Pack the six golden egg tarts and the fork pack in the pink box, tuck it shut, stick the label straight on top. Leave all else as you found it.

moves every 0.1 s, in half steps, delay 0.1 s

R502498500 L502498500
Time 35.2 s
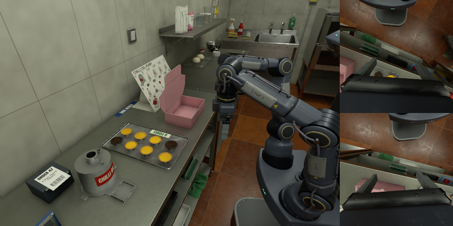C532 R562630480500600500488500401110e637586497 L543614403500600500488500401110e604586364

R502496500 L502496500
R502488500e498488500 L502488500e500488500
R502474500e500474500 L502474500e500474500
R502462500e500462500 L504462499e500462500
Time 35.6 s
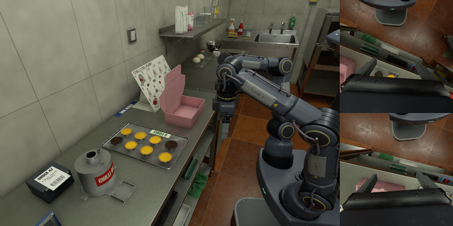C532 R562628481500600500488500401110e637585497 L543612403500600500488500401110e603586364

R502454498e498460498 L503454497e498460502
R502446498e496458499 L502446498e497458505
R502452500e498458500 L502452500e497458503
R502456500e498458500 L502456500e498460500
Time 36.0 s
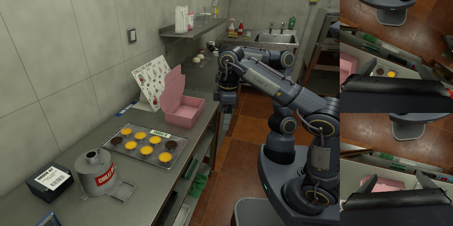C532 R562618480500600500488500401110e636577497 L543602403500600500488500401110e603577365

R502454500e500456500 L502454500e498458500
R504454499e500456500 L502456500e498458500
R502454500e500456500 L502456500e500456500
R502456500e498456500 L502456500e500456500
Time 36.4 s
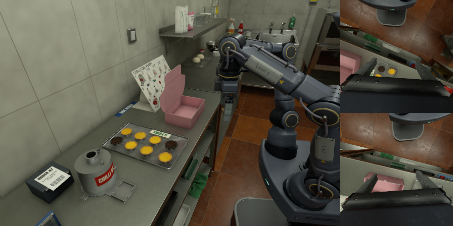C532 R562608481500600500488500401110e636568497 L543593403500600500488500401110e603568365

R502456498e498456500 L502456500e500456500
R502458500e500458500 L502458498e500458500
R502456500e500458500 L502456498e500458500
R502456500e500458500 L504456499e500458500
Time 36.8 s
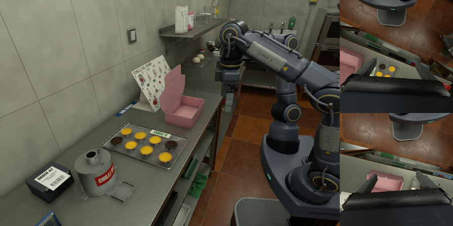C532 R562599481500600500488500401110e636558497 L543584403500600500488500401110e603559365

R504458499e500456500 L504458499e500456500
R503460497e500458500 L502460500e500458500
R502460498e500458500 L502458500e500458500
R502466500e500458500 L502466500e501458496
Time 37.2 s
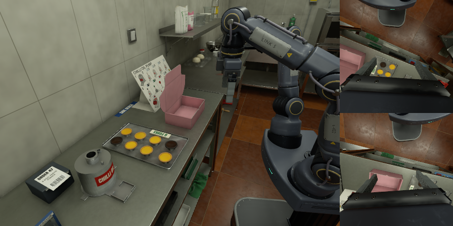C532 R562590480500600500488500401110e637549497 L543575403500600500488500401110e603550365

R502476500e500468500 L502478500e503466495
L502490498
hold
hold
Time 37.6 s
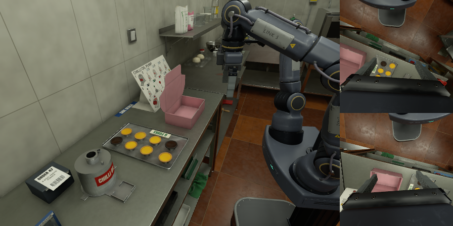C532 R562587481500600500488500401110e637542497 L543571403500600500488500401110e604543364

hold
hold
L504498499 B503498497
B510492489
B521483477
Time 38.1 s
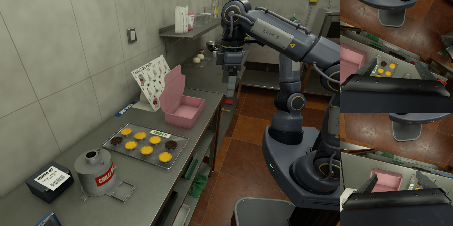C532 R562586481500600500488500401110e637543497 L543571403500600500488500401110e603543364

B531474466
B539467457
B544462450
B546460447
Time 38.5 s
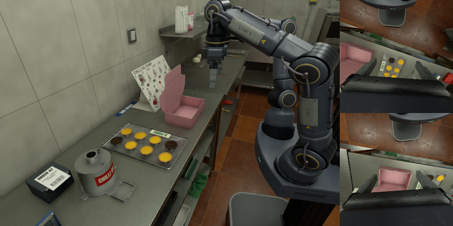C532 R557586501500600500479500402110e633543510 L532571425500600500479500402110e588543381

B547459446
B544462450
B539467455
B530475465
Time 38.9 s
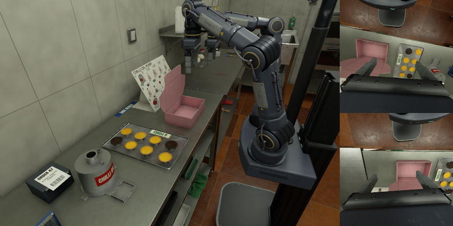C532 R554586535500600500464500407110e631543532 L517571465500600500464500407110e566543411

B521483477
B510492489
hold
hold
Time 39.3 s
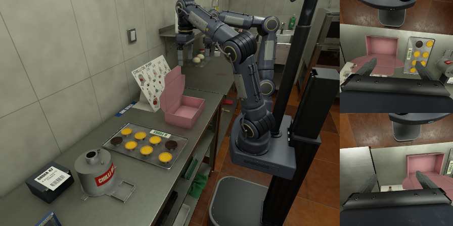C532 R555587552500600499457499410110e632543542 L513571484500600500457500410110e558543427

hold
hold
hold
hold
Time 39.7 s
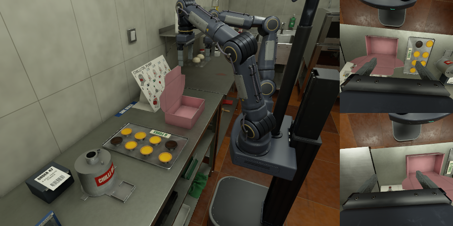C532 R555586551500600500457500410110e631543542 L513571483500600500457500410110e557543427

hold
R500504500499492505460 L480520493501496502467
R496508505496482509460 L454544490500490504500
R493512509495474512460 L435562485501484506500
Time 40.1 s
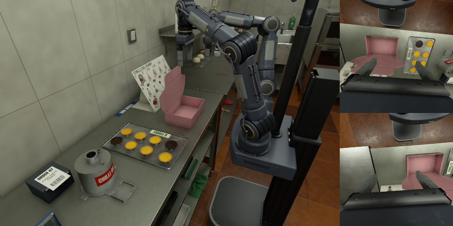C532 R555587551499600499459499409110e632543542 L511573483500600500458500409110e557543426

R493514509496468516500 L424570482502482508500
R493516509494466517500 L422574481501482509500
R493516509494466517460 L420574482501482509500
R492514510494468517460 L420576483501482509500
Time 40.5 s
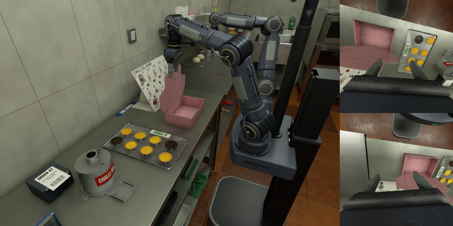C532 R553590553489599494480492402086e636543542 L496587480495600500469499405077e553545426

R493514509494468517460 L420574482501482509500
R495514508494468517460 L423574483502484508500
R495516508494466517500 L423574483503484510500
R492514507494466517500 L419576481502482511500
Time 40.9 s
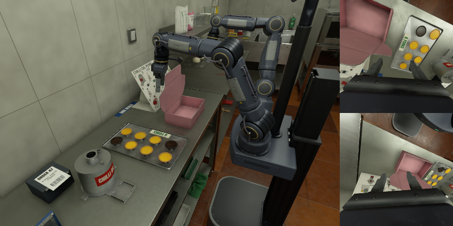C532 R551594555479597486505486401050e639543541 L478604477489599500482498402077e546548428

R492514507494466517500 L419574481501482509500
R495516508494468517500 L420572482501482509500
R495514508494466517500 L420576482502482511500
R495514508494466517500 L423574483503482510500
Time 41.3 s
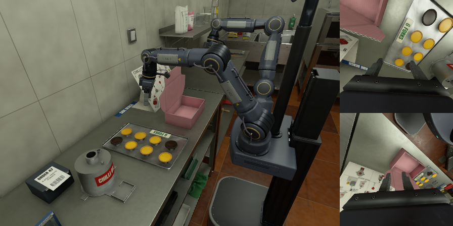C532 R549597557471592475531484406030e639543542 L461620473483599498495498400077e537555433

R495514508494466517500 L422572481502482508500
R497514507494466517500 L420572482501482509500
R495514508494468517500 L425570484501484509500
R496514509494468517500 L441558486502486508500
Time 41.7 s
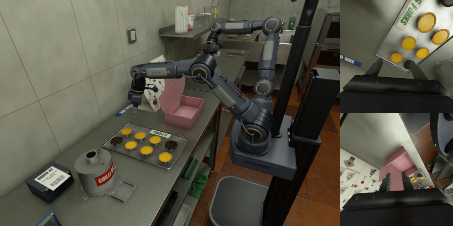C532 R548600559468587463556486418030e636543543 L443636469478597497509499400077e526565437

R497514507494466517500 L459538490501490506500
R499514505494466517500 L478518494
R500514507494466517500 L491508496
R498512508494468517500
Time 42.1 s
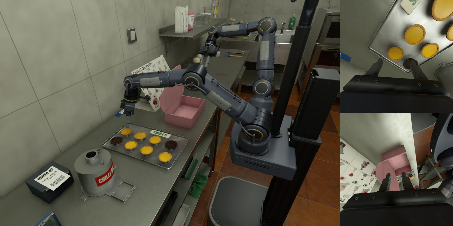C532 R547604561467581451575491435030e632545547 L433646467475597496516500401077e520574440

R498512508494468517500
R500510504497474514500
R501506502496482509500
L503498498500498500500
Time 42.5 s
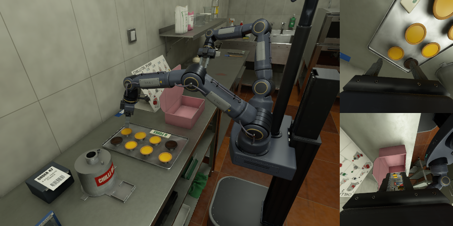C532 R546606563470575441588499453030e626547552 L433646467474597496516500401077e519574440

R500500500 L502498499
hold
L502498499
hold
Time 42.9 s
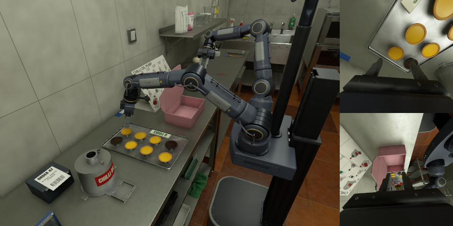C532 R546607563471574439590500457030e625548553 L433646467474597495517500401077e519574440

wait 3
R504498495501498502500 L503496498
L505496497
R503498498500500500500
hold
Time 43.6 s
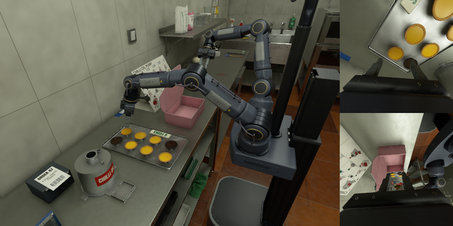C532 R546607562471574439590500457030e626548553 L433646467474597496517500401077e520574440

hold
L490526499500496500500
L482552497500492500500
L481566495500490500500
L484560496501492502500
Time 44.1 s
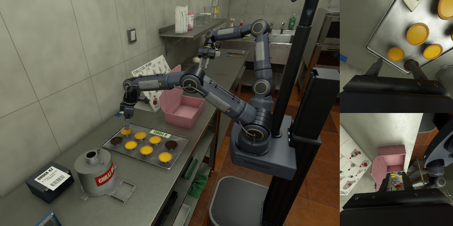C532 R546607563471574439590500457030e626548553 L431651467475597495520500402077e517578441

L493554497
L499544498500498500475
L501528497
L501512497
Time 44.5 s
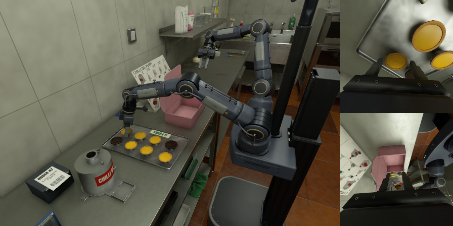C532 R546607563471574439590500457030e626548553 L429663467475597494523500403077e514584443

hold
hold
hold
hold
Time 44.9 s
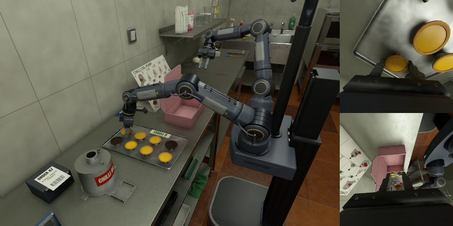C532 R546607563471574439590500457030e626548553 L429665467475597494524500403061e514585443

hold
L502494499
L502474499
L502454499
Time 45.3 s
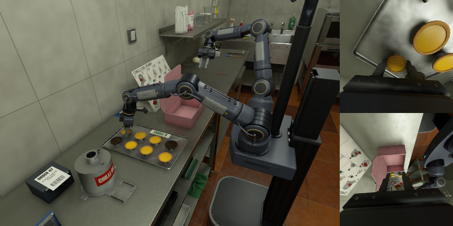C532 R546607563471574439590500457030e626548553 L429664467475597494524500403054e514585443

L502444499
L502450499
L503470501
L502488499
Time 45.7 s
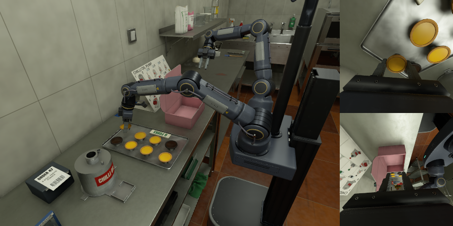C532 R546607563471574439590500457030e626548553 L429655467475597494524500403053e515582442

hold
hold
L511468496
L526438494
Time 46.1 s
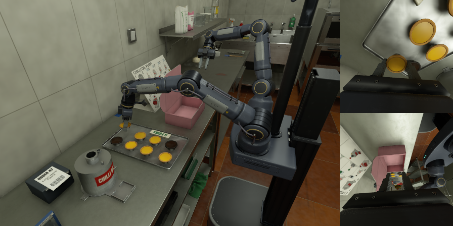C532 R546607563471574439590500457030e626548553 L429653467475597494524500403053e516581442

L555434486501504502500
L582454477500510500500
L600472473500518500500
L603490474500522500500
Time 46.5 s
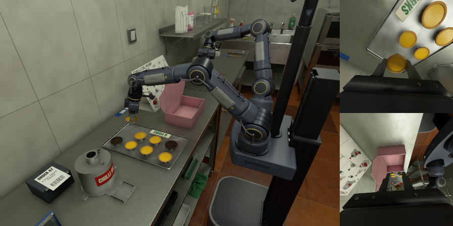C532 R546607563471574439590500457030e626548553 L442641463474596495519500402053e525566437

L605498473499522498500
L607500473499520498500
L612500480501518497500
L612500492502518499500
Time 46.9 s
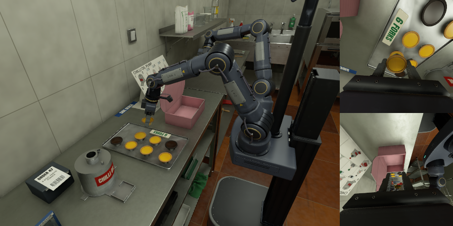C532 R546607563471574439590500457030e625548553 L464641458473596499503500400053e541552426

L605500517500520500500
L601498545499522498500
L580498571499522498500
L560498590499522498500
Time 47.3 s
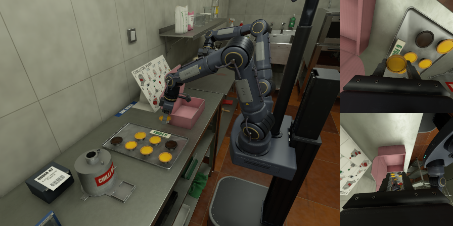C532 R546607563471574439590500457030e625548553 L486641464474596503488500401053e553545418

L546498601499520498500
L536496604500518500500
L536496607502518499500
L536496607502518499500
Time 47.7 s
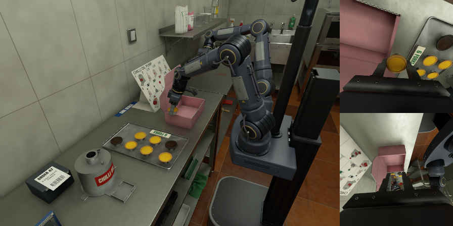C532 R546607563471574439590500457030e625548553 L495640486475597507473500404053e553545426

L535498605502518499500
L535500602500518500500
L530508594501518502500
L525522578501516502500
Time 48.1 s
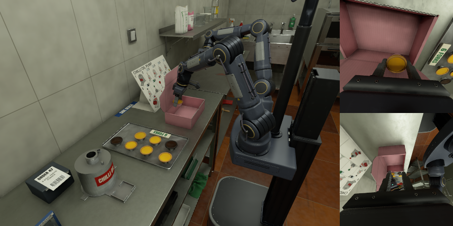C532 R546607563471574439590500457030e625548553 L502641508476597510461500408053e550548439

L517550553
L509574527
L505578509e476526533
L503568501e478524525
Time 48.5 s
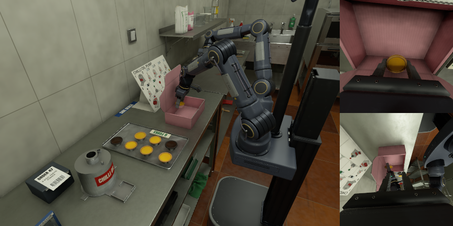C532 R546607563471574439590500457030e625548553 L505653518476597511456500410053e548553451

L501554497e484520521
L500546496502502499516e491518520
L502526496e494510513
L501510497500500500500e497504507
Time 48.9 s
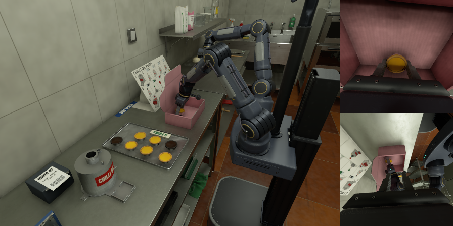C532 R546607563471574439590500457030e625548553 L505664518477597512455500411053e545557456

hold
hold
hold
hold
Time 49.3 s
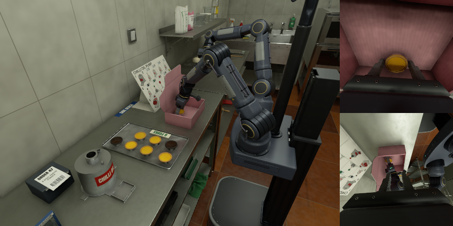C532 R546607563471574439590500457030e625548553 L505665518477597512455500410069e544558457

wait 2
L502468496
L506436494500500500508
L512408493
L514402485500498500500
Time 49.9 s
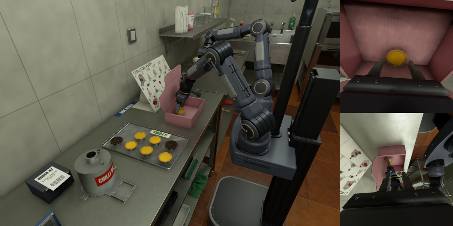C532 R546607563471574439590500457030e625548553 L506656518477597512455500411069e546555453

L503418461500494500500
L488442433500488500500
L473474407500482500500
L465494395500478500500
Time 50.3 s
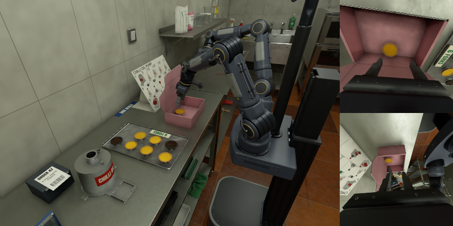C532 R546607563471574439590500457030e625548553 L505641508476597510461500408077e551548442

L462506392500478500500
L462506390500476500500
L463504391500478500500
L462504390500478500500
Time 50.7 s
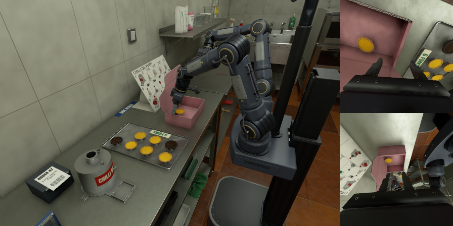C532 R546607563471574439590500457030e625548553 L497642486475597507477501403077e553545429

L457506393500474500500
L452504396498470501500
L439504406498472501500
L422502420500472500500
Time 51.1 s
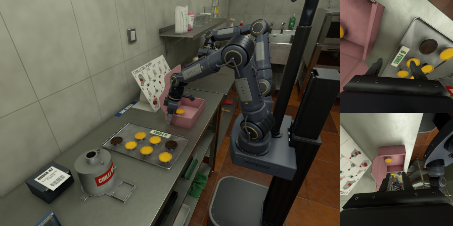C532 R546607563471574439590500457030e625548553 L487643464474596501496500400077e554544420

L407500448500474500500
L399498479500478500500
L395502500500476500500
L400510508498476501500
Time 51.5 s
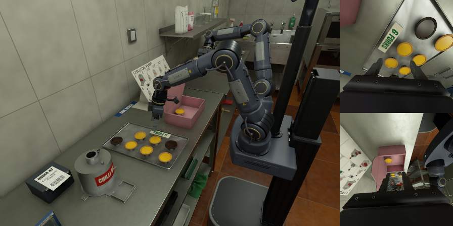C532 R546607563471574439590500457030e625548553 L467643455475597497514501401077e545549423

L427522511499484503500
L453532507
L478524502
L491510501
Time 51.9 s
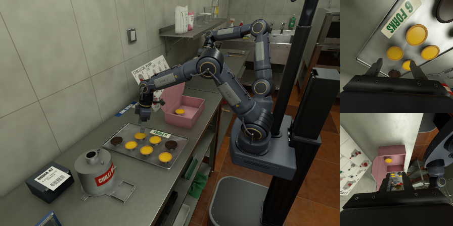C532 R546607563471574439590500457030e625548553 L452648456475597494524500403077e533557431

L498500501
L500498500500500500500
L502498499
hold
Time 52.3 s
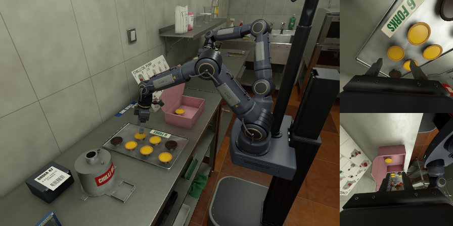C532 R546607563471574439590500457030e626548553 L452649457475597494524500403077e532559432

L502502499
L496520500
L490540499
L492550498
L496548500
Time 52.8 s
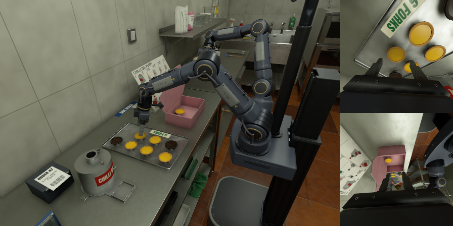C532 R546607563471574439590500457030e625548553 L451653457475597494524500403077e530561433

L500544500
L501536497500500500475
L501522497
L502510499
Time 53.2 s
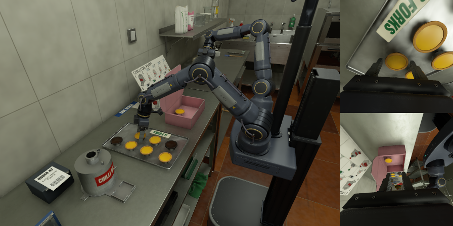C532 R546607563471574439590500457030e625548553 L450663457475597494524500403077e526565435

hold
hold
hold
hold
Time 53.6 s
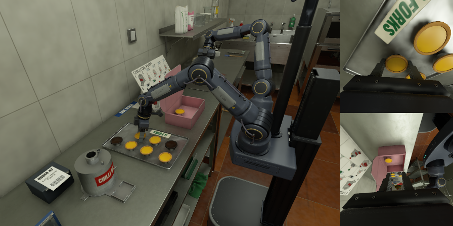C532 R546607563471574439590500457030e626548553 L450665457475597494524500403058e526565435

hold
L502494499
L502474499
L502454499
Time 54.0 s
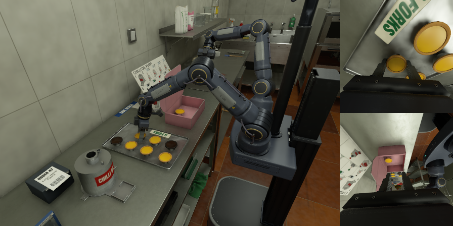C532 R546607563471574439590500457030e626548553 L450664457475597494524500403053e526565435

L502444499
L502450499
L502468499
hold
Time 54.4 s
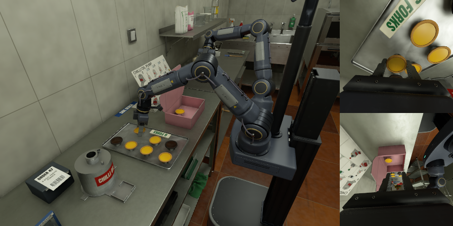C532 R546607563471574439590500457030e626548553 L450654457475597494524500403053e529562433

hold
hold
hold
L511470498
L525442499
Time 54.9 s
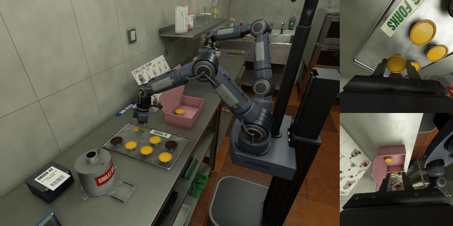C532 R546607563471574439590500457030e625548553 L450653457475597494524500403053e529561433

L556436500
L585452498
L600472501
L606490502
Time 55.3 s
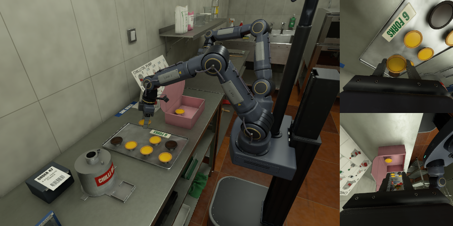C532 R546607563471574439590500457030e626548553 L461642457474597494524500403053e540552429

L609498512
L604500522
L596498543e538484489
L582498563
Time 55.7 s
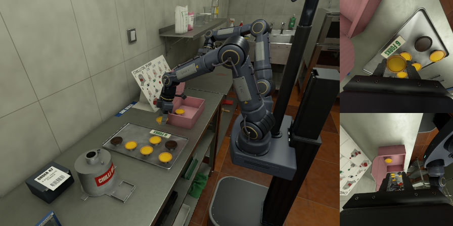C532 R546607563471574439590500457030e625548553 L483641460474596494524500403053e553545424

L559498584
L540498599
L523496605
L516498605
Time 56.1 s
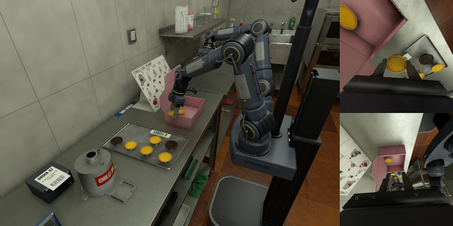C532 R546607563471574439590500457030e625548553 L496641476474596494524500403053e556544429

L511510596
L508528584
L504554554
L502574527
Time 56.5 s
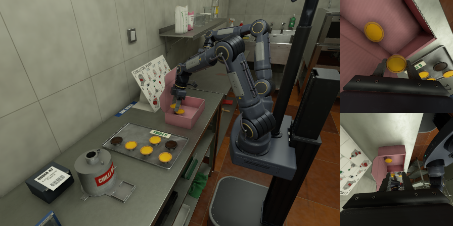C532 R546607563471574439590500457030e625548553 L498643497475597493524500403053e553548445

L501572506
L502562499
L502552496
L500544496500500500516
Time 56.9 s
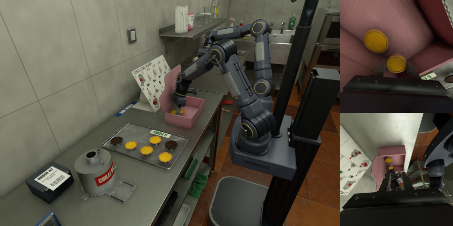C532 R546607563471574439590500457030e625548553 L498658501475597494524500403053e549554454

L501526497
L501510497
hold
hold
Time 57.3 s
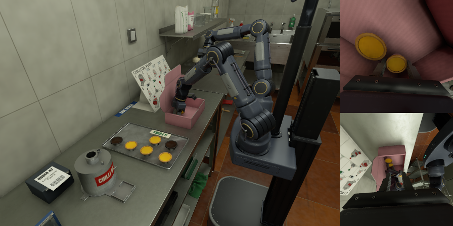C532 R546607563471574439590500457030e625548553 L498665501475597493524500403063e547556457

hold
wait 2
L503470498
L505438497
L510410494
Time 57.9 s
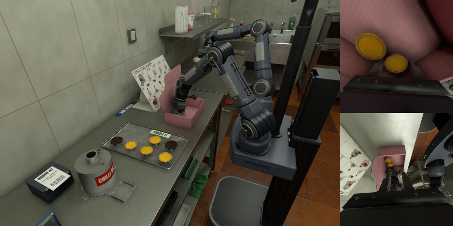C532 R546607563471574439590500457030e625548553 L498663501475597493524500403069e548555456

L515402486500502500508
L509414469500508500500
L501440451500514500500
L490474432500524500500
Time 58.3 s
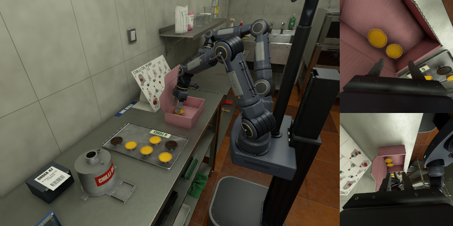C532 R546607563471574439590500457030e625548553 L501644498475597495521500402069e554548445

L485494420500534500500
L484504414500536500500
L481504409500538500500
L479506406500538500500
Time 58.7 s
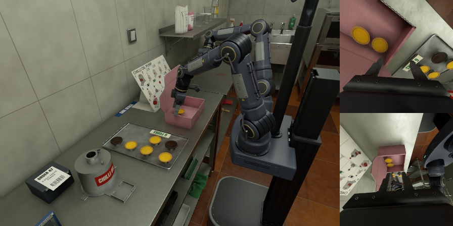C532 R546607563471574439590500457030e625548553 L498641483474597500500500400077e555544429

L479506410500538500500
L473504416500538500500
L465502421500538500500
L455502429500538500500
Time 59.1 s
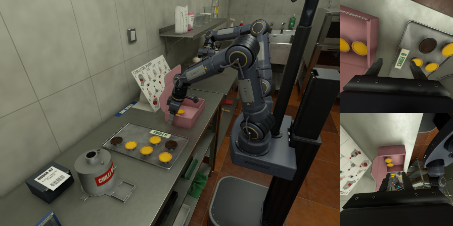C532 R546607563471574439590500457030e625548553 L493642464475597508472500404077e557544415

L448502440500538500500
L439502448500538500500
L430500453500538500500
L421498461499540503500
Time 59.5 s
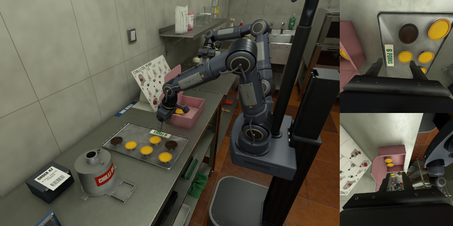C532 R546607563471574439590500457030e625548553 L481643450479597515447501415077e553546409

L418498467499540503500
L422498474500538500500
L428498480500538500500
L442498485501538502500
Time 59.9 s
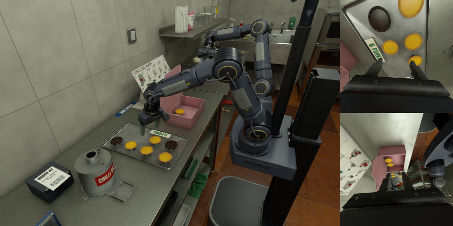C532 R546607563471574439590500457030e625548553 L464643443484597520425501434077e541553409

L451500487501538502500
L447504485498530501500
L439510483498520501500
L447522485501510502500
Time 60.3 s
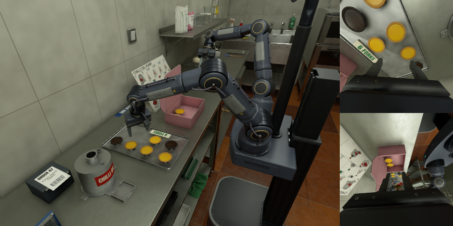C532 R546607562471574439590500457030e626548553 L452643440489597524410501456077e530561408

L461530489501504502500
L477522493
L492510498
hold
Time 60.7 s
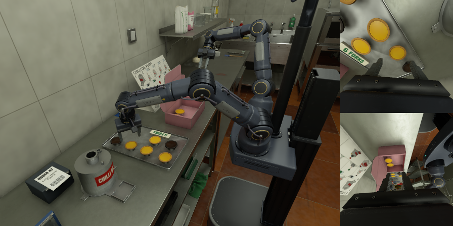C532 R546607562471574439590500457030e626548553 L442649438490597524408501460077e522570409

hold
hold
L499520503
L498540504
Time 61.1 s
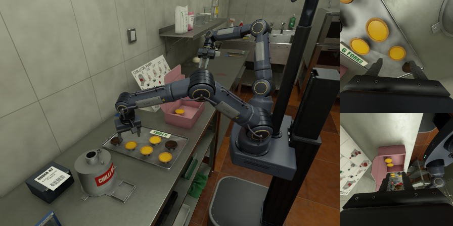C532 R546607562471574439590500457030e626548553 L442649438490597524408500460077e522570409

L498552504
L499548503
L503544501
L503536498498498501475
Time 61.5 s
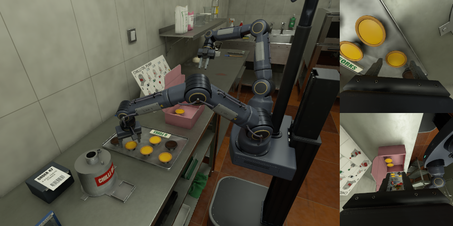C532 R546607562471574439590500457030e625548553 L441660439490597524408500460077e519574410

L502522499
L501508502500500500500
L503500501
hold
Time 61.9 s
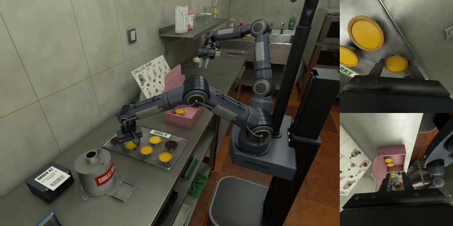C532 R546607562471574439590500457030e626548553 L441664439490597524408500460063e518576410

hold
hold
hold
L502494499
L502474499
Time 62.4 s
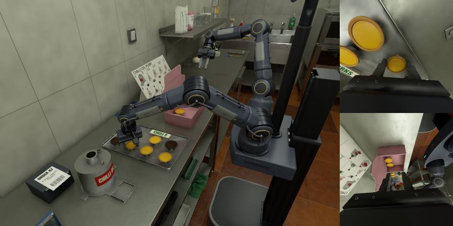C532 R546607562471574439590500457030e626548553 L441664439490597524408500460054e518576410

L500454500
L501444502
L503450501
L503468498
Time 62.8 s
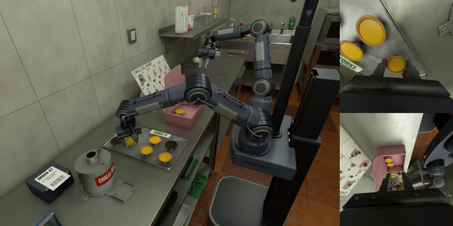C532 R546607562471574439590500457030e626548553 L441657439490597524408500460053e520573410

L502488499
hold
hold
L513468502
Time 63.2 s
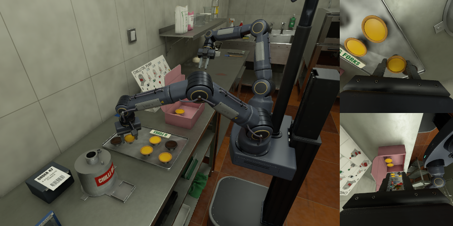C532 R546607562471574439590500457030e626548553 L441653439490597524408500460053e521572410

L528440504
L561436508
L588456511
L604474515
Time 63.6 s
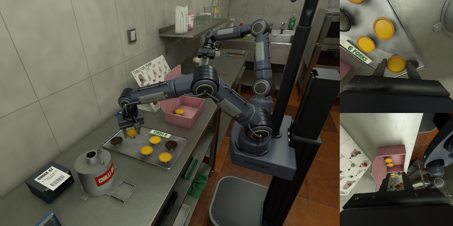C532 R546607562471574439590500457030e626548553 L447644440490597524408500460053e527564409

L610490521
L607498532
L601498545
L592498561
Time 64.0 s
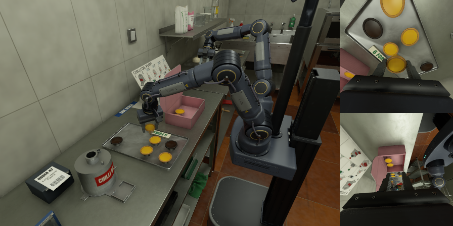C532 R546607562471574439590500457030e625548553 L470641444489597524409500460053e543552406

L580498576
L567498588
L553498594
L546498601
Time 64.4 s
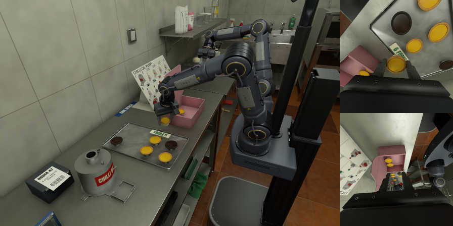C532 R546607563471574439590500457030e625548553 L487641460489597524409500460053e551548407

L541498601
L540496602
L542496605
L541496604
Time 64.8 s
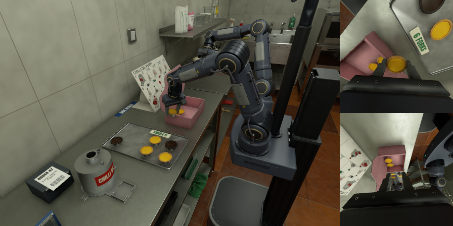C532 R546607563471574439590500457030e625548553 L496641482490597523408500460053e548548416

L539496600
L540498602
L541498604
L540496602
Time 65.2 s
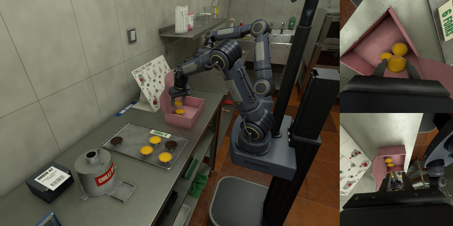C532 R546607563471574439590500457030e625548553 L504640504490597523408500460053e545549430

L539498600
L537510594
L533524583
L522550557
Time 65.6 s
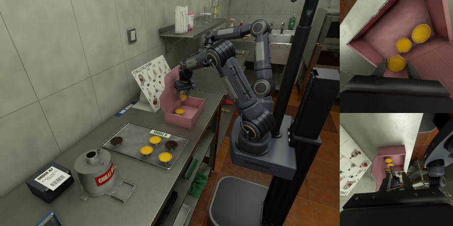C532 R546607563471574439590500457030e625548553 L512641526490597523408500460053e545553445

L512572528
L504578507
L502566499
L500556496
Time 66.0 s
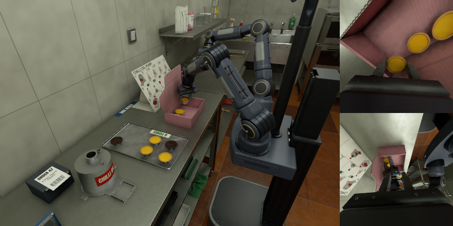C532 R546607563471574439590500457030e625548553 L515655535490597523408500460053e543559456

L500544496501500502516
L501526497
L502510499
L502502496
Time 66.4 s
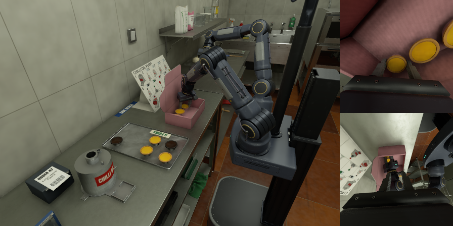C532 R546607563471574439590500457030e626548553 L515664535489597524408500460063e541562460

hold
hold
hold
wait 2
L501468497
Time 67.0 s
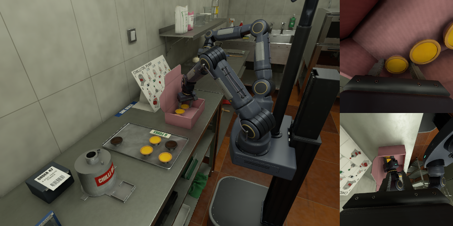C532 R546607563471574439590500457030e625548553 L515665534489597524408500460069e541562460

L504436495500500500508
L512408493
L514400485
L502414457499500498500
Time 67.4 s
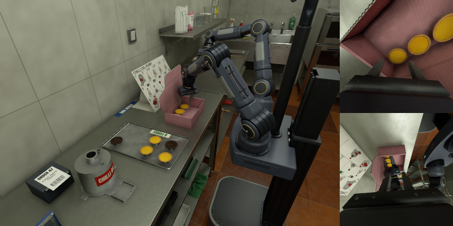C532 R546607563471574439590500457030e625548553 L516651534489597524408500460069e544557455

L489440427496502498500
L475472403495502499500
L467492394495502499500
L464504389493502497500
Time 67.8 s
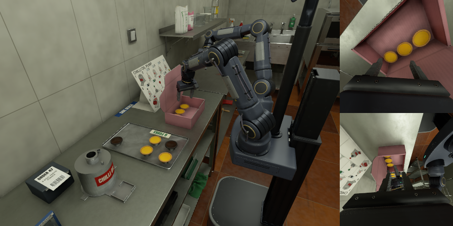C532 R546607563471574439590500457030e625548553 L513640518490597521408499461077e547551442

L465504390493502497500
L467504389493504497500
L466504392493504497500
L465504390493502497500
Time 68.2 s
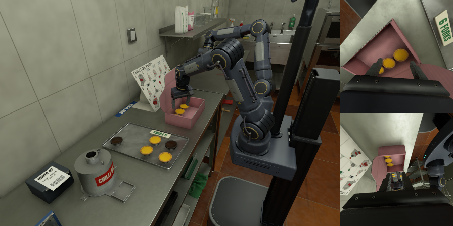C532 R546607563471574439590500457030e625548553 L506641495493598518407500463077e547548427

L465502390495502499500
L467502394495502499500
L467504394493502497500
L466504392493502497500
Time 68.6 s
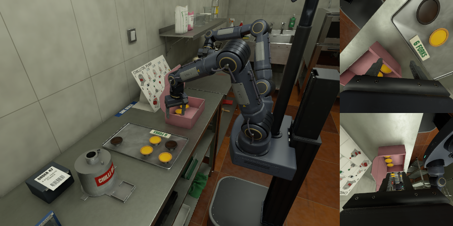C532 R546607563471574439590500457030e625548553 L498642472495599514407500464077e549547415

L462502392492502498500
L456502398492504498500
L446502409492504498500
L426502435493502497500
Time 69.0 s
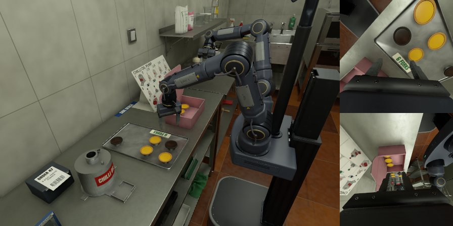C532 R546607563471574439590500457030e625548553 L489643450497600509406500467077e550548409

L414504469495502499500
L429522494
L457534502
L481528504498500501500
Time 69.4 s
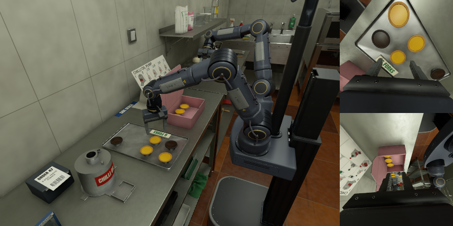C532 R546607563471574439590500457030e625548553 L473646444499600505405501468077e540553411

L495510503
L499502503
hold
hold
hold
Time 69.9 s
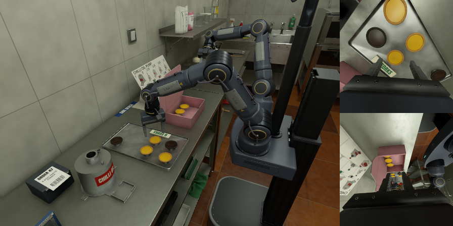C532 R546607563471574439590500457030e625548553 L472649445499600505405500468077e537555413

L501520506
L501542513
L503552512
L501548506
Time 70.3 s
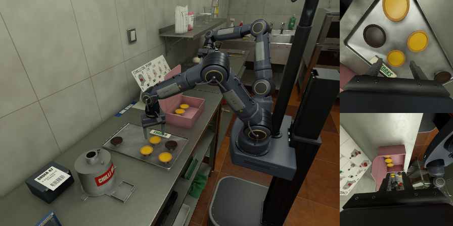C532 R546607563471574439590500457030e625548553 L472655447499600505405500468077e534557414

L501544502
L502538499501500502475
L502522499
L502508499
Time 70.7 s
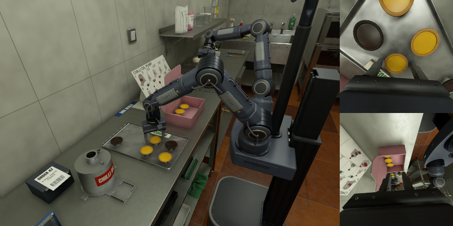C532 R546607563471574439590500457030e625548553 L472664447498600505405500468077e530560416

hold
hold
hold
hold
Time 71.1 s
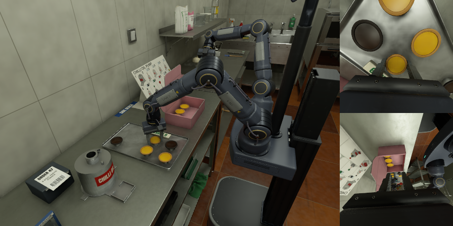C532 R546607563471574439590500457030e625548553 L471664447498600505405500468056e530560416

hold
L502496499
L502476499
L502454499
L502444499
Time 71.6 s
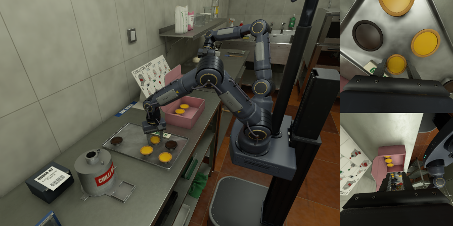C532 R546607563471574439590500457030e625548553 L472663447498600505405500468053e531560415

L502450499
L503470501
hold
L500498500
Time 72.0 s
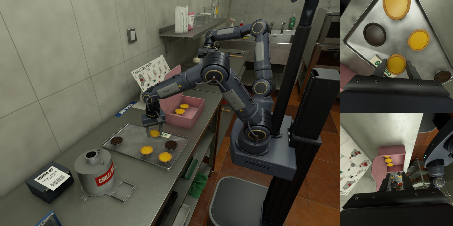C532 R546607563471574439590500457030e625548553 L472653447498600505405500468054e535556414

hold
L502494499
L505466497
L514440496
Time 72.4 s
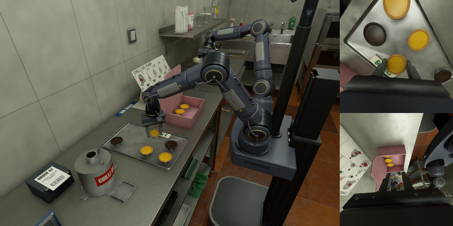C532 R546607563471574439590500457030e625548553 L472653447498600505405500468054e535556414

L542438496
L569456503
L578478533
L574492565
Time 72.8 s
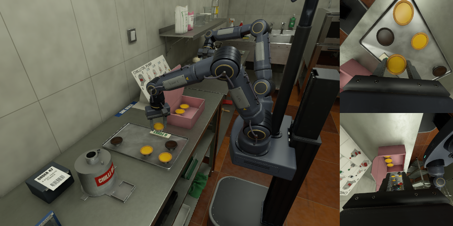C532 R546607562471574439590500457030e625548553 L480642447498600505405499468054e544550411

L567498586
L560498590
L560498593501500497500
L559498595
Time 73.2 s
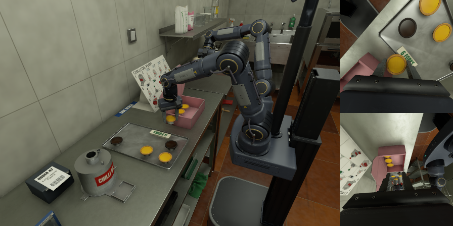C532 R546607563471574439590500457030e625548553 L494641464498600505405499468054e548548414

L556496595
L555496593
L558498594
L557498592
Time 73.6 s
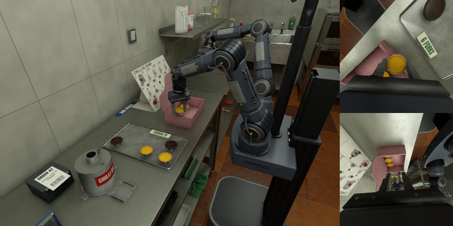C532 R546607563471574439590500457030e625548553 L506641484499600505405500468054e547548423

L558496594
L555496593
L556498595
L556500590
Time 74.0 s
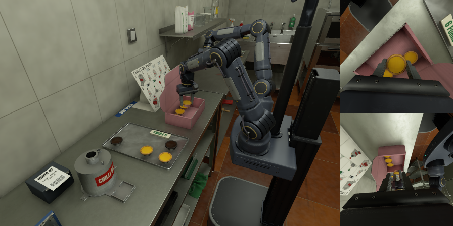C532 R546607563471574439590500457030e625548553 L518640504499600505405500468054e547549436

L552510583
L544526569
L530552547
L516572523
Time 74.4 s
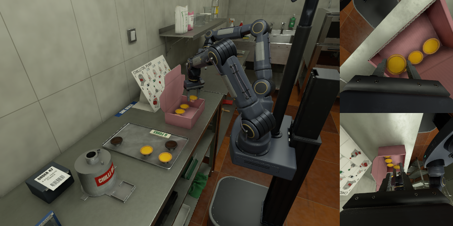C532 R546607563471574439590500457030e625548553 L528643523499600505405500468054e548553450

L504574507
L502566499
L500554496
L501544497500500500516
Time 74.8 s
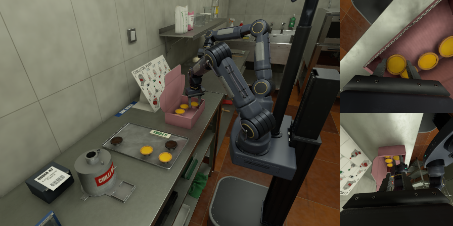C532 R546607563471574439590500457030e625548553 L530658526499600505405501468054e545558458

L501528497
hold
L501500497
hold
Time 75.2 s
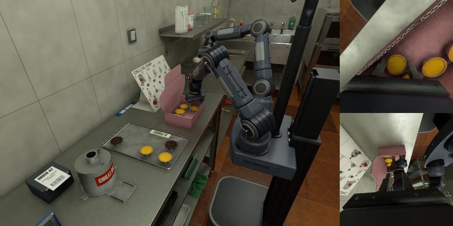C532 R546607563471574439590500457030e625548553 L530665526499600505405501468063e544560461

hold
hold
L501498497
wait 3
L501468497
L501436497500500500508
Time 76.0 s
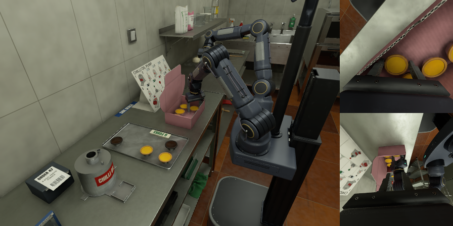C532 R546607563471574439590500457030e625548553 L530665526499600505405501468070e544560461

L501408497
L499402491
L481414467
L460442437
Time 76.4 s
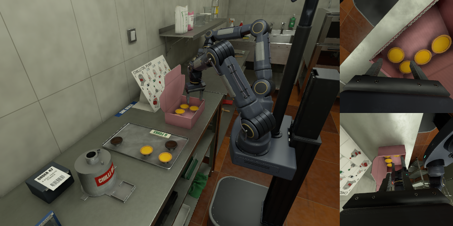C532 R546607563471574439590500457030e625548553 L530646525499600505405500468078e547555454

L447472418
L441492409
L437500405498500501500
L437502402
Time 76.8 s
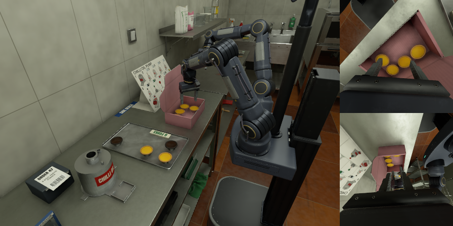C532 R546607563471574439590500457030e625548553 L518640508499600505405501468078e546550440

L439502406497500499500
L439502406
L439502406
L440502407
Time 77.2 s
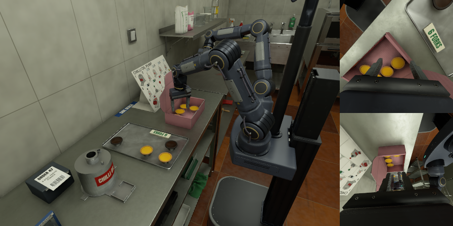C532 R546607563471574439590500457030e625548553 L505641488499600504405500468078e545549428

L440500407498500501500
L440500407
L438500407497498499500
L438502407
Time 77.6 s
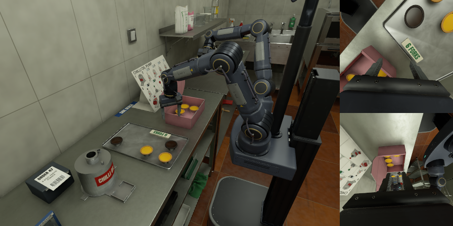C532 R546607563471574439590500457030e625548553 L491641468499600503405500468078e545549419

L439502408498500501500
L438502404
L439502406497500499500
L440502407497500499500
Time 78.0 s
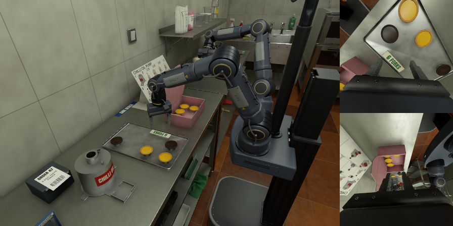C532 R546607563471574439590500457030e625548553 L478642449500600502405500468078e542551414

L440508407
L443516413
L458526434
L473532458498500501500
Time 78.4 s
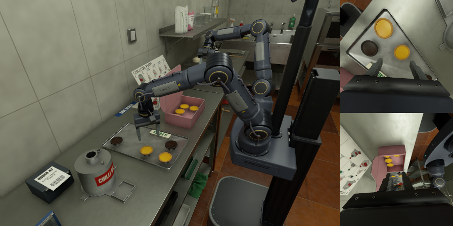C532 R546607562471574439590500457030e625548553 L465645430500600501405500468078e536556410

L488524479
L495510491
hold
hold
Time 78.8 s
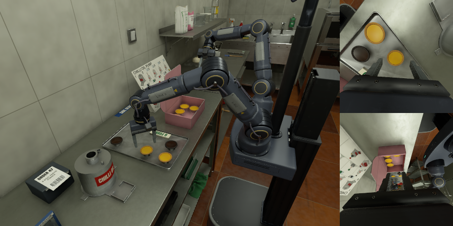C532 R546607562471574439590500457030e625548553 L462649426500600500405500468078e533559409

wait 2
L503520505
L503542510
L502554511
L501548506
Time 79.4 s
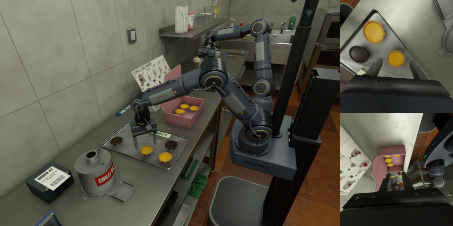C532 R546607562471574439590500457030e625548553 L463654427500600500405500468078e531560409

L502544503
L502538499500500500475
L502524499
L502508499
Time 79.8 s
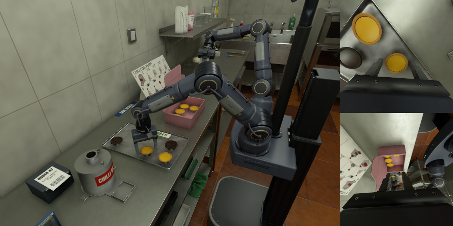C532 R546607563471574439590500457030e625548553 L462663428500600500405500468078e527564410

hold
hold
hold
hold
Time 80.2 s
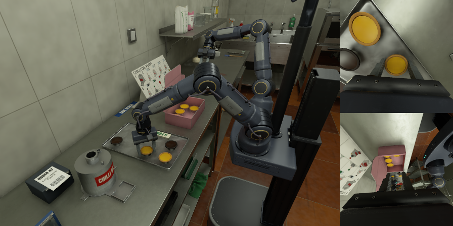C532 R546607562471574439590500457030e625548553 L462665428500600500405500468060e527564410

hold
L503494501
L503476501
L502454499
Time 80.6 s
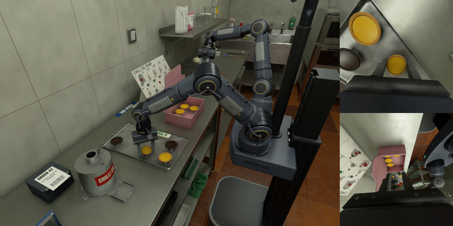C532 R546607562471574439590500457030e625548553 L463664428500600500405500468054e527564410

L500444500
L500450500
L502470499
hold
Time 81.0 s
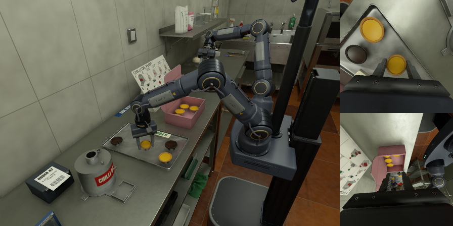C532 R546607562471574439590500457030e625548553 L462655428500600500405500468054e530561410

hold
hold
hold
L507470508
L515442517
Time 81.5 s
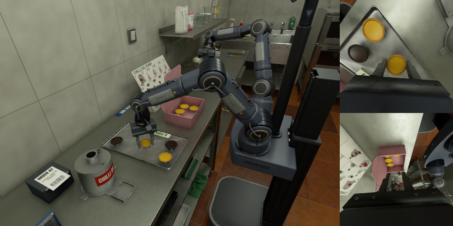C532 R546607563471574439590500457030e625548553 L462653428500600500405500468054e531560410

L532434542
L549452564
L560470581
L563486583
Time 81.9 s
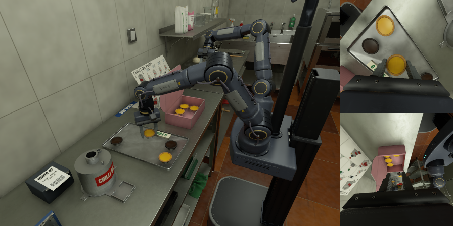C532 R546607562471574439590500457030e625548553 L468642436500600500405500468054e537555411

L565494587
L564498585
L563498586
L563498586
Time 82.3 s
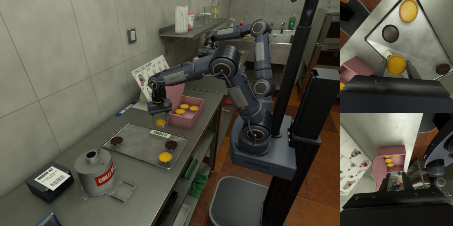C532 R546607563471574439590500457030e625548553 L482641454500600500405500468054e542551415

L564498585
L563498583
L564498585500502500500
L562498584
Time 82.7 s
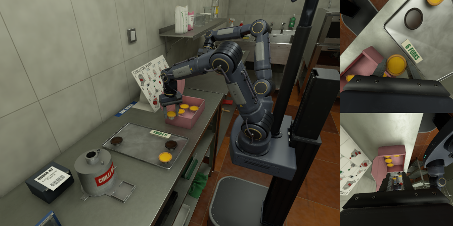C532 R546607563471574439590500457030e625548553 L495640473500600500405500468054e545549421

L562498584
L563498583
L563498583
L562500582
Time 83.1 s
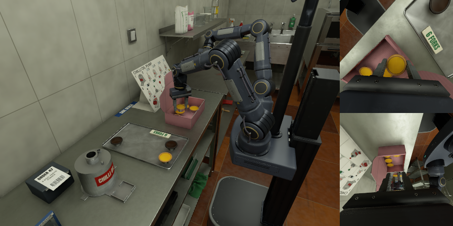C532 R546607563471574439590500457030e625548553 L508640491500600500405500468054e545549430

L557514576
L548532562
L530554538
L515572517
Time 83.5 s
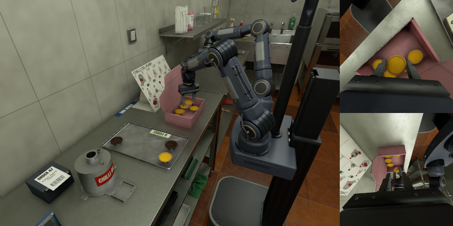C532 R546607563471574439590500457030e625548553 L520644508500600500405500468054e546551442

L504572502
L501560497
L501552497
L501544497500500500516
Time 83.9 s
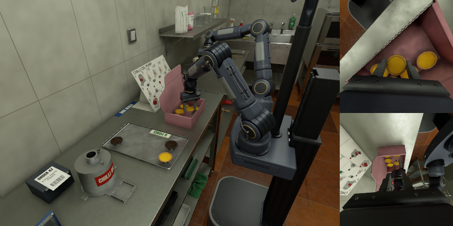C532 R546607563471574439590500457030e625548553 L522658510500600500405500468054e542555449

L501526497
L501510497
hold
hold
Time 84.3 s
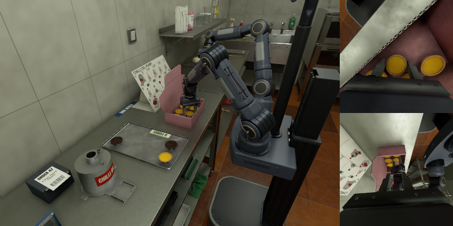C532 R546607563471574439590500457030e625548553 L522665510500600500405500468066e541558452

hold
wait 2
L502468499
L501434497501500502508
L501406497
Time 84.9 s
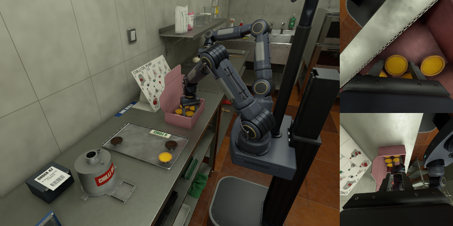C532 R546607563471574439590500457030e625548553 L522663510500600499405500468070e541557451

L497400490500500500500
L480416466
L460446437
L444474417
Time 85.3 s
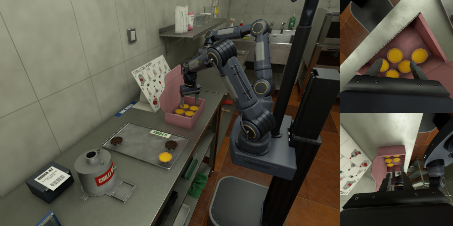C532 R546607563471574439590500457030e625548553 L520644508499600500405499468078e546551442

L439494408
L437504405
L437504405
L437504405
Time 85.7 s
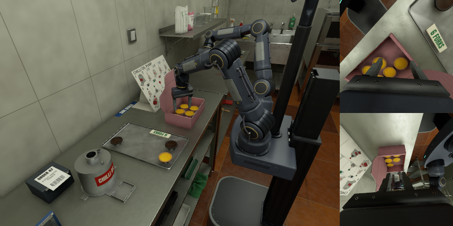C532 R546607563471574439590500457030e625548553 L507641490500600500405500468078e545549429

L439504409
L437504405
L436504403
L442504406
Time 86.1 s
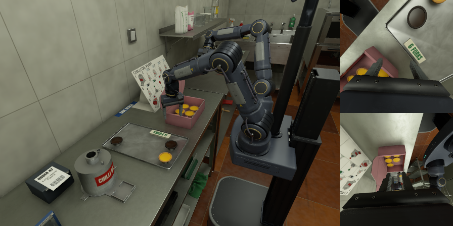C532 R546607563471574439590500457030e625548553 L494642470500600500405500468078e544549420

L449502402
L458502395
L472500391
L491498391
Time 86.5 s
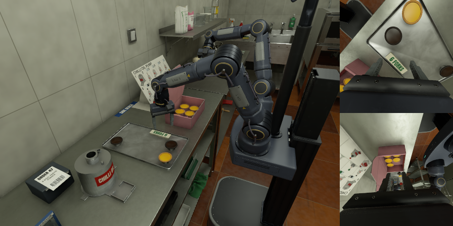C532 R546607563471574439590500457030e625548553 L482643449500600500405500468078e544551413

L509498390
L522502392500498500500
L528510395
L524522423500500500500
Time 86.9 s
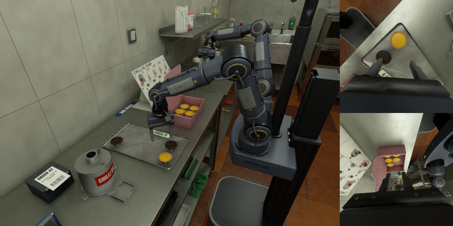C532 R546607563471574439590500457030e625548553 L483643425500600500405500468078e550549404

L517532450
L508524474
L505512488
hold
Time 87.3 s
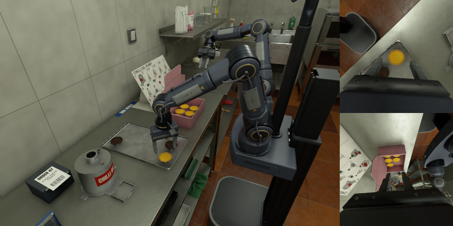C532 R546607562471574439590500457030e625548553 L486649413500600500405500468078e552549401

hold
hold
hold
L500520507
L498542513
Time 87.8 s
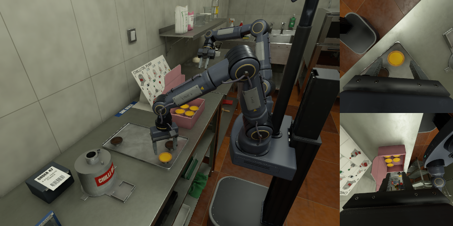C532 R546607562471574439590500457030e625548553 L486649413500600500405500468078e552549401

L500550512
L500548507
L501544502
L502538499500500500475
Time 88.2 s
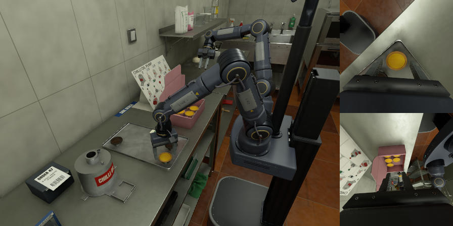C532 R546607563471574439590500457030e625548553 L485660415500600500405500468078e546551402

L502524499
L502510499
hold
hold
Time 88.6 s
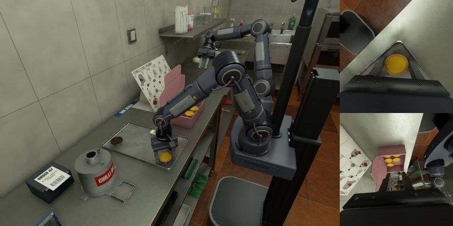C532 R546607562471574439590500457030e625548553 L485665415500600500405500468063e542553403

hold
hold
hold
L502494499
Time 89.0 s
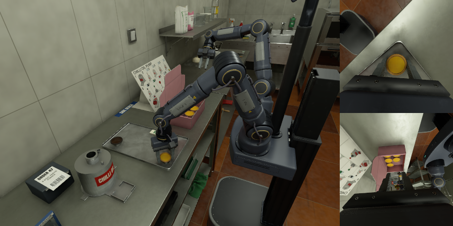C532 R546607562471574439590500457030e625548553 L486665415500600500405500468054e543553403

L502476499
L503454501
L503446501
L503450501
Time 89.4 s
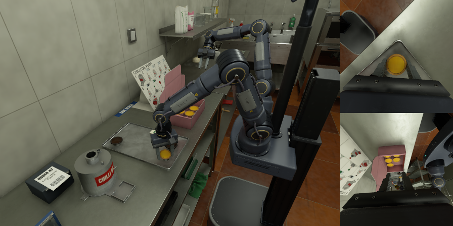C532 R546607562471574439590500457030e625548553 L486658415500600500405500468054e545552402

L502470499
hold
L500498500
hold
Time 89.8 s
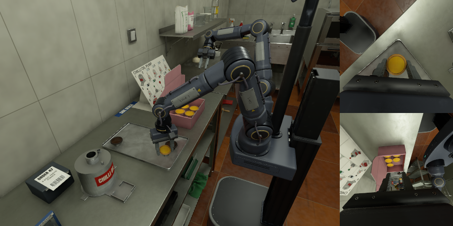C532 R546607563471574439590500457030e625548553 L486653415500600500405500468054e549550402

L504494502
L506468510
L511442522
L521438551
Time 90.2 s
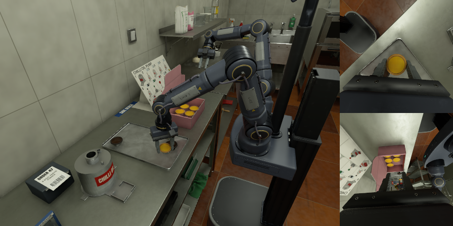C532 R546607562471574439590500457030e625548553 L486649417500600500405500468054e550549402

L531452579
L537472597
L539490600
L541498604
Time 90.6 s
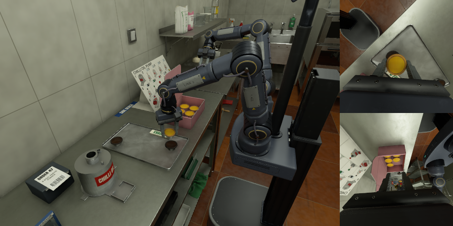C532 R546607563471574439590500457030e625548553 L492641434500600500405500468054e556546403

L540498602
L540498602
L542498605
L540498602
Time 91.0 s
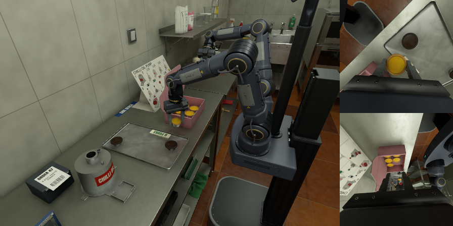C532 R546607563471574439590500457030e625548553 L501641456500600500405500468054e553546409

L541498604
L540498602
L540498602
L537508594
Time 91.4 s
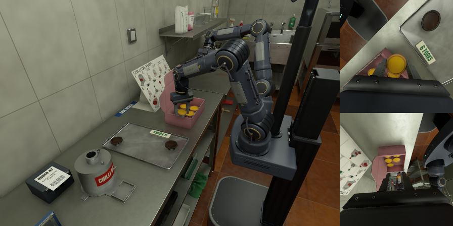C532 R546607563471574439590500457030e625548553 L509640478500600500405500468054e549547419

L533524583
L522552557
L513574530
L504576507
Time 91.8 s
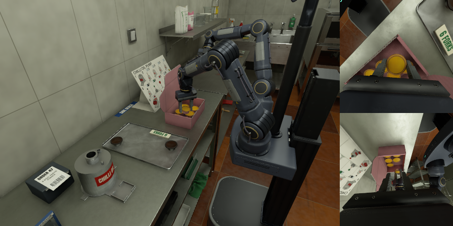C532 R546607563471574439590500457030e625548553 L514648494500600500405500468054e544550431

L502568499
L501554497
L501544497501500502516
L502528496
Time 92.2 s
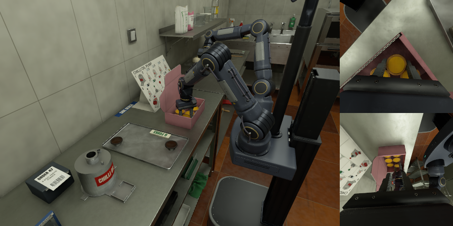C532 R546607563471574439590500457030e625548553 L515662495500600500405500468054e539554438

L501512497
hold
hold
hold
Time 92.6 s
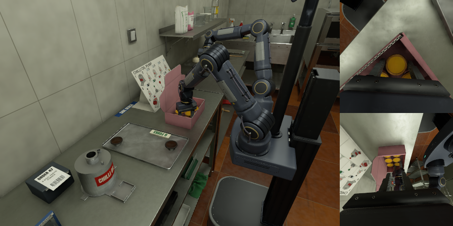C532 R546607563471574439590500457030e625548553 L515665494499600500405499468070e538555439

hold
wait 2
L501468497
L501436497500500500481
L502410496
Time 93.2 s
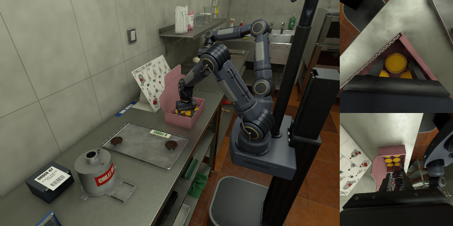C532 R546607563471574439590500457030e625548553 L514661494499600500405499468070e539554438

L501402495
L490414476502494499500
L478442451503486501500
L462474425504478502500
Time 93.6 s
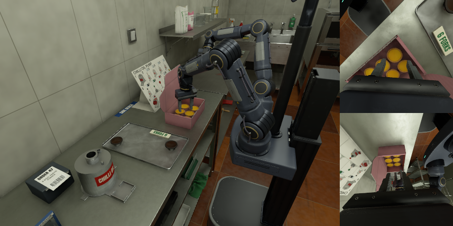C532 R546607563471574439590500457030e625548553 L513643491499600501406500465052e545549430

L455494408505472504500
L452504400505468504500
L452506400505468504500
L452506403505470504500
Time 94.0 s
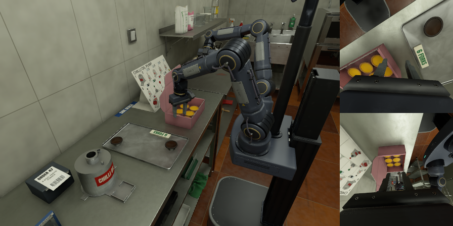C532 R546607563471574439590500457030e625548553 L503641472496600504416499446051e550546418

L451506406505468504500
L452504415506466506500
L450502432506464506500
L442502465506464506500
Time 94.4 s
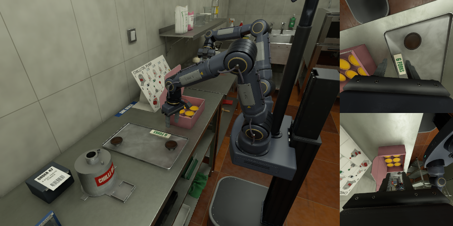C532 R546607563471574439590500457030e625548553 L493643453491599507431499427051e553546410

L436502501506464506500
L445502537503466505500
L459504560503470505500
L475518556502482503500
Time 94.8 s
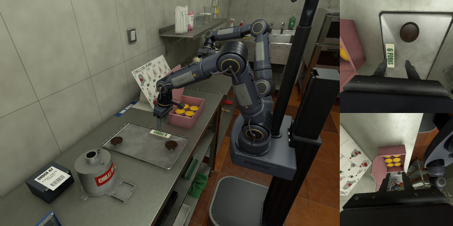C532 R546607563471574439590500457030e625548553 L480643456486599507452500412051e548548413

L486530539
L493524520501498502500
L498512508
L501502502
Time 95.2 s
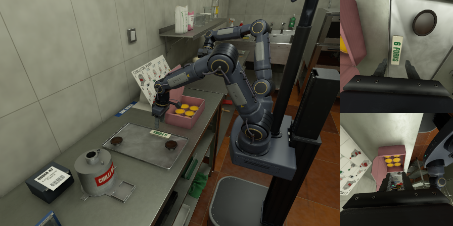C532 R546607563471574439590500457030e625548553 L477648463484599507458500409051e542551420

hold
hold
L503520498496502489497
L504540500490502480500
L503550498489502478500
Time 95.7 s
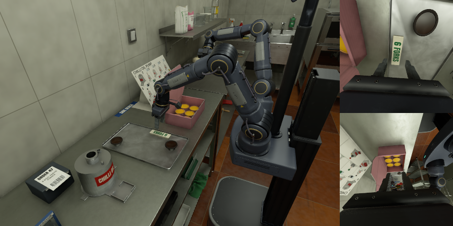C532 R546607563471574439590500457030e625548553 L477650463487599506457500410051e540552421

L504548500492502482500
L503548498
L503546498498500497485
L502530496
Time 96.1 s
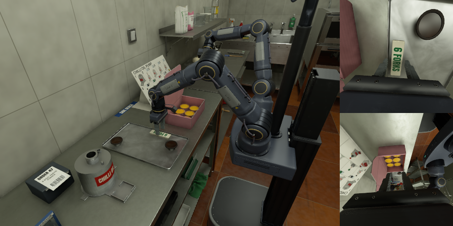C532 R546607563471574439590500457030e625548553 L477661464500600500456500410048e532558427

L502512499
hold
hold
hold
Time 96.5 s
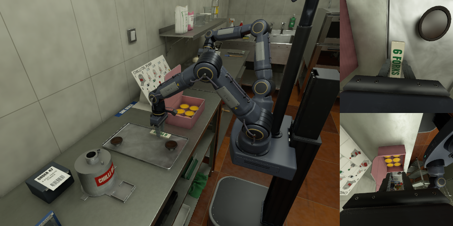C532 R546607563471574439590500457030e625548553 L478664463500600500456500410035e530560428

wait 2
L502502499
L502482499
L502460499
L502444499
L502448499
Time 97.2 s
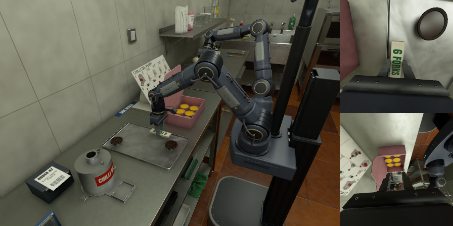C532 R546607563471574439590500457030e625548553 L478661464500600500456500410034e532558427

L501468497
hold
L502498499
hold
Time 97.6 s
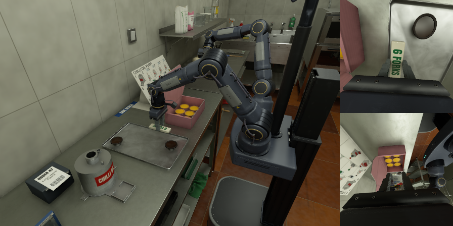C532 R546607563471574439590500457030e625548553 L478654463500600500456500410034e535556426

L503494498
L505470492
L507444484
L514438469500508500500
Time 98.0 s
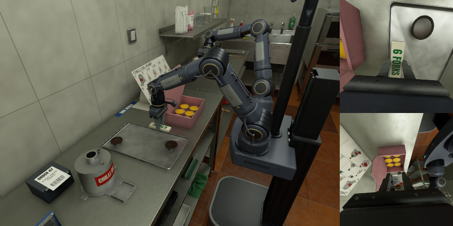C532 R546607563471574439590500457030e625548553 L478650462500600500456500410034e536555425

L522450454500518500500
L527470447500528500500
L528484449500534500500
L537492460500536500500
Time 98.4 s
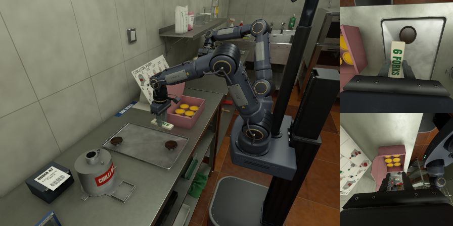C532 R546607563471574439590500457030e625548553 L482641453500600500443500418034e543550417

L545496478500536500500
L544496504500536500500
L534498526500538500500
L527498538500538500500
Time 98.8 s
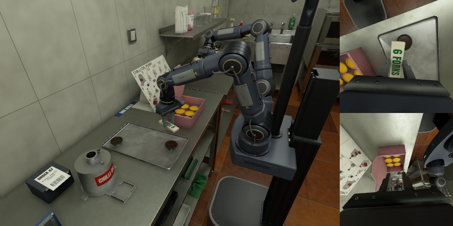C532 R546607562471574439590500457030e625548553 L491640451500600500423500436034e549548411

L523498542500536500500
L523498547500536500500
L524500556502536499500
L527500565500536500500
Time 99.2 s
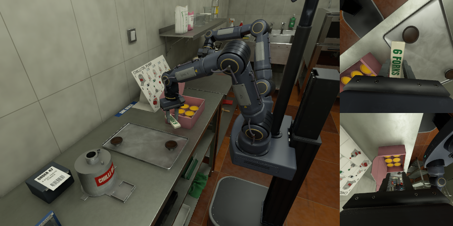C532 R546607563471574439590500457030e625548553 L495640461500600500409500460034e549547413

L530498573500536500500
L530498578500536500500
L530498578502536499500
L531498579502538499500
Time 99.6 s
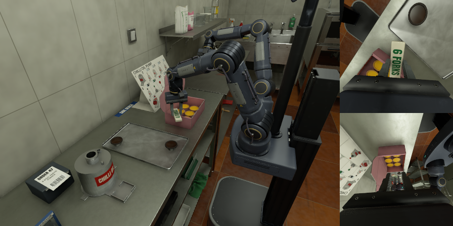C532 R546607563471574439590500457030e625548553 L501640477500600500401500485034e546549419

L530498578500538500500
L531498579501538502500
L531498579501538502500
L531498575500536500500
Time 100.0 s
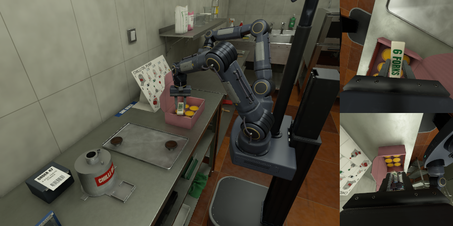C532 R546607563471574439590500457030e625548553 L508640494500600500401500513034e542551428

L527500570500536500500
L521500555502536499500
L514506536502532499500
L512526532501518502500
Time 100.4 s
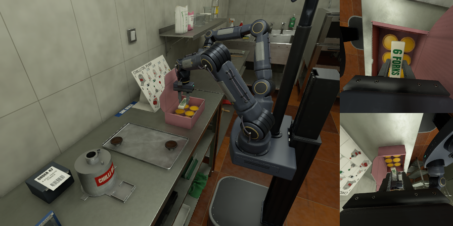C532 R546607563471574439590500457030e625548553 L512640508501600500408501539034e539554438

L515552537e480526540
L512564528
L505562509502500499500
L503554498
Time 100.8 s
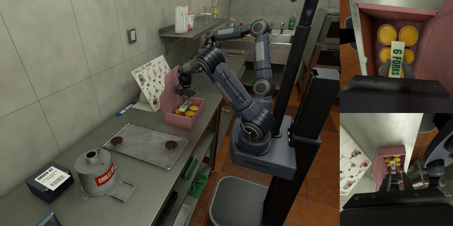C532 R546607563471574439590500457030e625548553 L515651514500600500410500544034e536559445

L502542496500500500510
L501526497
hold
hold
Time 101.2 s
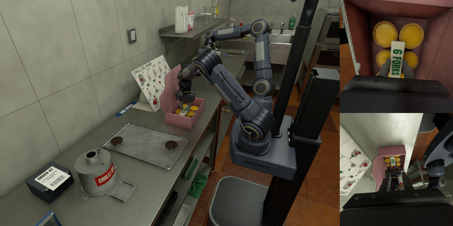C532 R546607563471574439590500457030e625548553 L515658514500600500410500544035e533562448

hold
L501500497
hold
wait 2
R488498495510500497500 L501472497
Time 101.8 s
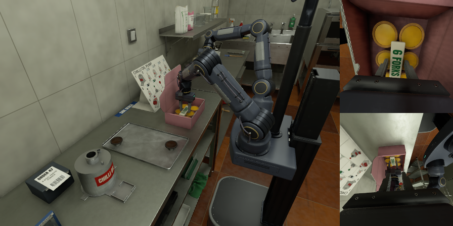C532 R546607563471574439590500457030e625548553 L515659514500600500410500544044e533562448

R474498492520500490500 L500444496500500500486
R462498487527500486500 L499422491
R456498489532500483500 L494412482
R457496491532502483500 L486416462505500497500
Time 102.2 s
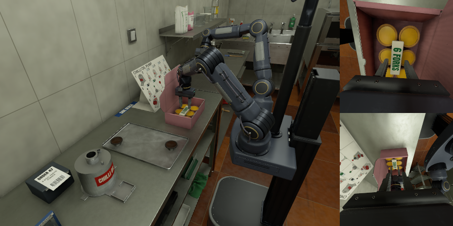C532 R541607562476582448590500457030e622548552 L515649513500600500410500544044e536559444

R460496491533502485500 L477428442510500494500
R465496493533500485500 L472438429512500493500
R466498494533500485500 L471440424511500496500
R453500495525500487500 L471442424510500494500
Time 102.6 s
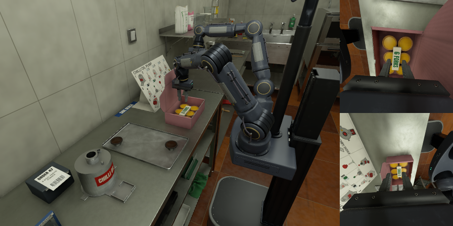C532 R533606561486594470590499456030e614548550 L510633503503600506410500544030e539553430

R436502494516500493500 L470442427510502494500
R430506495 L464440431510500494500
R440508496 L457438435510500494500
R468504498 L449442446507500496500
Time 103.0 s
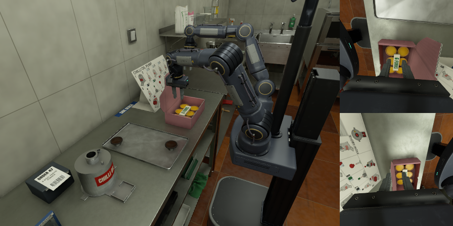C532 R520607560493598483590499456030e600552549 L503621487507599514410501544030e544550416

R490500499 L439444460
L425454484
L419468509
R503500501 L433488528
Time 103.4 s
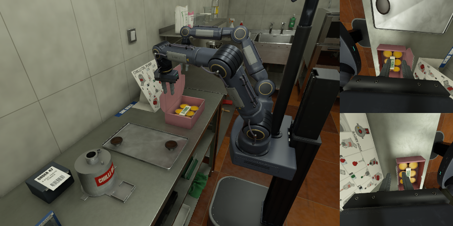C532 R515608559493598483590499456030e595554549 L489609479509598517410501544030e541552415

L453500535
L479504524
hold
hold
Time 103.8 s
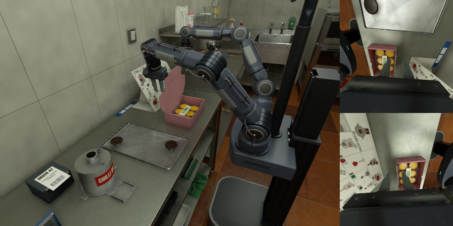C532 R515608560493598483590499456030e596554549 L478608485510598517410501545030e532558424

hold
hold
Le489510493
Le479518484
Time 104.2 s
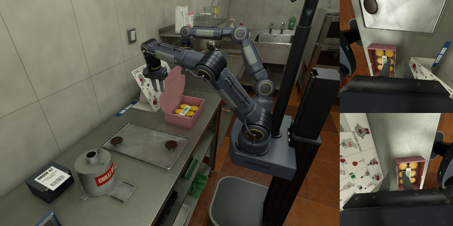C532 R515608560492598483590499456030e596554549 L478608484509598517410501544030e533558424

Le476522484
Le476522484
Le475524485
Le476526487
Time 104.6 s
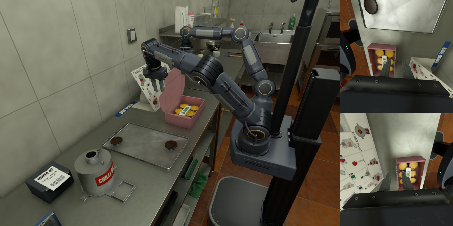C532 R515608560492598483590499456030e596554549 L478608485509598517410501544030e528561420

Le475528489
Le475528489
Le476528491
hold
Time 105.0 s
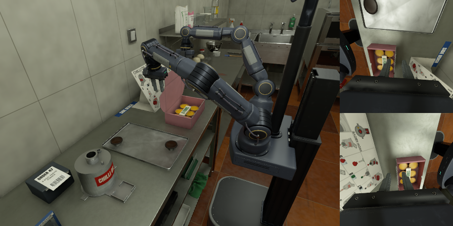C532 R515608560492598483590499456030e596554549 L478608484509598517410501544030e524566417

hold
hold
hold
Re499506510
Re501510521
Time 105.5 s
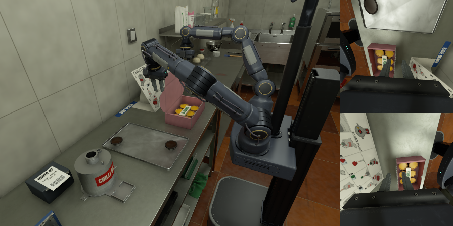C532 R515608560492598483590499456030e596554549 L478608484509598517410501544030e522568416

Re502514527
Re501516530
Re501518530
Re499518529
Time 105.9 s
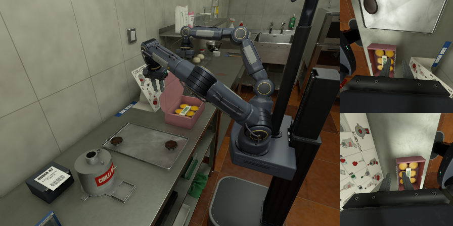C532 R515608560493598483590499456030e597556554 L478608485509598517410501544030e522568416

Re499520529
Re499522529
hold
hold
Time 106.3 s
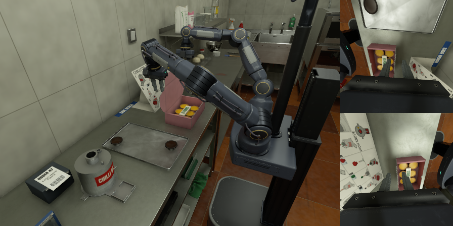C532 R515608560493598483590499456030e597560560 L478608485509598517410501544030e522568416

hold
R502524492 L507524503
R502550487500502500497 L511550507500500500497
R502560487 L514560508
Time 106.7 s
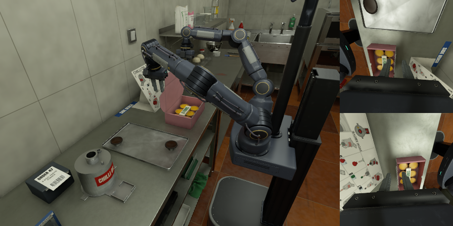C532 R515610559492598483590499456030e598560561 L479610485509598517410501544030e522569416

R503552489 L514552508e490514487
R505530492 L509530504
R502510496500500500497 L505508501500500500497
hold
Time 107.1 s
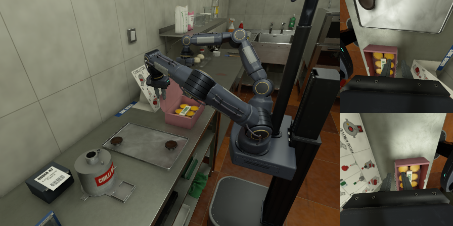C532 R516621557493598483590499455027e598561562 L481621487509598517410501544027e521571413

R502498499500500500497 L503498498500500500497
hold
R503498498500500500497 L502498499501498502497
R505498497500510500500e505502504 L506498499501488502500
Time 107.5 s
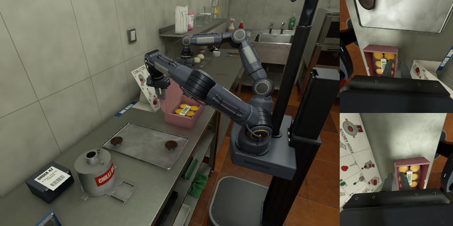C532 R515621557493598483589499455021e598561562 L481621486510598517410501544021e521571413

R509498495500522500497 L510498497500478500497
R513498495501532502500 L513498495500468500500
R514498492501538502497 L516498495500462500497
R514498489500538500500 L518498494500462500500
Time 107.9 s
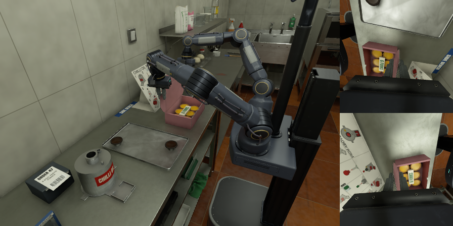C532 R517621556490598484582499443015e601559562 L482621486507598518405501531015e523568411

R513498487500538500497 L517498497500462500497
R512498488500538500500 L515498498500462500500
R511498487500538500497 L516498500500462500497
R510498485500538500500 L518498503500462500500
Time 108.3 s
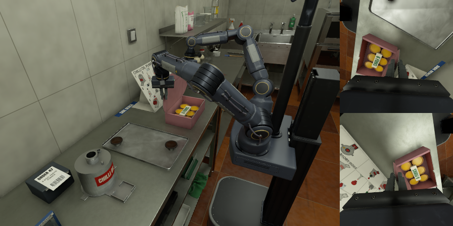C532 R519621554486598488563500422009e606555559 L485621485501598519400500502009e528563408

R509500488500540500500 L517500501500462500500
R509500488500540500500 L517500501499460498497e513488502
R508500486499538498500 L515500502499460498500e511490503
R506500487499538498497 L514500503500462500500e512490505
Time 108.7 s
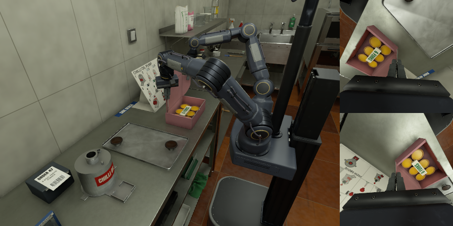C532 R521621551483598493538500408003e609552555 L489620486496598518403500474003e532560408

R505500485500540500500 L514500503500460500500
R505500485500540500500 L515500505499460498500
R503500486500540500507 L513500506499460498507
R502500485500538500500 L513500506499462498500
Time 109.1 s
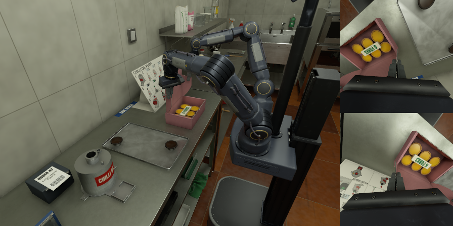C532 R521621548481598498511500401002e610550552 L491620487490598516415500448002e535557409

R504500484500538500500 L514500508500460500500
R504502484502538503500 L516502507501460502500
R506502483501538506500 L517502506503462505500
R508504479503538510500 L521504504506464510500
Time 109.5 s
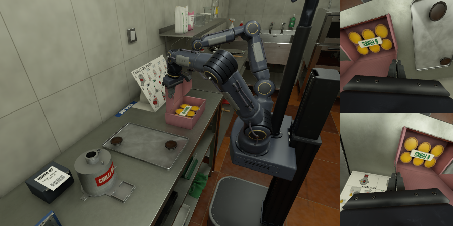C532 R522621546480598504483500402002e610548549 L494621489485598513433500426003e538554412

R513508478505534516500 L524508502510466513500
R516510476506530522500 L528510500513470518500
R519514477508526525500 L530514499515474521500
R521518481510520529500 L527518495517480525500
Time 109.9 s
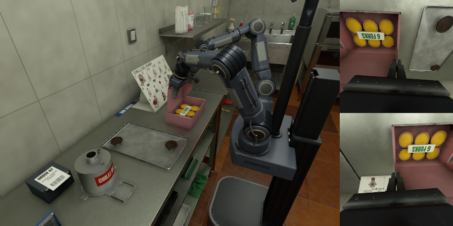C532 R524622542471595514458500409002e616545545 L498622489471595515453500412003e546550410

R524522481511514531500 L528522493516486528500
R525526483512508532500 L527524491517490529500
R526528485514504531500 L527528491518494531500
R526532485515502533500 L526530489517496532500
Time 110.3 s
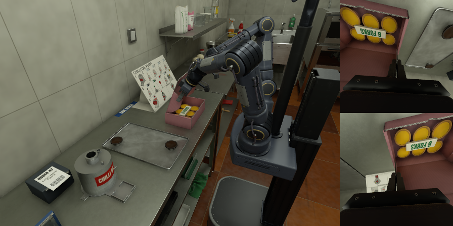C532 R528626538452584526448497415002e624543541 L504626488450584522463503407003e555546407

R522532487514502531500 L525530487516498530500
R519528489513500525500 L520526490514500527500
R515520491508500518500 L515518494511500519500
R510512494504500511500 L511510498506500510500
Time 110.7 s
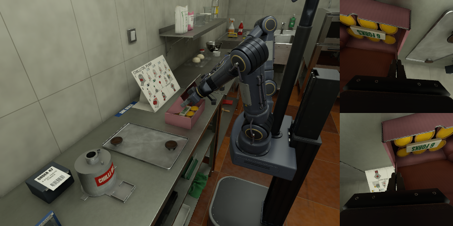C532 R533632536434567535449494414002e625542539 L509633486432567531463506407003e558544408

hold
hold
hold
L502498499498502501522
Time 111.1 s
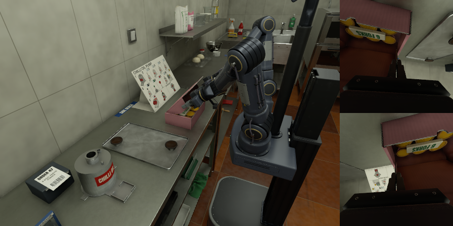C532 R534634535431562536449493414002e624542539 L510634485429563532463506407003e557545409

L500498500496506500500
R501498497
L504494500
L525476487
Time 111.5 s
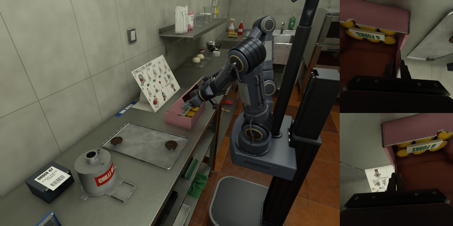C532 R534634535431563536449493414002e624542539 L510634485430563533461505408025e557544408

L544460476
L540460469504500491500
L526472469508502482500
L508484474513502471500
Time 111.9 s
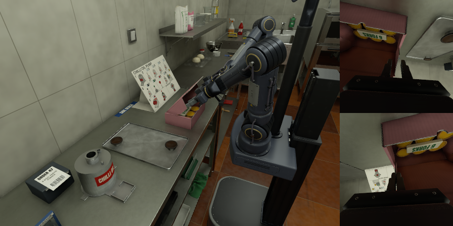C532 R534634535431563536449493414002e624542539 L517627481433566534461508408025e569543401

L499494482516504467500
L493496484516504467500
L492496482516504467500
L492496482516504467500
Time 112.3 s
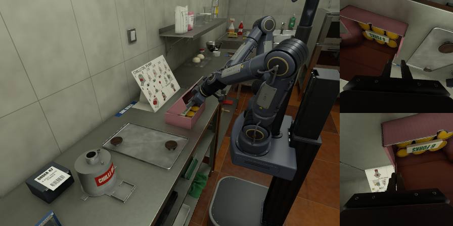C532 R534634535431563536449493414002e624542539 L516626476450575544463527411025e581543393

L493496484516504467500
L494496485516504467500
L494496485517504466500
L496496489517506466500
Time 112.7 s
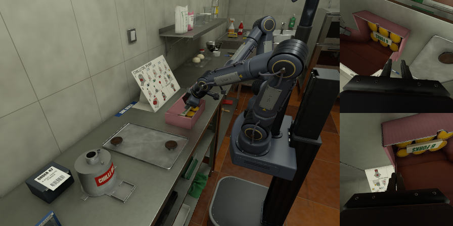C532 R534634535431563536449493414002e624542539 L514625473470579553469545416025e582544392

L497492490516506465510
L498490492516504465500
L497490495517504466500
L499492498517504466500
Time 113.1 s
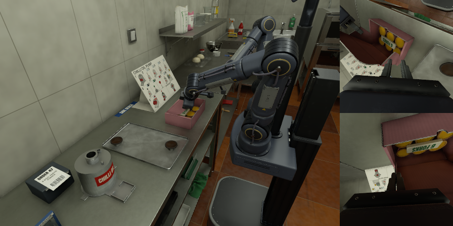C532 R534634535431563536449493414002e624542539 L513624471492576564481562424025e577543395

L501492502517504466500
L503490501516504465500
L503488501516504465500e454500532
L502488503517504466500e454502532
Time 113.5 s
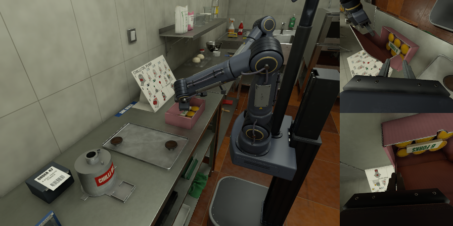C532 R534634535431563536449493414002e624542539 L512622471513567573496574433035e568543400

L504488507517504466500
L503490505515504466500
L504488507516504465500
L504486507517504466500
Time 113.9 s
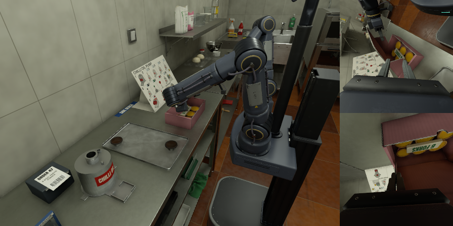C532 R534634535431563536449493414002e624542539 L512619472530553579514580442035e559544406

L504484507517504466500
L503484510516504465500
L503486510516504465500
L502486508516504465500
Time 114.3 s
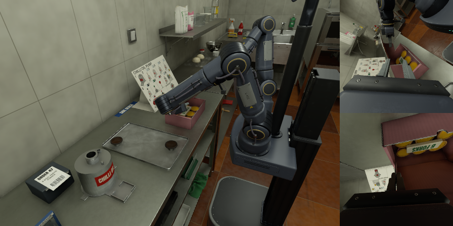C532 R534634535431563536449493414002e624542539 L513616474543533584533581451035e549548410

L502484508517504466500
L502484508517504466500
L501484506517504466500
L500486504516504465500
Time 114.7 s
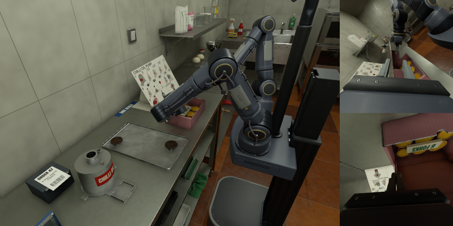C532 R534634535431563536449493414002e624542539 L513613475552510585552575459035e539553413

L502488503516504465500
L504488507514502473500e472524500
L504488514509502480500e483516494
L505490516506502490500e491510496
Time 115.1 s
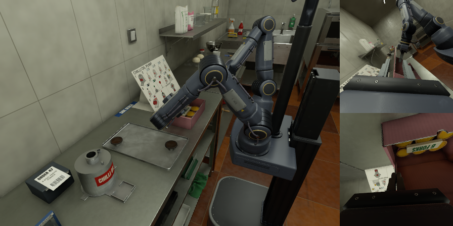C532 R534634535431563536449493414002e624542539 L513611477553490584567566466035e532558414

L504496511
L503498505
hold
hold
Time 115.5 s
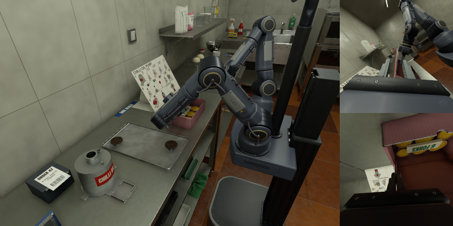C532 R534634535431563536449493414002e624542539 L513610479554486583569564466035e531560414

L513496513
L522494529498498501497
L526494536
R503500501500500500522 L523496531
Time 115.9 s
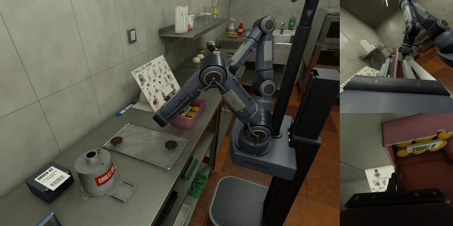C532 R534634535431563536449493414002e624542539 L516610483553487584569564466035e532559414

R501502502502496499500 L515496517500500500497
R502502503503494498500
R502502503 L502498499500500500497
R506496499
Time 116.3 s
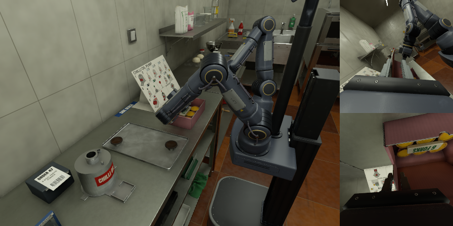C532 R534634535431563535451495413024e624542539 L518609486553487584569564466025e533558415

R524478490 L502500499500500500497
R544460481500498500500
R557458482502492496500 L504498500500500500497
R558464491504486491500
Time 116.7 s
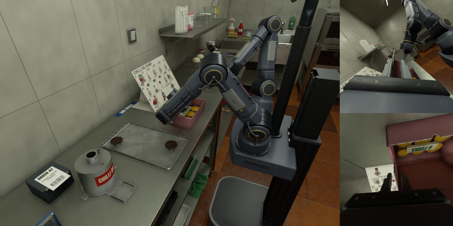C532 R540629533431563535452496412024e632542539 L518609486553487584569564466020e533558415

R551478504505478485500 L503498501500500500497
R545486513505472481500 L503500501501500502500
R540486516507468480500 L506504499504500511497
R538484513508468482538 L510508497510500520500
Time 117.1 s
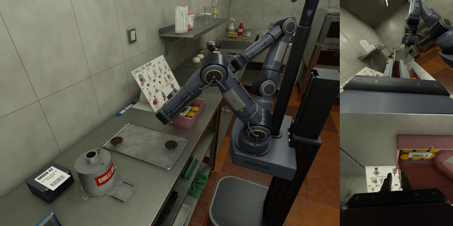C532 R550625534433570525468503405024e653545540 L518609486553487584568565467014e533558415

R528482504508468482500 L513510495514500527497
R516478495507468480500 L516514493514500531500
R505476488508468479500 L514514492516500535497
R499478482507468480500 L514514492516500535500
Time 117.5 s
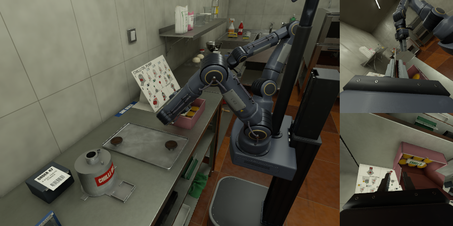C532 R555620534439578514492511401043e664549541 L520612485556490583553581474007e533558414

R491478477507468480500 L512516493515500533497
R485474474507468480500 L512518493515500533500
R481472472508468482500 L510516494518500534500
R482470469508468482500 L510516494519500535500
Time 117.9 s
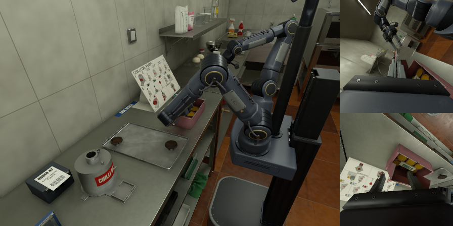C532 R552615530449586504517515403062e658548542 L523615484557494582532593484002e533558413

R481472467508468482500 L510516494517500536500
R479476468507468480500 L509516495516500535500
R477484469505468481500 L507516496518500534500
R474490469505468481500 L507516496519500535500
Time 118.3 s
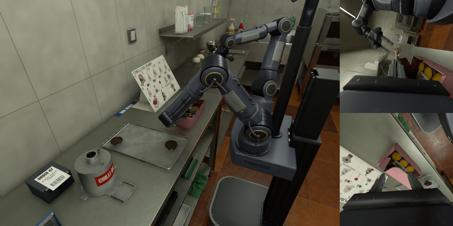C532 R548610523462592498542516410062e648544541 L524619483558499581508600496002e533558412

R474496469508468482500 L507516496517500536500
R471500466508468482500 L507518496517500536500
R469510467506470483500 L505518497518500534500e497502502
R467516468506470483500 L503518498518500534500
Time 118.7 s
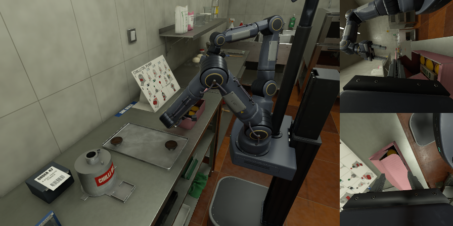C532 R541609516476597495564512424062e633541537 L525623483558503581483598508002e533559411

R466520467508468482500 L502516499516502535500
R465524465507468480500 L502516499517500536500
R470522469505470481500 L502516499519500535500
R474520476506470483500 L503514501518500534500
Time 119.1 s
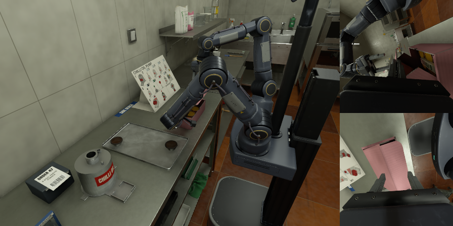C532 R533614509492600496581504441062e615541532 L525627482557508582459589520002e532559411

R480518482506476487500 L501514502516500535500
R485522486506482490500 L501514502517500536500
R488528488501490495500 L498514501519500535500
R491538489 L498514501518500534500
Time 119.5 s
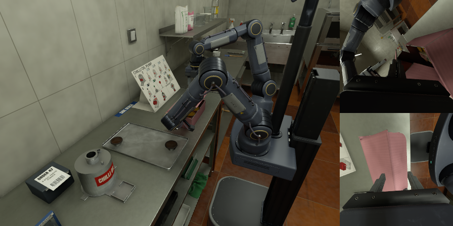C532 R529619505502600500589498455062e603544528 L525630483554511583439574530002e532560410

R496546493 L497514502516500535500
R499542498 L497512502516500535500
R503526501 L499510503515502529500
L499508503512502523500
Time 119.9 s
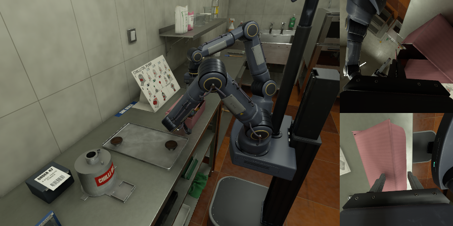C532 R527628504502600499590498456062e598545527 L524633483551514585424553537002e531560408

hold
L503500501503500505500
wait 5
L504498502
hold
hold
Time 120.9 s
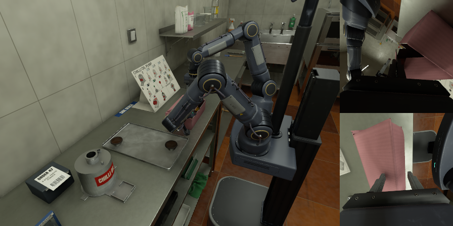C532 R528628504502600499590498456062e598545527 L523634483550515585420546539002e531561408

hold
L503498501501500502511
hold
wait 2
L503500501
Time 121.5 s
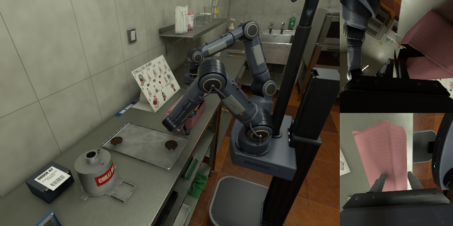C532 R528628504502600499590498456062e598545527 L523634483550515585420546539014e531561408

R502500503
L503496498496500493523
R503498501 L508488493489502481500
L511482491485502474500
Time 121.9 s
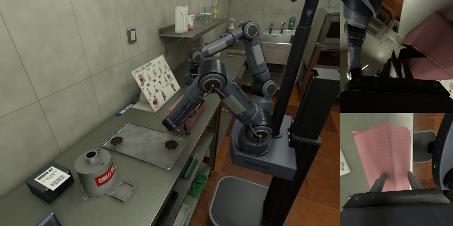C532 R528628504502600499590498456062e598545527 L524633483551514585422549539034e531561408

L515476491482502469500
L506474478487500475500
L486478457
L461486454496502505497e504498495
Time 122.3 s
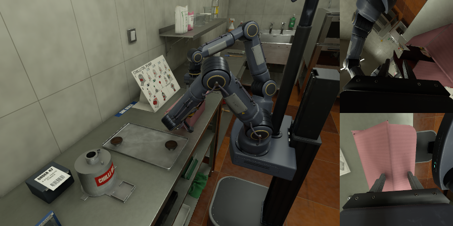C532 R528628504502600499590498456062e598545527 L525629479554513583433567533037e534559408

L444494475493506516500
L432502499489510525500
L426508512485510530500
L423508520484510533497
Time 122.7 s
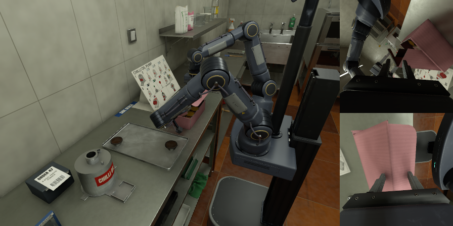C532 R528628504502600499590498456062e598545527 L512628475556525579427560533034e533559408

L425510523484510533500
L430512530484510533497
L441512537484510533500
L457514542484510533497
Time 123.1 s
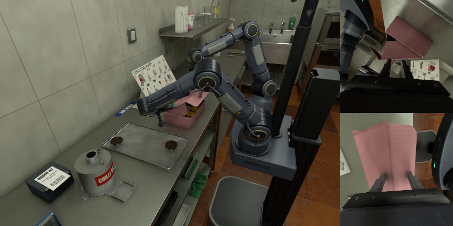C532 R528628504502600499590498456062e598545527 L495631480553547571417545533027e528562414

L472514542483510531500
L479516547483510534497
L487516552483510534500
L492518556483510534497
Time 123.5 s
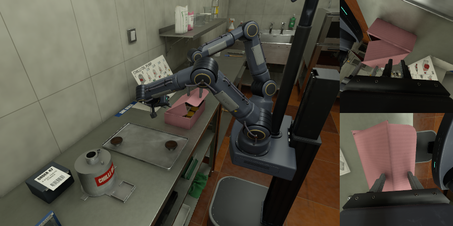C532 R528628504502600499590498456062e598545527 L489635489545567559411529535021e527563423

L492518556484510533500
L492518556484512533497e512496556
L489516553483512531500
L494514548483510531497
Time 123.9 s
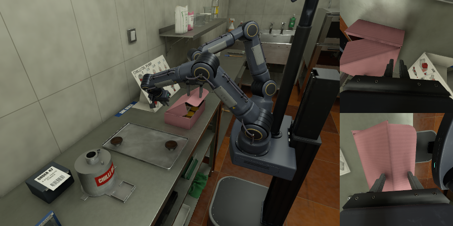C532 R528628504502600499590498456062e598545527 L487639501532582547409512541015e529561433

L498518543485508530500
L509530546490506522497
L523550551494504510500
R500502500503500505500 L534556545499502503497
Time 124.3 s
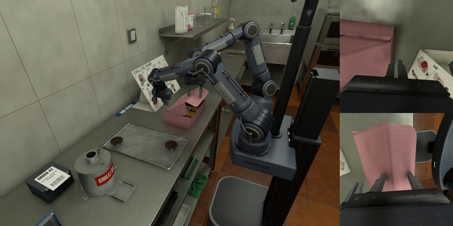C532 R528628504502600499590498456062e598545527 L487644511519591538411500545009e533561443

R497508499505500513500 L539546530
R493514500510500520500 L528524511
R490520499512500523500
R488528503512500523500
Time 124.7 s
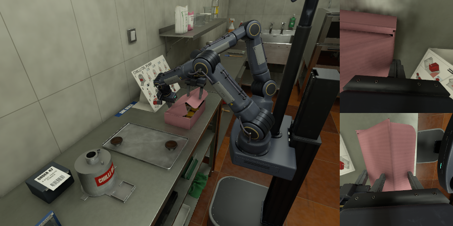C532 R527630504492600504589509456062e600544526 L492652517518591538411499545000e533562447

R487534505510500520500
R489538504508500518500
R495536503510500520500
R500530500511500522500
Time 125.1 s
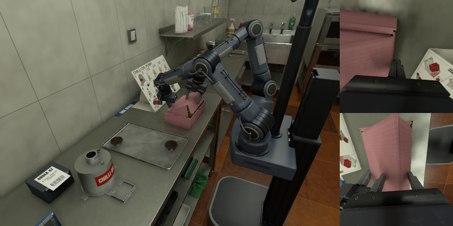C532 R524637505478597511587524457063e601544524 L492652517518591538411499545000e533562447

R503522498510500520500
R503514498506500515500
R502506499
hold
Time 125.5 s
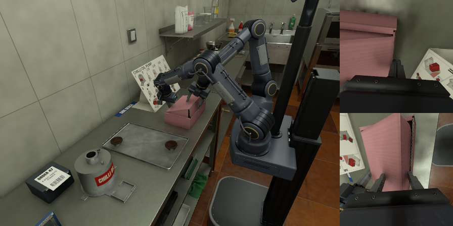C532 R525642505467593516584537459063e604543520 L492652517518591538411499545000e533562447

R500500500501500502497
R500498500501500502496
hold
hold
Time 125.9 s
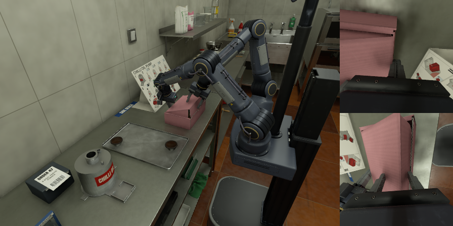C532 R525642505467593517583537459062e604542520 L492652517518591538411499546000e533562447

hold
hold
R502502499496502493500
R503506498491502485500
R505508497488500477503
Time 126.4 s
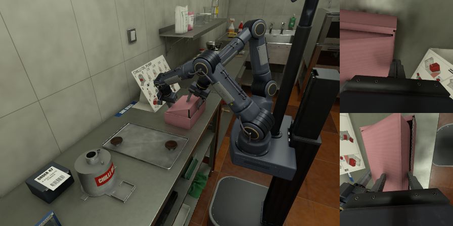C532 R525642505468593516584536458060e603543520 L492652517518591538411499546000e533562447

R505510497486500473500
R505512497485500471500
R505512497484500470503 L505496497
R507512496485500471500 L495472491499498498500
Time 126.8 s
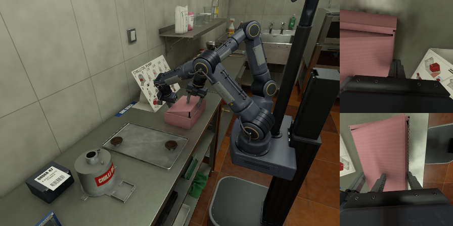C532 R526643504485599507588517455059e598545524 L492652517518591538411499546001e533562447

R508514498486500473500 L486446480
R508520498488500477500 L481428460499498503500
R506524499492500482500 L485432439500498507500
R506518499 L492440421500498512500
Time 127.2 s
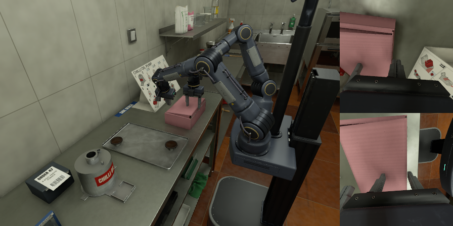C532 R526646504503600498589496455062e590549527 L490643513518591537410499545001e534559443

R504504500 L501454408499498517500e549452438
R507474503 L505458402498496520500
R509446511499500498497 L504458405497496523525
R514434536498500501500 L500456402496496525500
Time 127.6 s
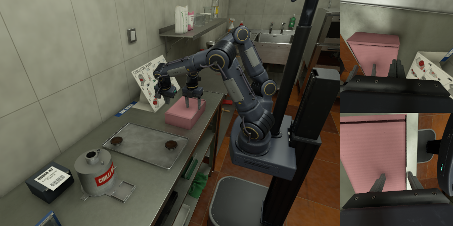C532 R527646504508600496589491455062e588550527 L489633495506592538410489543001e545549430

R522440561500500504500 L498456403496496525500
R530444578500498504500 L497454404498496524500
R531444584500498504497e562482526 L495452405497498523500
R531444584500500504500 L493452406497498523500
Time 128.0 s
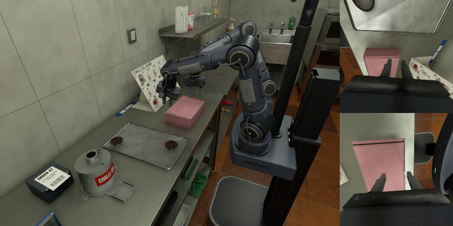C532 R531633515505600496589493455059e599546533 L488623474488592536412473540026e558543413

R530444582500500504497 L492454412496496521500
R529444585500500504500 L494460427497496518500
R531444584500498504497 L494470447498498513500
R531444584499498505500 L497484472500500507500
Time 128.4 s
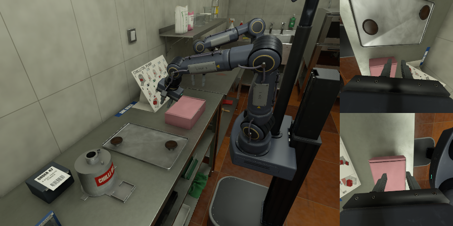C532 R537621533502600495590496456053e612544538 L486614455473590534417460539026e570542401

R529446580500500504497 L500492488
R523458563500500504500
R517470544501500502497
R511486522
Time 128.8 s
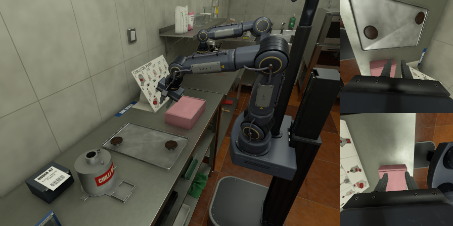C532 R542610549498600495590500456047e621543541 L486612452470589534418458539026e572543398

R504494507500500500497
hold
R502498499500500500497
hold
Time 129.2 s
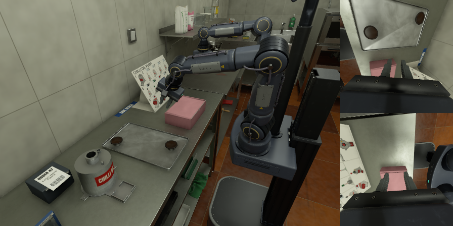C532 R543608552498600495590500456041e622543541 L486612452470589534418458539026e572543398

R502500499500500500497
hold
R502500499501500502497
B501506500
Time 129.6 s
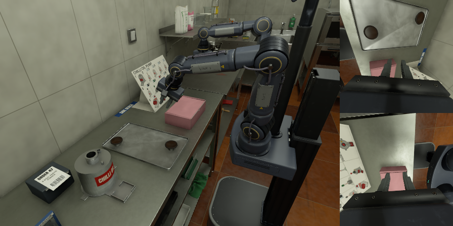C532 R543608552498600495590499456035e621543542 L486612452470589534418458539026e572543398

R502498499500500500500 B502518500
B504531500
B505542500
B507551500
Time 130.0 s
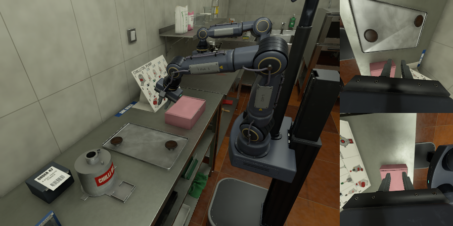C532 R540609547498600495590500456032e618543536 L483611447470589534418458539026e569543393

R503498498500500500497 B508559500
R502498496500500500497 B508564501
L500500496 B508565501
B508563500
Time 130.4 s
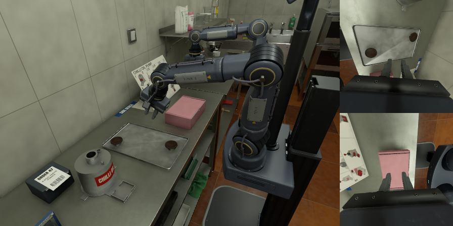C532 R526609526498600495590500457029e604543515 L469612425470589534418458539026e555543372

B508562500
B507555500
R505500504 B506549500
B504537500
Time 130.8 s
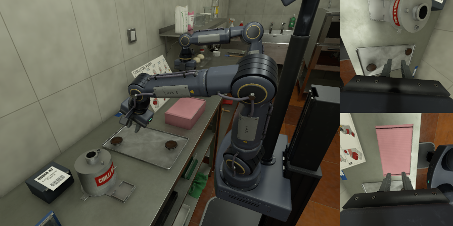C532 R512608503498600495590500457029e590543493 L454612403470589534418458539026e541543350

B503527501
B502513500
hold
hold
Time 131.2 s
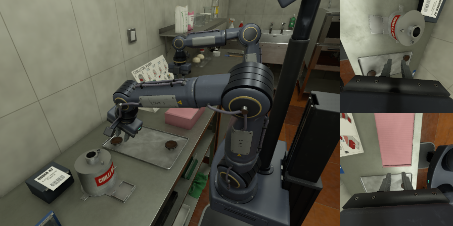C532 R505608493498600495590500457029e584543483 L448612392470589534418458538026e535543340

hold
hold
hold
hold
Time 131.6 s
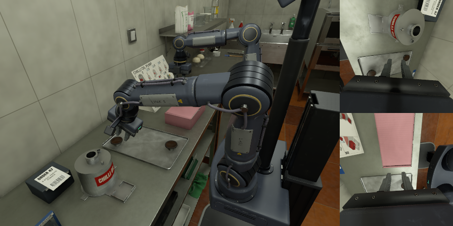C532 R506609494498600495590500457029e584543483 L448612393470589534418458539026e535543340

hold
L478500490503502505500
L450500478506504510500
L425502468507506517500
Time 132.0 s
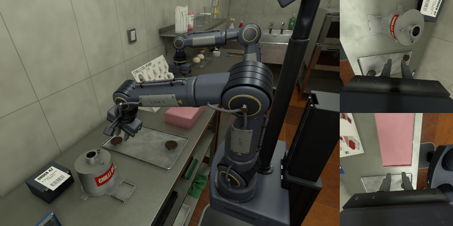C532 R506609494498600495590500457029e584543483 L447612392469589535419457539026e534543341

L414502465509508520500
L408500462511508522500
L410500462512508521500
L411502464513510525500
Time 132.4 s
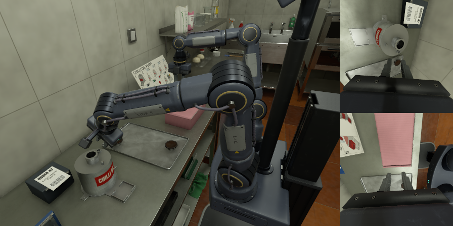C532 R506609494498600495590500457029e584543483 L429612385461582542427444540026e526543345

L418508467514510527500
L420518466509506520500
L420528464
L424540466502502503500
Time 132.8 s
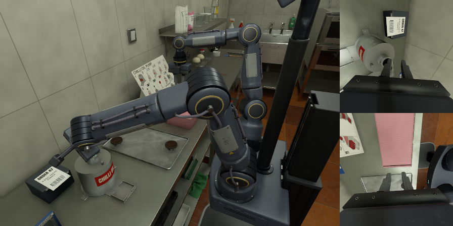C532 R506609494498600495590500457029e584543483 L410615378451571551439430538026e513548347

L430548467
L445544474
L465532484
L483516491
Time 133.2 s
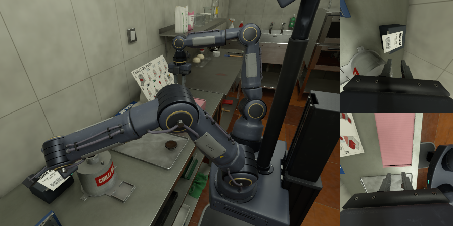C532 R506609494498600495590500457029e584543483 L395624371451570553440429538026e498558348

L495508496
hold
hold
hold
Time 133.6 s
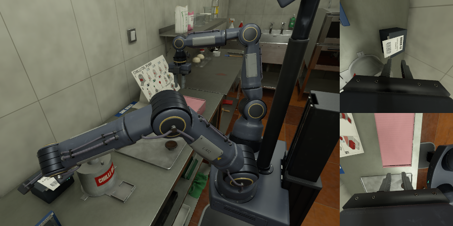C532 R506609494498600495590500457029e584543483 L392627370451570553441429538026e495560347

L503522501500496500500
L504550500500492500500
L506570499500488500500
L503574498498488501500e483514503
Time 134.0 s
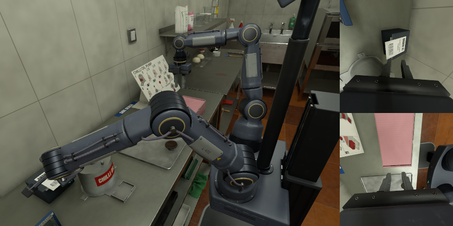C532 R506609494498600495590500457029e584543483 L392633370450570551439429537026e494561347

L495564503498490501500
L482546513
L470524516500498500500
L467504519500500500474
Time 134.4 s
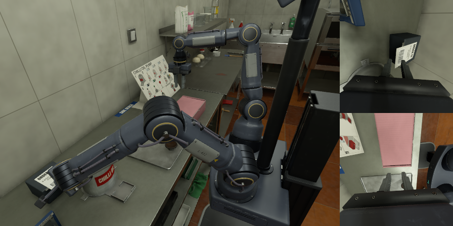C532 R506609494498600495590500457029e584543483 L391646371446570547437429533026e490565348

L474486515
L485476509
L493480504
hold
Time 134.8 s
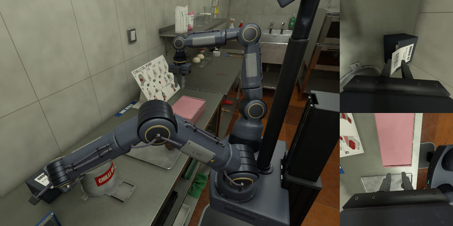C532 R506609494498600495590500457029e584543483 L385645373446570547437430533024e486568350

hold
L503498501
hold
hold
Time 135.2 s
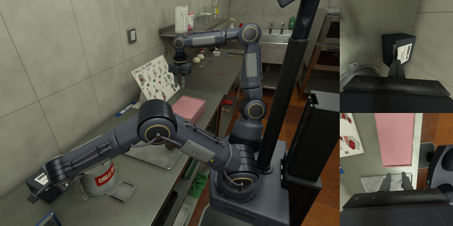C532 R506609494498600495590500457029e584543483 L384644374446570547437429533000e486568351

hold
L503494501
L499478503
L496460505
L491452508
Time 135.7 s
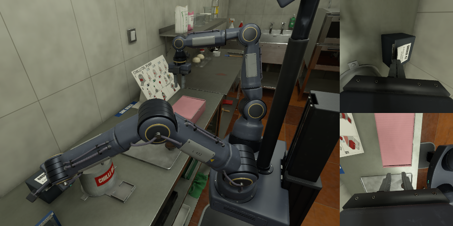C532 R506609494498600495590500457029e584543483 L384642374446570547437430533000e486567351

L486456508
L482458508
L480462509
L483462510
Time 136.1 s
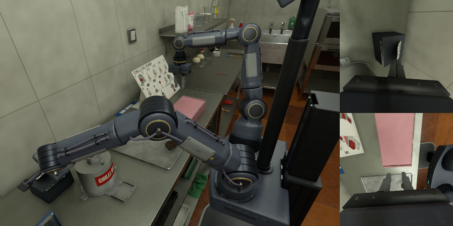C532 R506609494498600495590500457029e584543483 L381633376446570547437429533000e487567353

L491456508
L510440497
L527426486e532468502
L536430483
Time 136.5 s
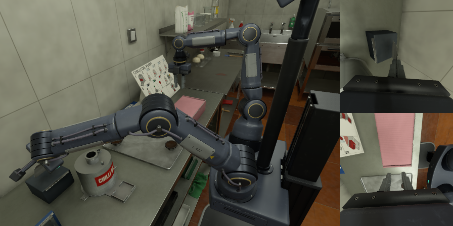C532 R506609494498600495590500457029e584543483 L380622376446570547437429533000e487566355

L531446486
L518470492
hold
hold
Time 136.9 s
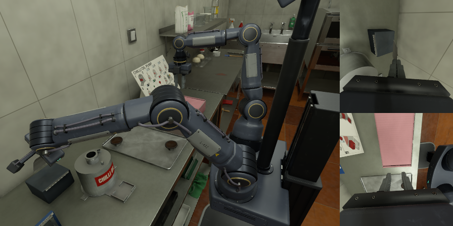C532 R506609494498600495590500457029e584543483 L385613374446570547437429533000e494560354

hold
L532486502499500498500
L560470504497500495500
L586456505496500493500
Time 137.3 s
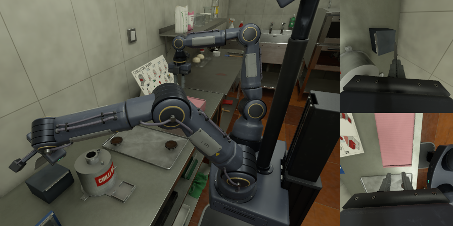C532 R505609494498600495590499457029e584543483 L388612374447571547436430533000e495558354

L597454503496500489500
L603450504496502489500
L602450507494502490500
L603454513494502490500
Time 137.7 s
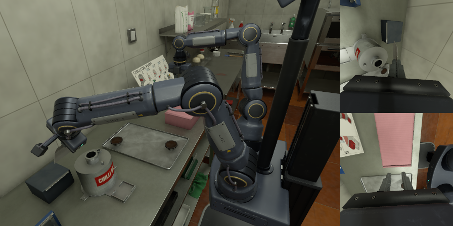C532 R506609494498600495590500457029e584543483 L408602375452575545432436536000e512548351

L601460521497502490500
L597470538497500490500
L591480555496500493500
L581494573
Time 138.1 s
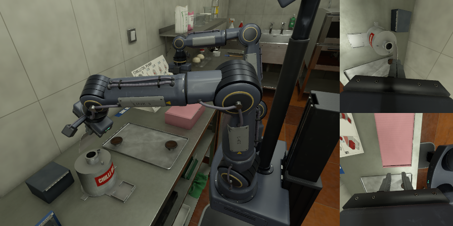C532 R506609494498600495590500457029e584543483 L429595381457580542428441537000e530543344

L571504584
L566510591
L561512592
L560512590
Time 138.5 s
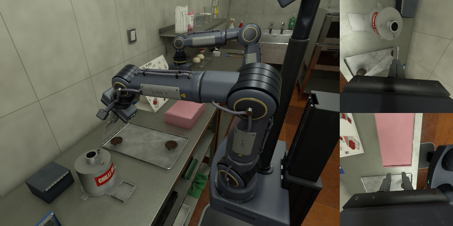C532 R506609494498600495590500457029e584543483 L444596399457580542428442538000e537543338

L560512590
L558514591
L558514591
L561514592
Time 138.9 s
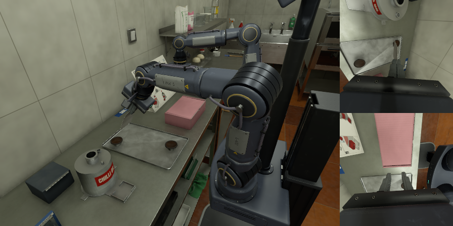C532 R506609494498600495590500457029e584543483 L456599418458580542428442538000e537543339

L563516591
L563518591
R504500502 L559518588
R513504525 L561520587e490492557
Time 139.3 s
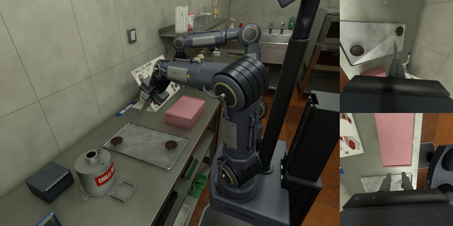C532 R506609494498600495590500457029e584543483 L468603438458580542428442538000e533542346

R524508553502502499500 L561520587502500503500
R535512579 L561520587505500509500
R540516595502502499500 L562522589506500510500
R540518599504502500500 L561522587506500510500
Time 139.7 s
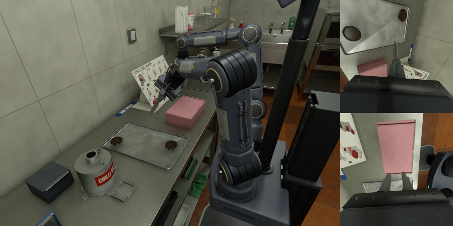C532 R511611507498600495590499456029e586543485 L481607457454578543430439537000e531540358

R542518598504502500500 L560522585509500511500
R541516597503502498500 L559524584509500511500
R541516597503502498500 L561526583507500512500
R541516597503502498500 L562526584507500512500
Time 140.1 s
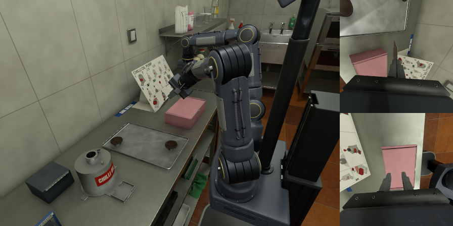C532 R520615528499600498589499454029e586545488 L494613476448572547436431534000e534540375

R542516594504502500500 L562526584507502512500
R533512576 L561528583507500512500
R522508550502502499500 L560528578507500512500e560528585
R512502523502502499500 L560528578507500512500
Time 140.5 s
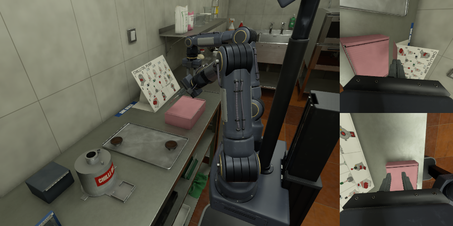C532 R527618547500600499588500453029e583547492 L507619495442565550442424531000e543543394

L557526573507500512500
L547522560506500510500
R501498497 L534514542505502509500
L517506520
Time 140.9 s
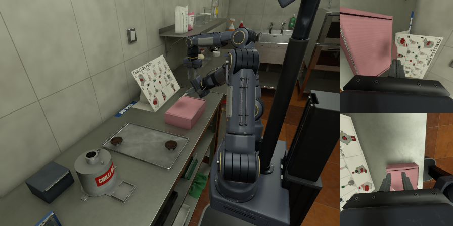C532 R528619549500600500588500453029e582548493 L518624509437557553449419527000e555551409

hold
hold
hold
hold
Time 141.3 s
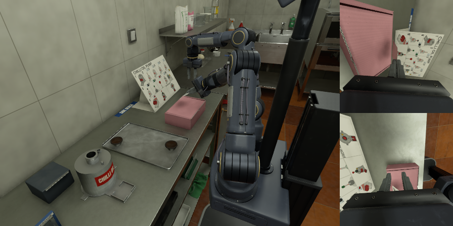C532 R528619549500600500588500453029e582548493 L519625511437556553450418527000e557553412

hold
R499498494 L499498494
hold
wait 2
R490510471 L501518497
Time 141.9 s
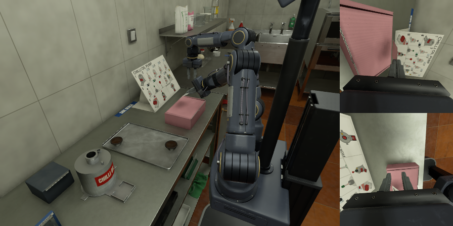C532 R528619548500600500588500453029e582548493 L518625511437556553450418527000e557552411

R476522444 L500536496
R467534420 L507540491
R462538413 L516532488
R462542413 L521530488
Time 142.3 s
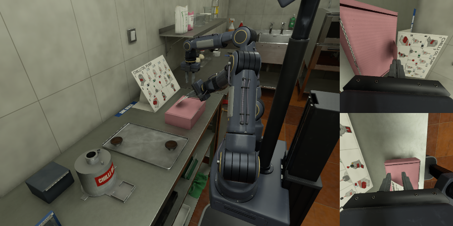C532 R523623539500600500588500453029e583546491 L519631510437556553450418527000e559554414

R465542418 L518532487
R472544433 L514534489
R478544450 L513534490
R484548461 L510536494
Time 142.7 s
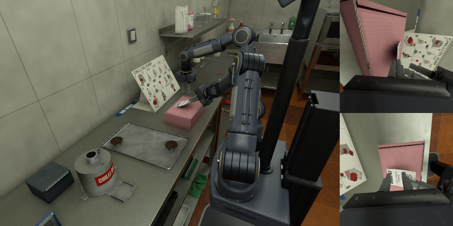C532 R516633522500600500588500453029e581546489 L522638508437556553450418527000e564556415

R486550469 L507534496500498500514
R489552474 L502520496
R491544480
R495526484
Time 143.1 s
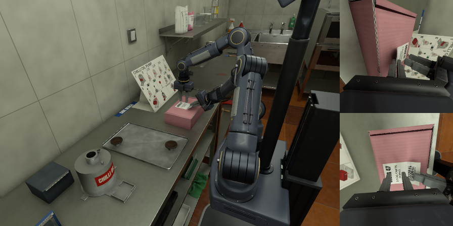C532 R512644516500600500588500453029e576547490 L524645508436556553449418527010e567560418

hold
L502496496
R502498499
hold
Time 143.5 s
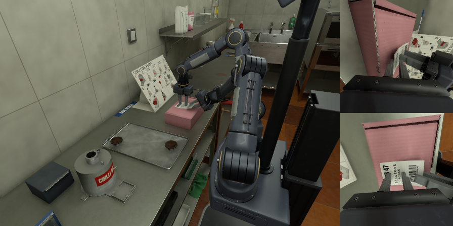C532 R512647514500600500588500453029e574548490 L524645508437556553449418527014e567559418

L501498497
hold
hold
R501500497
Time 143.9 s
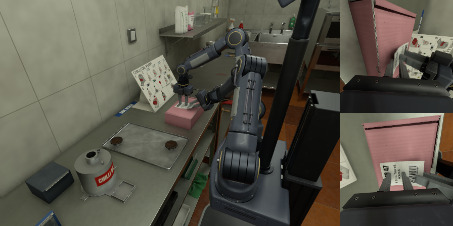C532 R512647514500600500588500453029e574548490 L524645508437556553449418527014e567559418

hold
R501502497
R501504497
hold
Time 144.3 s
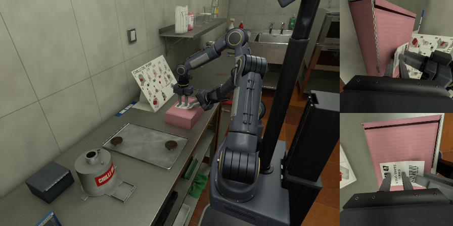C532 R512648514500600500588500453029e574548490 L524645508437556553449418527014e567559418

R501502497
hold
hold
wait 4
Le478496502
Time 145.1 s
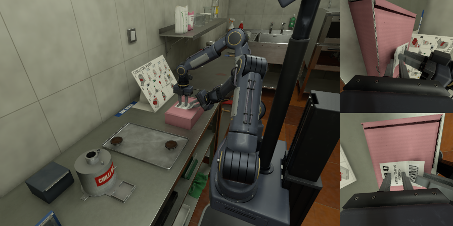C532 R512648514500600500588500453029e574548490 L524645508437556553449418527014e567559418

Le454492504
Le440494505
Le439496506
Le439500506
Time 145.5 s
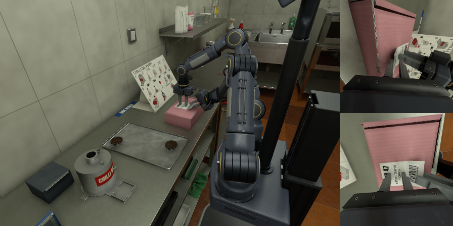C532 R512648514500600500588500453029e574548490 L524645508437556553449418527014e559558419

Le439504506
Le439508506
L512496493e459502501
L528490484
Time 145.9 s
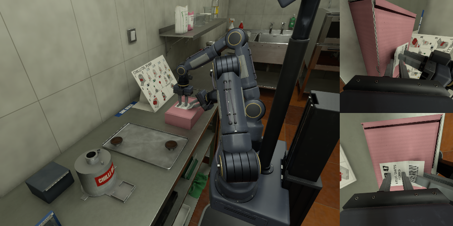C532 R512648514500600500588500453029e574548490 L524644508437557553449418527014e546559420

L534484471
L522486471
L508492482
hold
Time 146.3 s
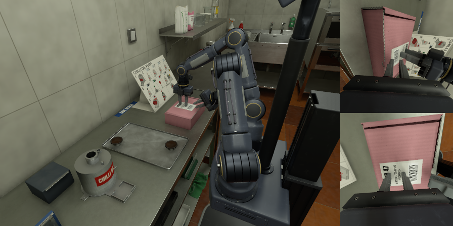C532 R512648514500600500588500453029e574548490 L529642503437556553449418527014e545557418

hold
hold
hold
L487488475
L475476450
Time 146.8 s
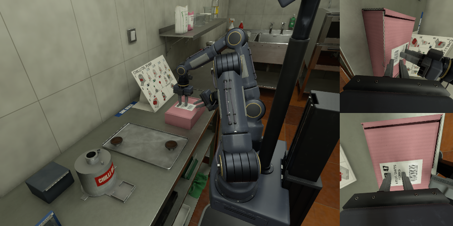C532 R512648514500600500588500453029e574548490 L529642502437556553449418527014e546556417

L465466433
L458464425499500498540
L455468424497500490540
R501500497500500500497 L454472427492500482540
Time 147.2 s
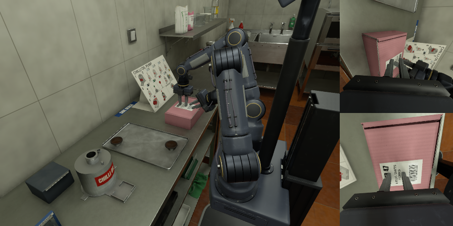C532 R512648514500600500588500453029e574548490 L521635488438558553448419527015e541549405

R501486497 L452474426487500478540
R504472495 L449474426486500476533
R520470486500498500497 L449474421487500475500
R538476478 L450474423488500477500
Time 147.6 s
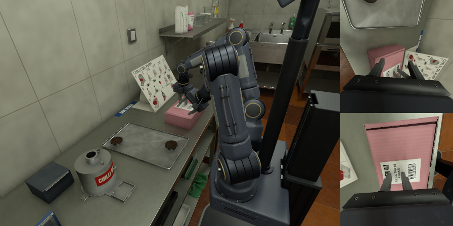C532 R512645514500600500588500453023e575547490 L510630473449572547436431534070e531542385

R549490473500500500497 L461478437489500481500
R551504472 L472484456492502486500
R539514479500500500497 L484492477
R522518487 L495498491499500498500
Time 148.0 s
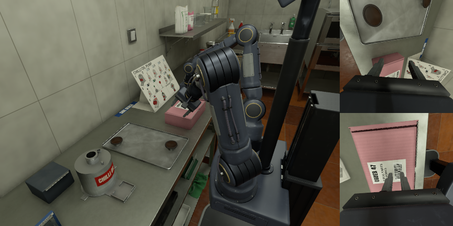C532 R522644509500600500588500453017e584544487 L502626461459580543428442538070e526541368

R510518494500500500497
R503514498
R502506499502500499497
hold
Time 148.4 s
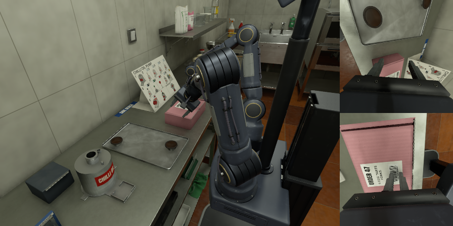C532 R524648508500600500588500453011e585544487 L502626461459581543428443539070e525541367

R501498497500500500497
hold
R502498499500500500497
hold
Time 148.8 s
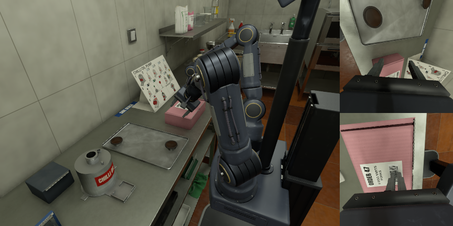C532 R524648508500600500588500453000e585544487 L502626461459581543428443539070e525541367

hold
R502498499
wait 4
R502502499
hold
R501502497
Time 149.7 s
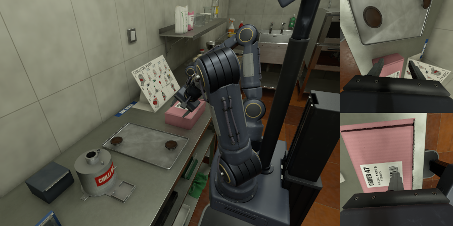C532 R524648508500600500588500453000e585544487 L502626461459581542428443539070e525541367

R501502497
R501502497
R502502499
R502502499
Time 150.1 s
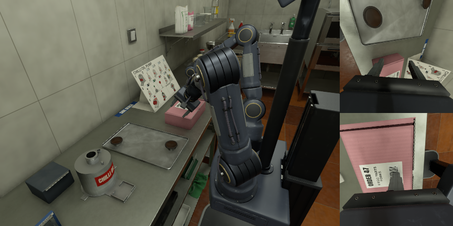C532 R524648508500600500588500453000e584545488 L502626461459581542428443539070e525541367

R502502499
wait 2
R502474499500500500530
R504448502500500500540
R511436519500500500540
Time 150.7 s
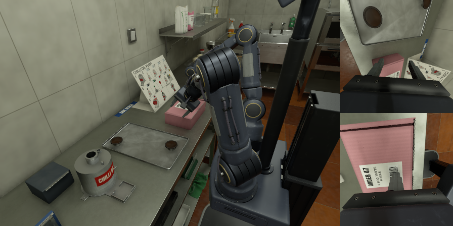C532 R524647508500600500588500453000e585544487 L502626461459581542428443539070e525541367

R522440538500500500540
R534446557500500500540
R538450568500500500540
R540454572500500500534
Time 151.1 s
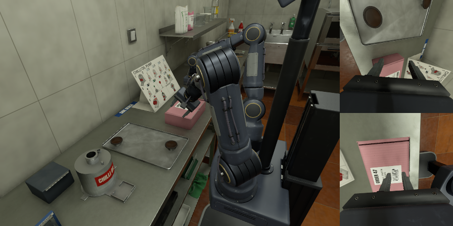C532 R528634516500600500589500453036e593543486 L502626461459581543428443539070e525541367

R541454573 L501498497
R541454573
R538456568
R532464553
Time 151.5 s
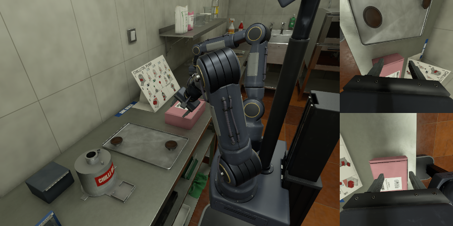C532 R536625532500600500589500454070e596543486 L502626461459581543428443539070e525541367

R523474540
R512486521
R505494504
hold
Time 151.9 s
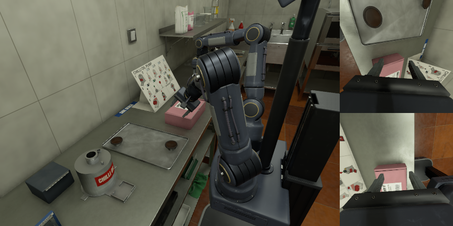C532 R541619541500600500589500454070e595544487 L502626461459581542428443539070e525541367

hold
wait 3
R500498496
hold
hold
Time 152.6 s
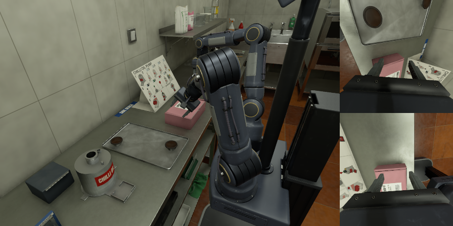C532 R541619541500600500589500453070e595544487 L502626461459581542428443539070e525541367

hold
hold
hold
hold
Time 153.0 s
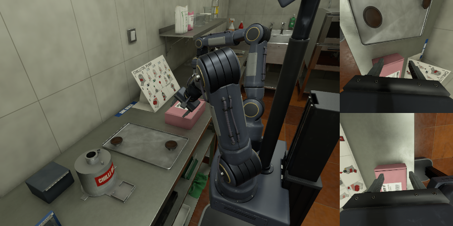C532 R541619541500600500589500453070e596544487 L502626461459581542428443539070e525541367

hold
hold
hold
hold
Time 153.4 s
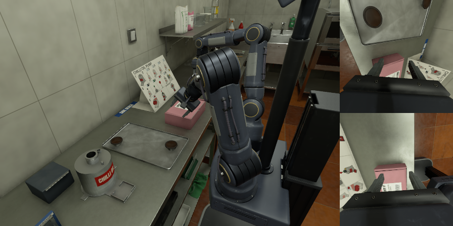C532 R541619541500600500589500453070e596544487 L502626461459581542428443539070e525541367

done
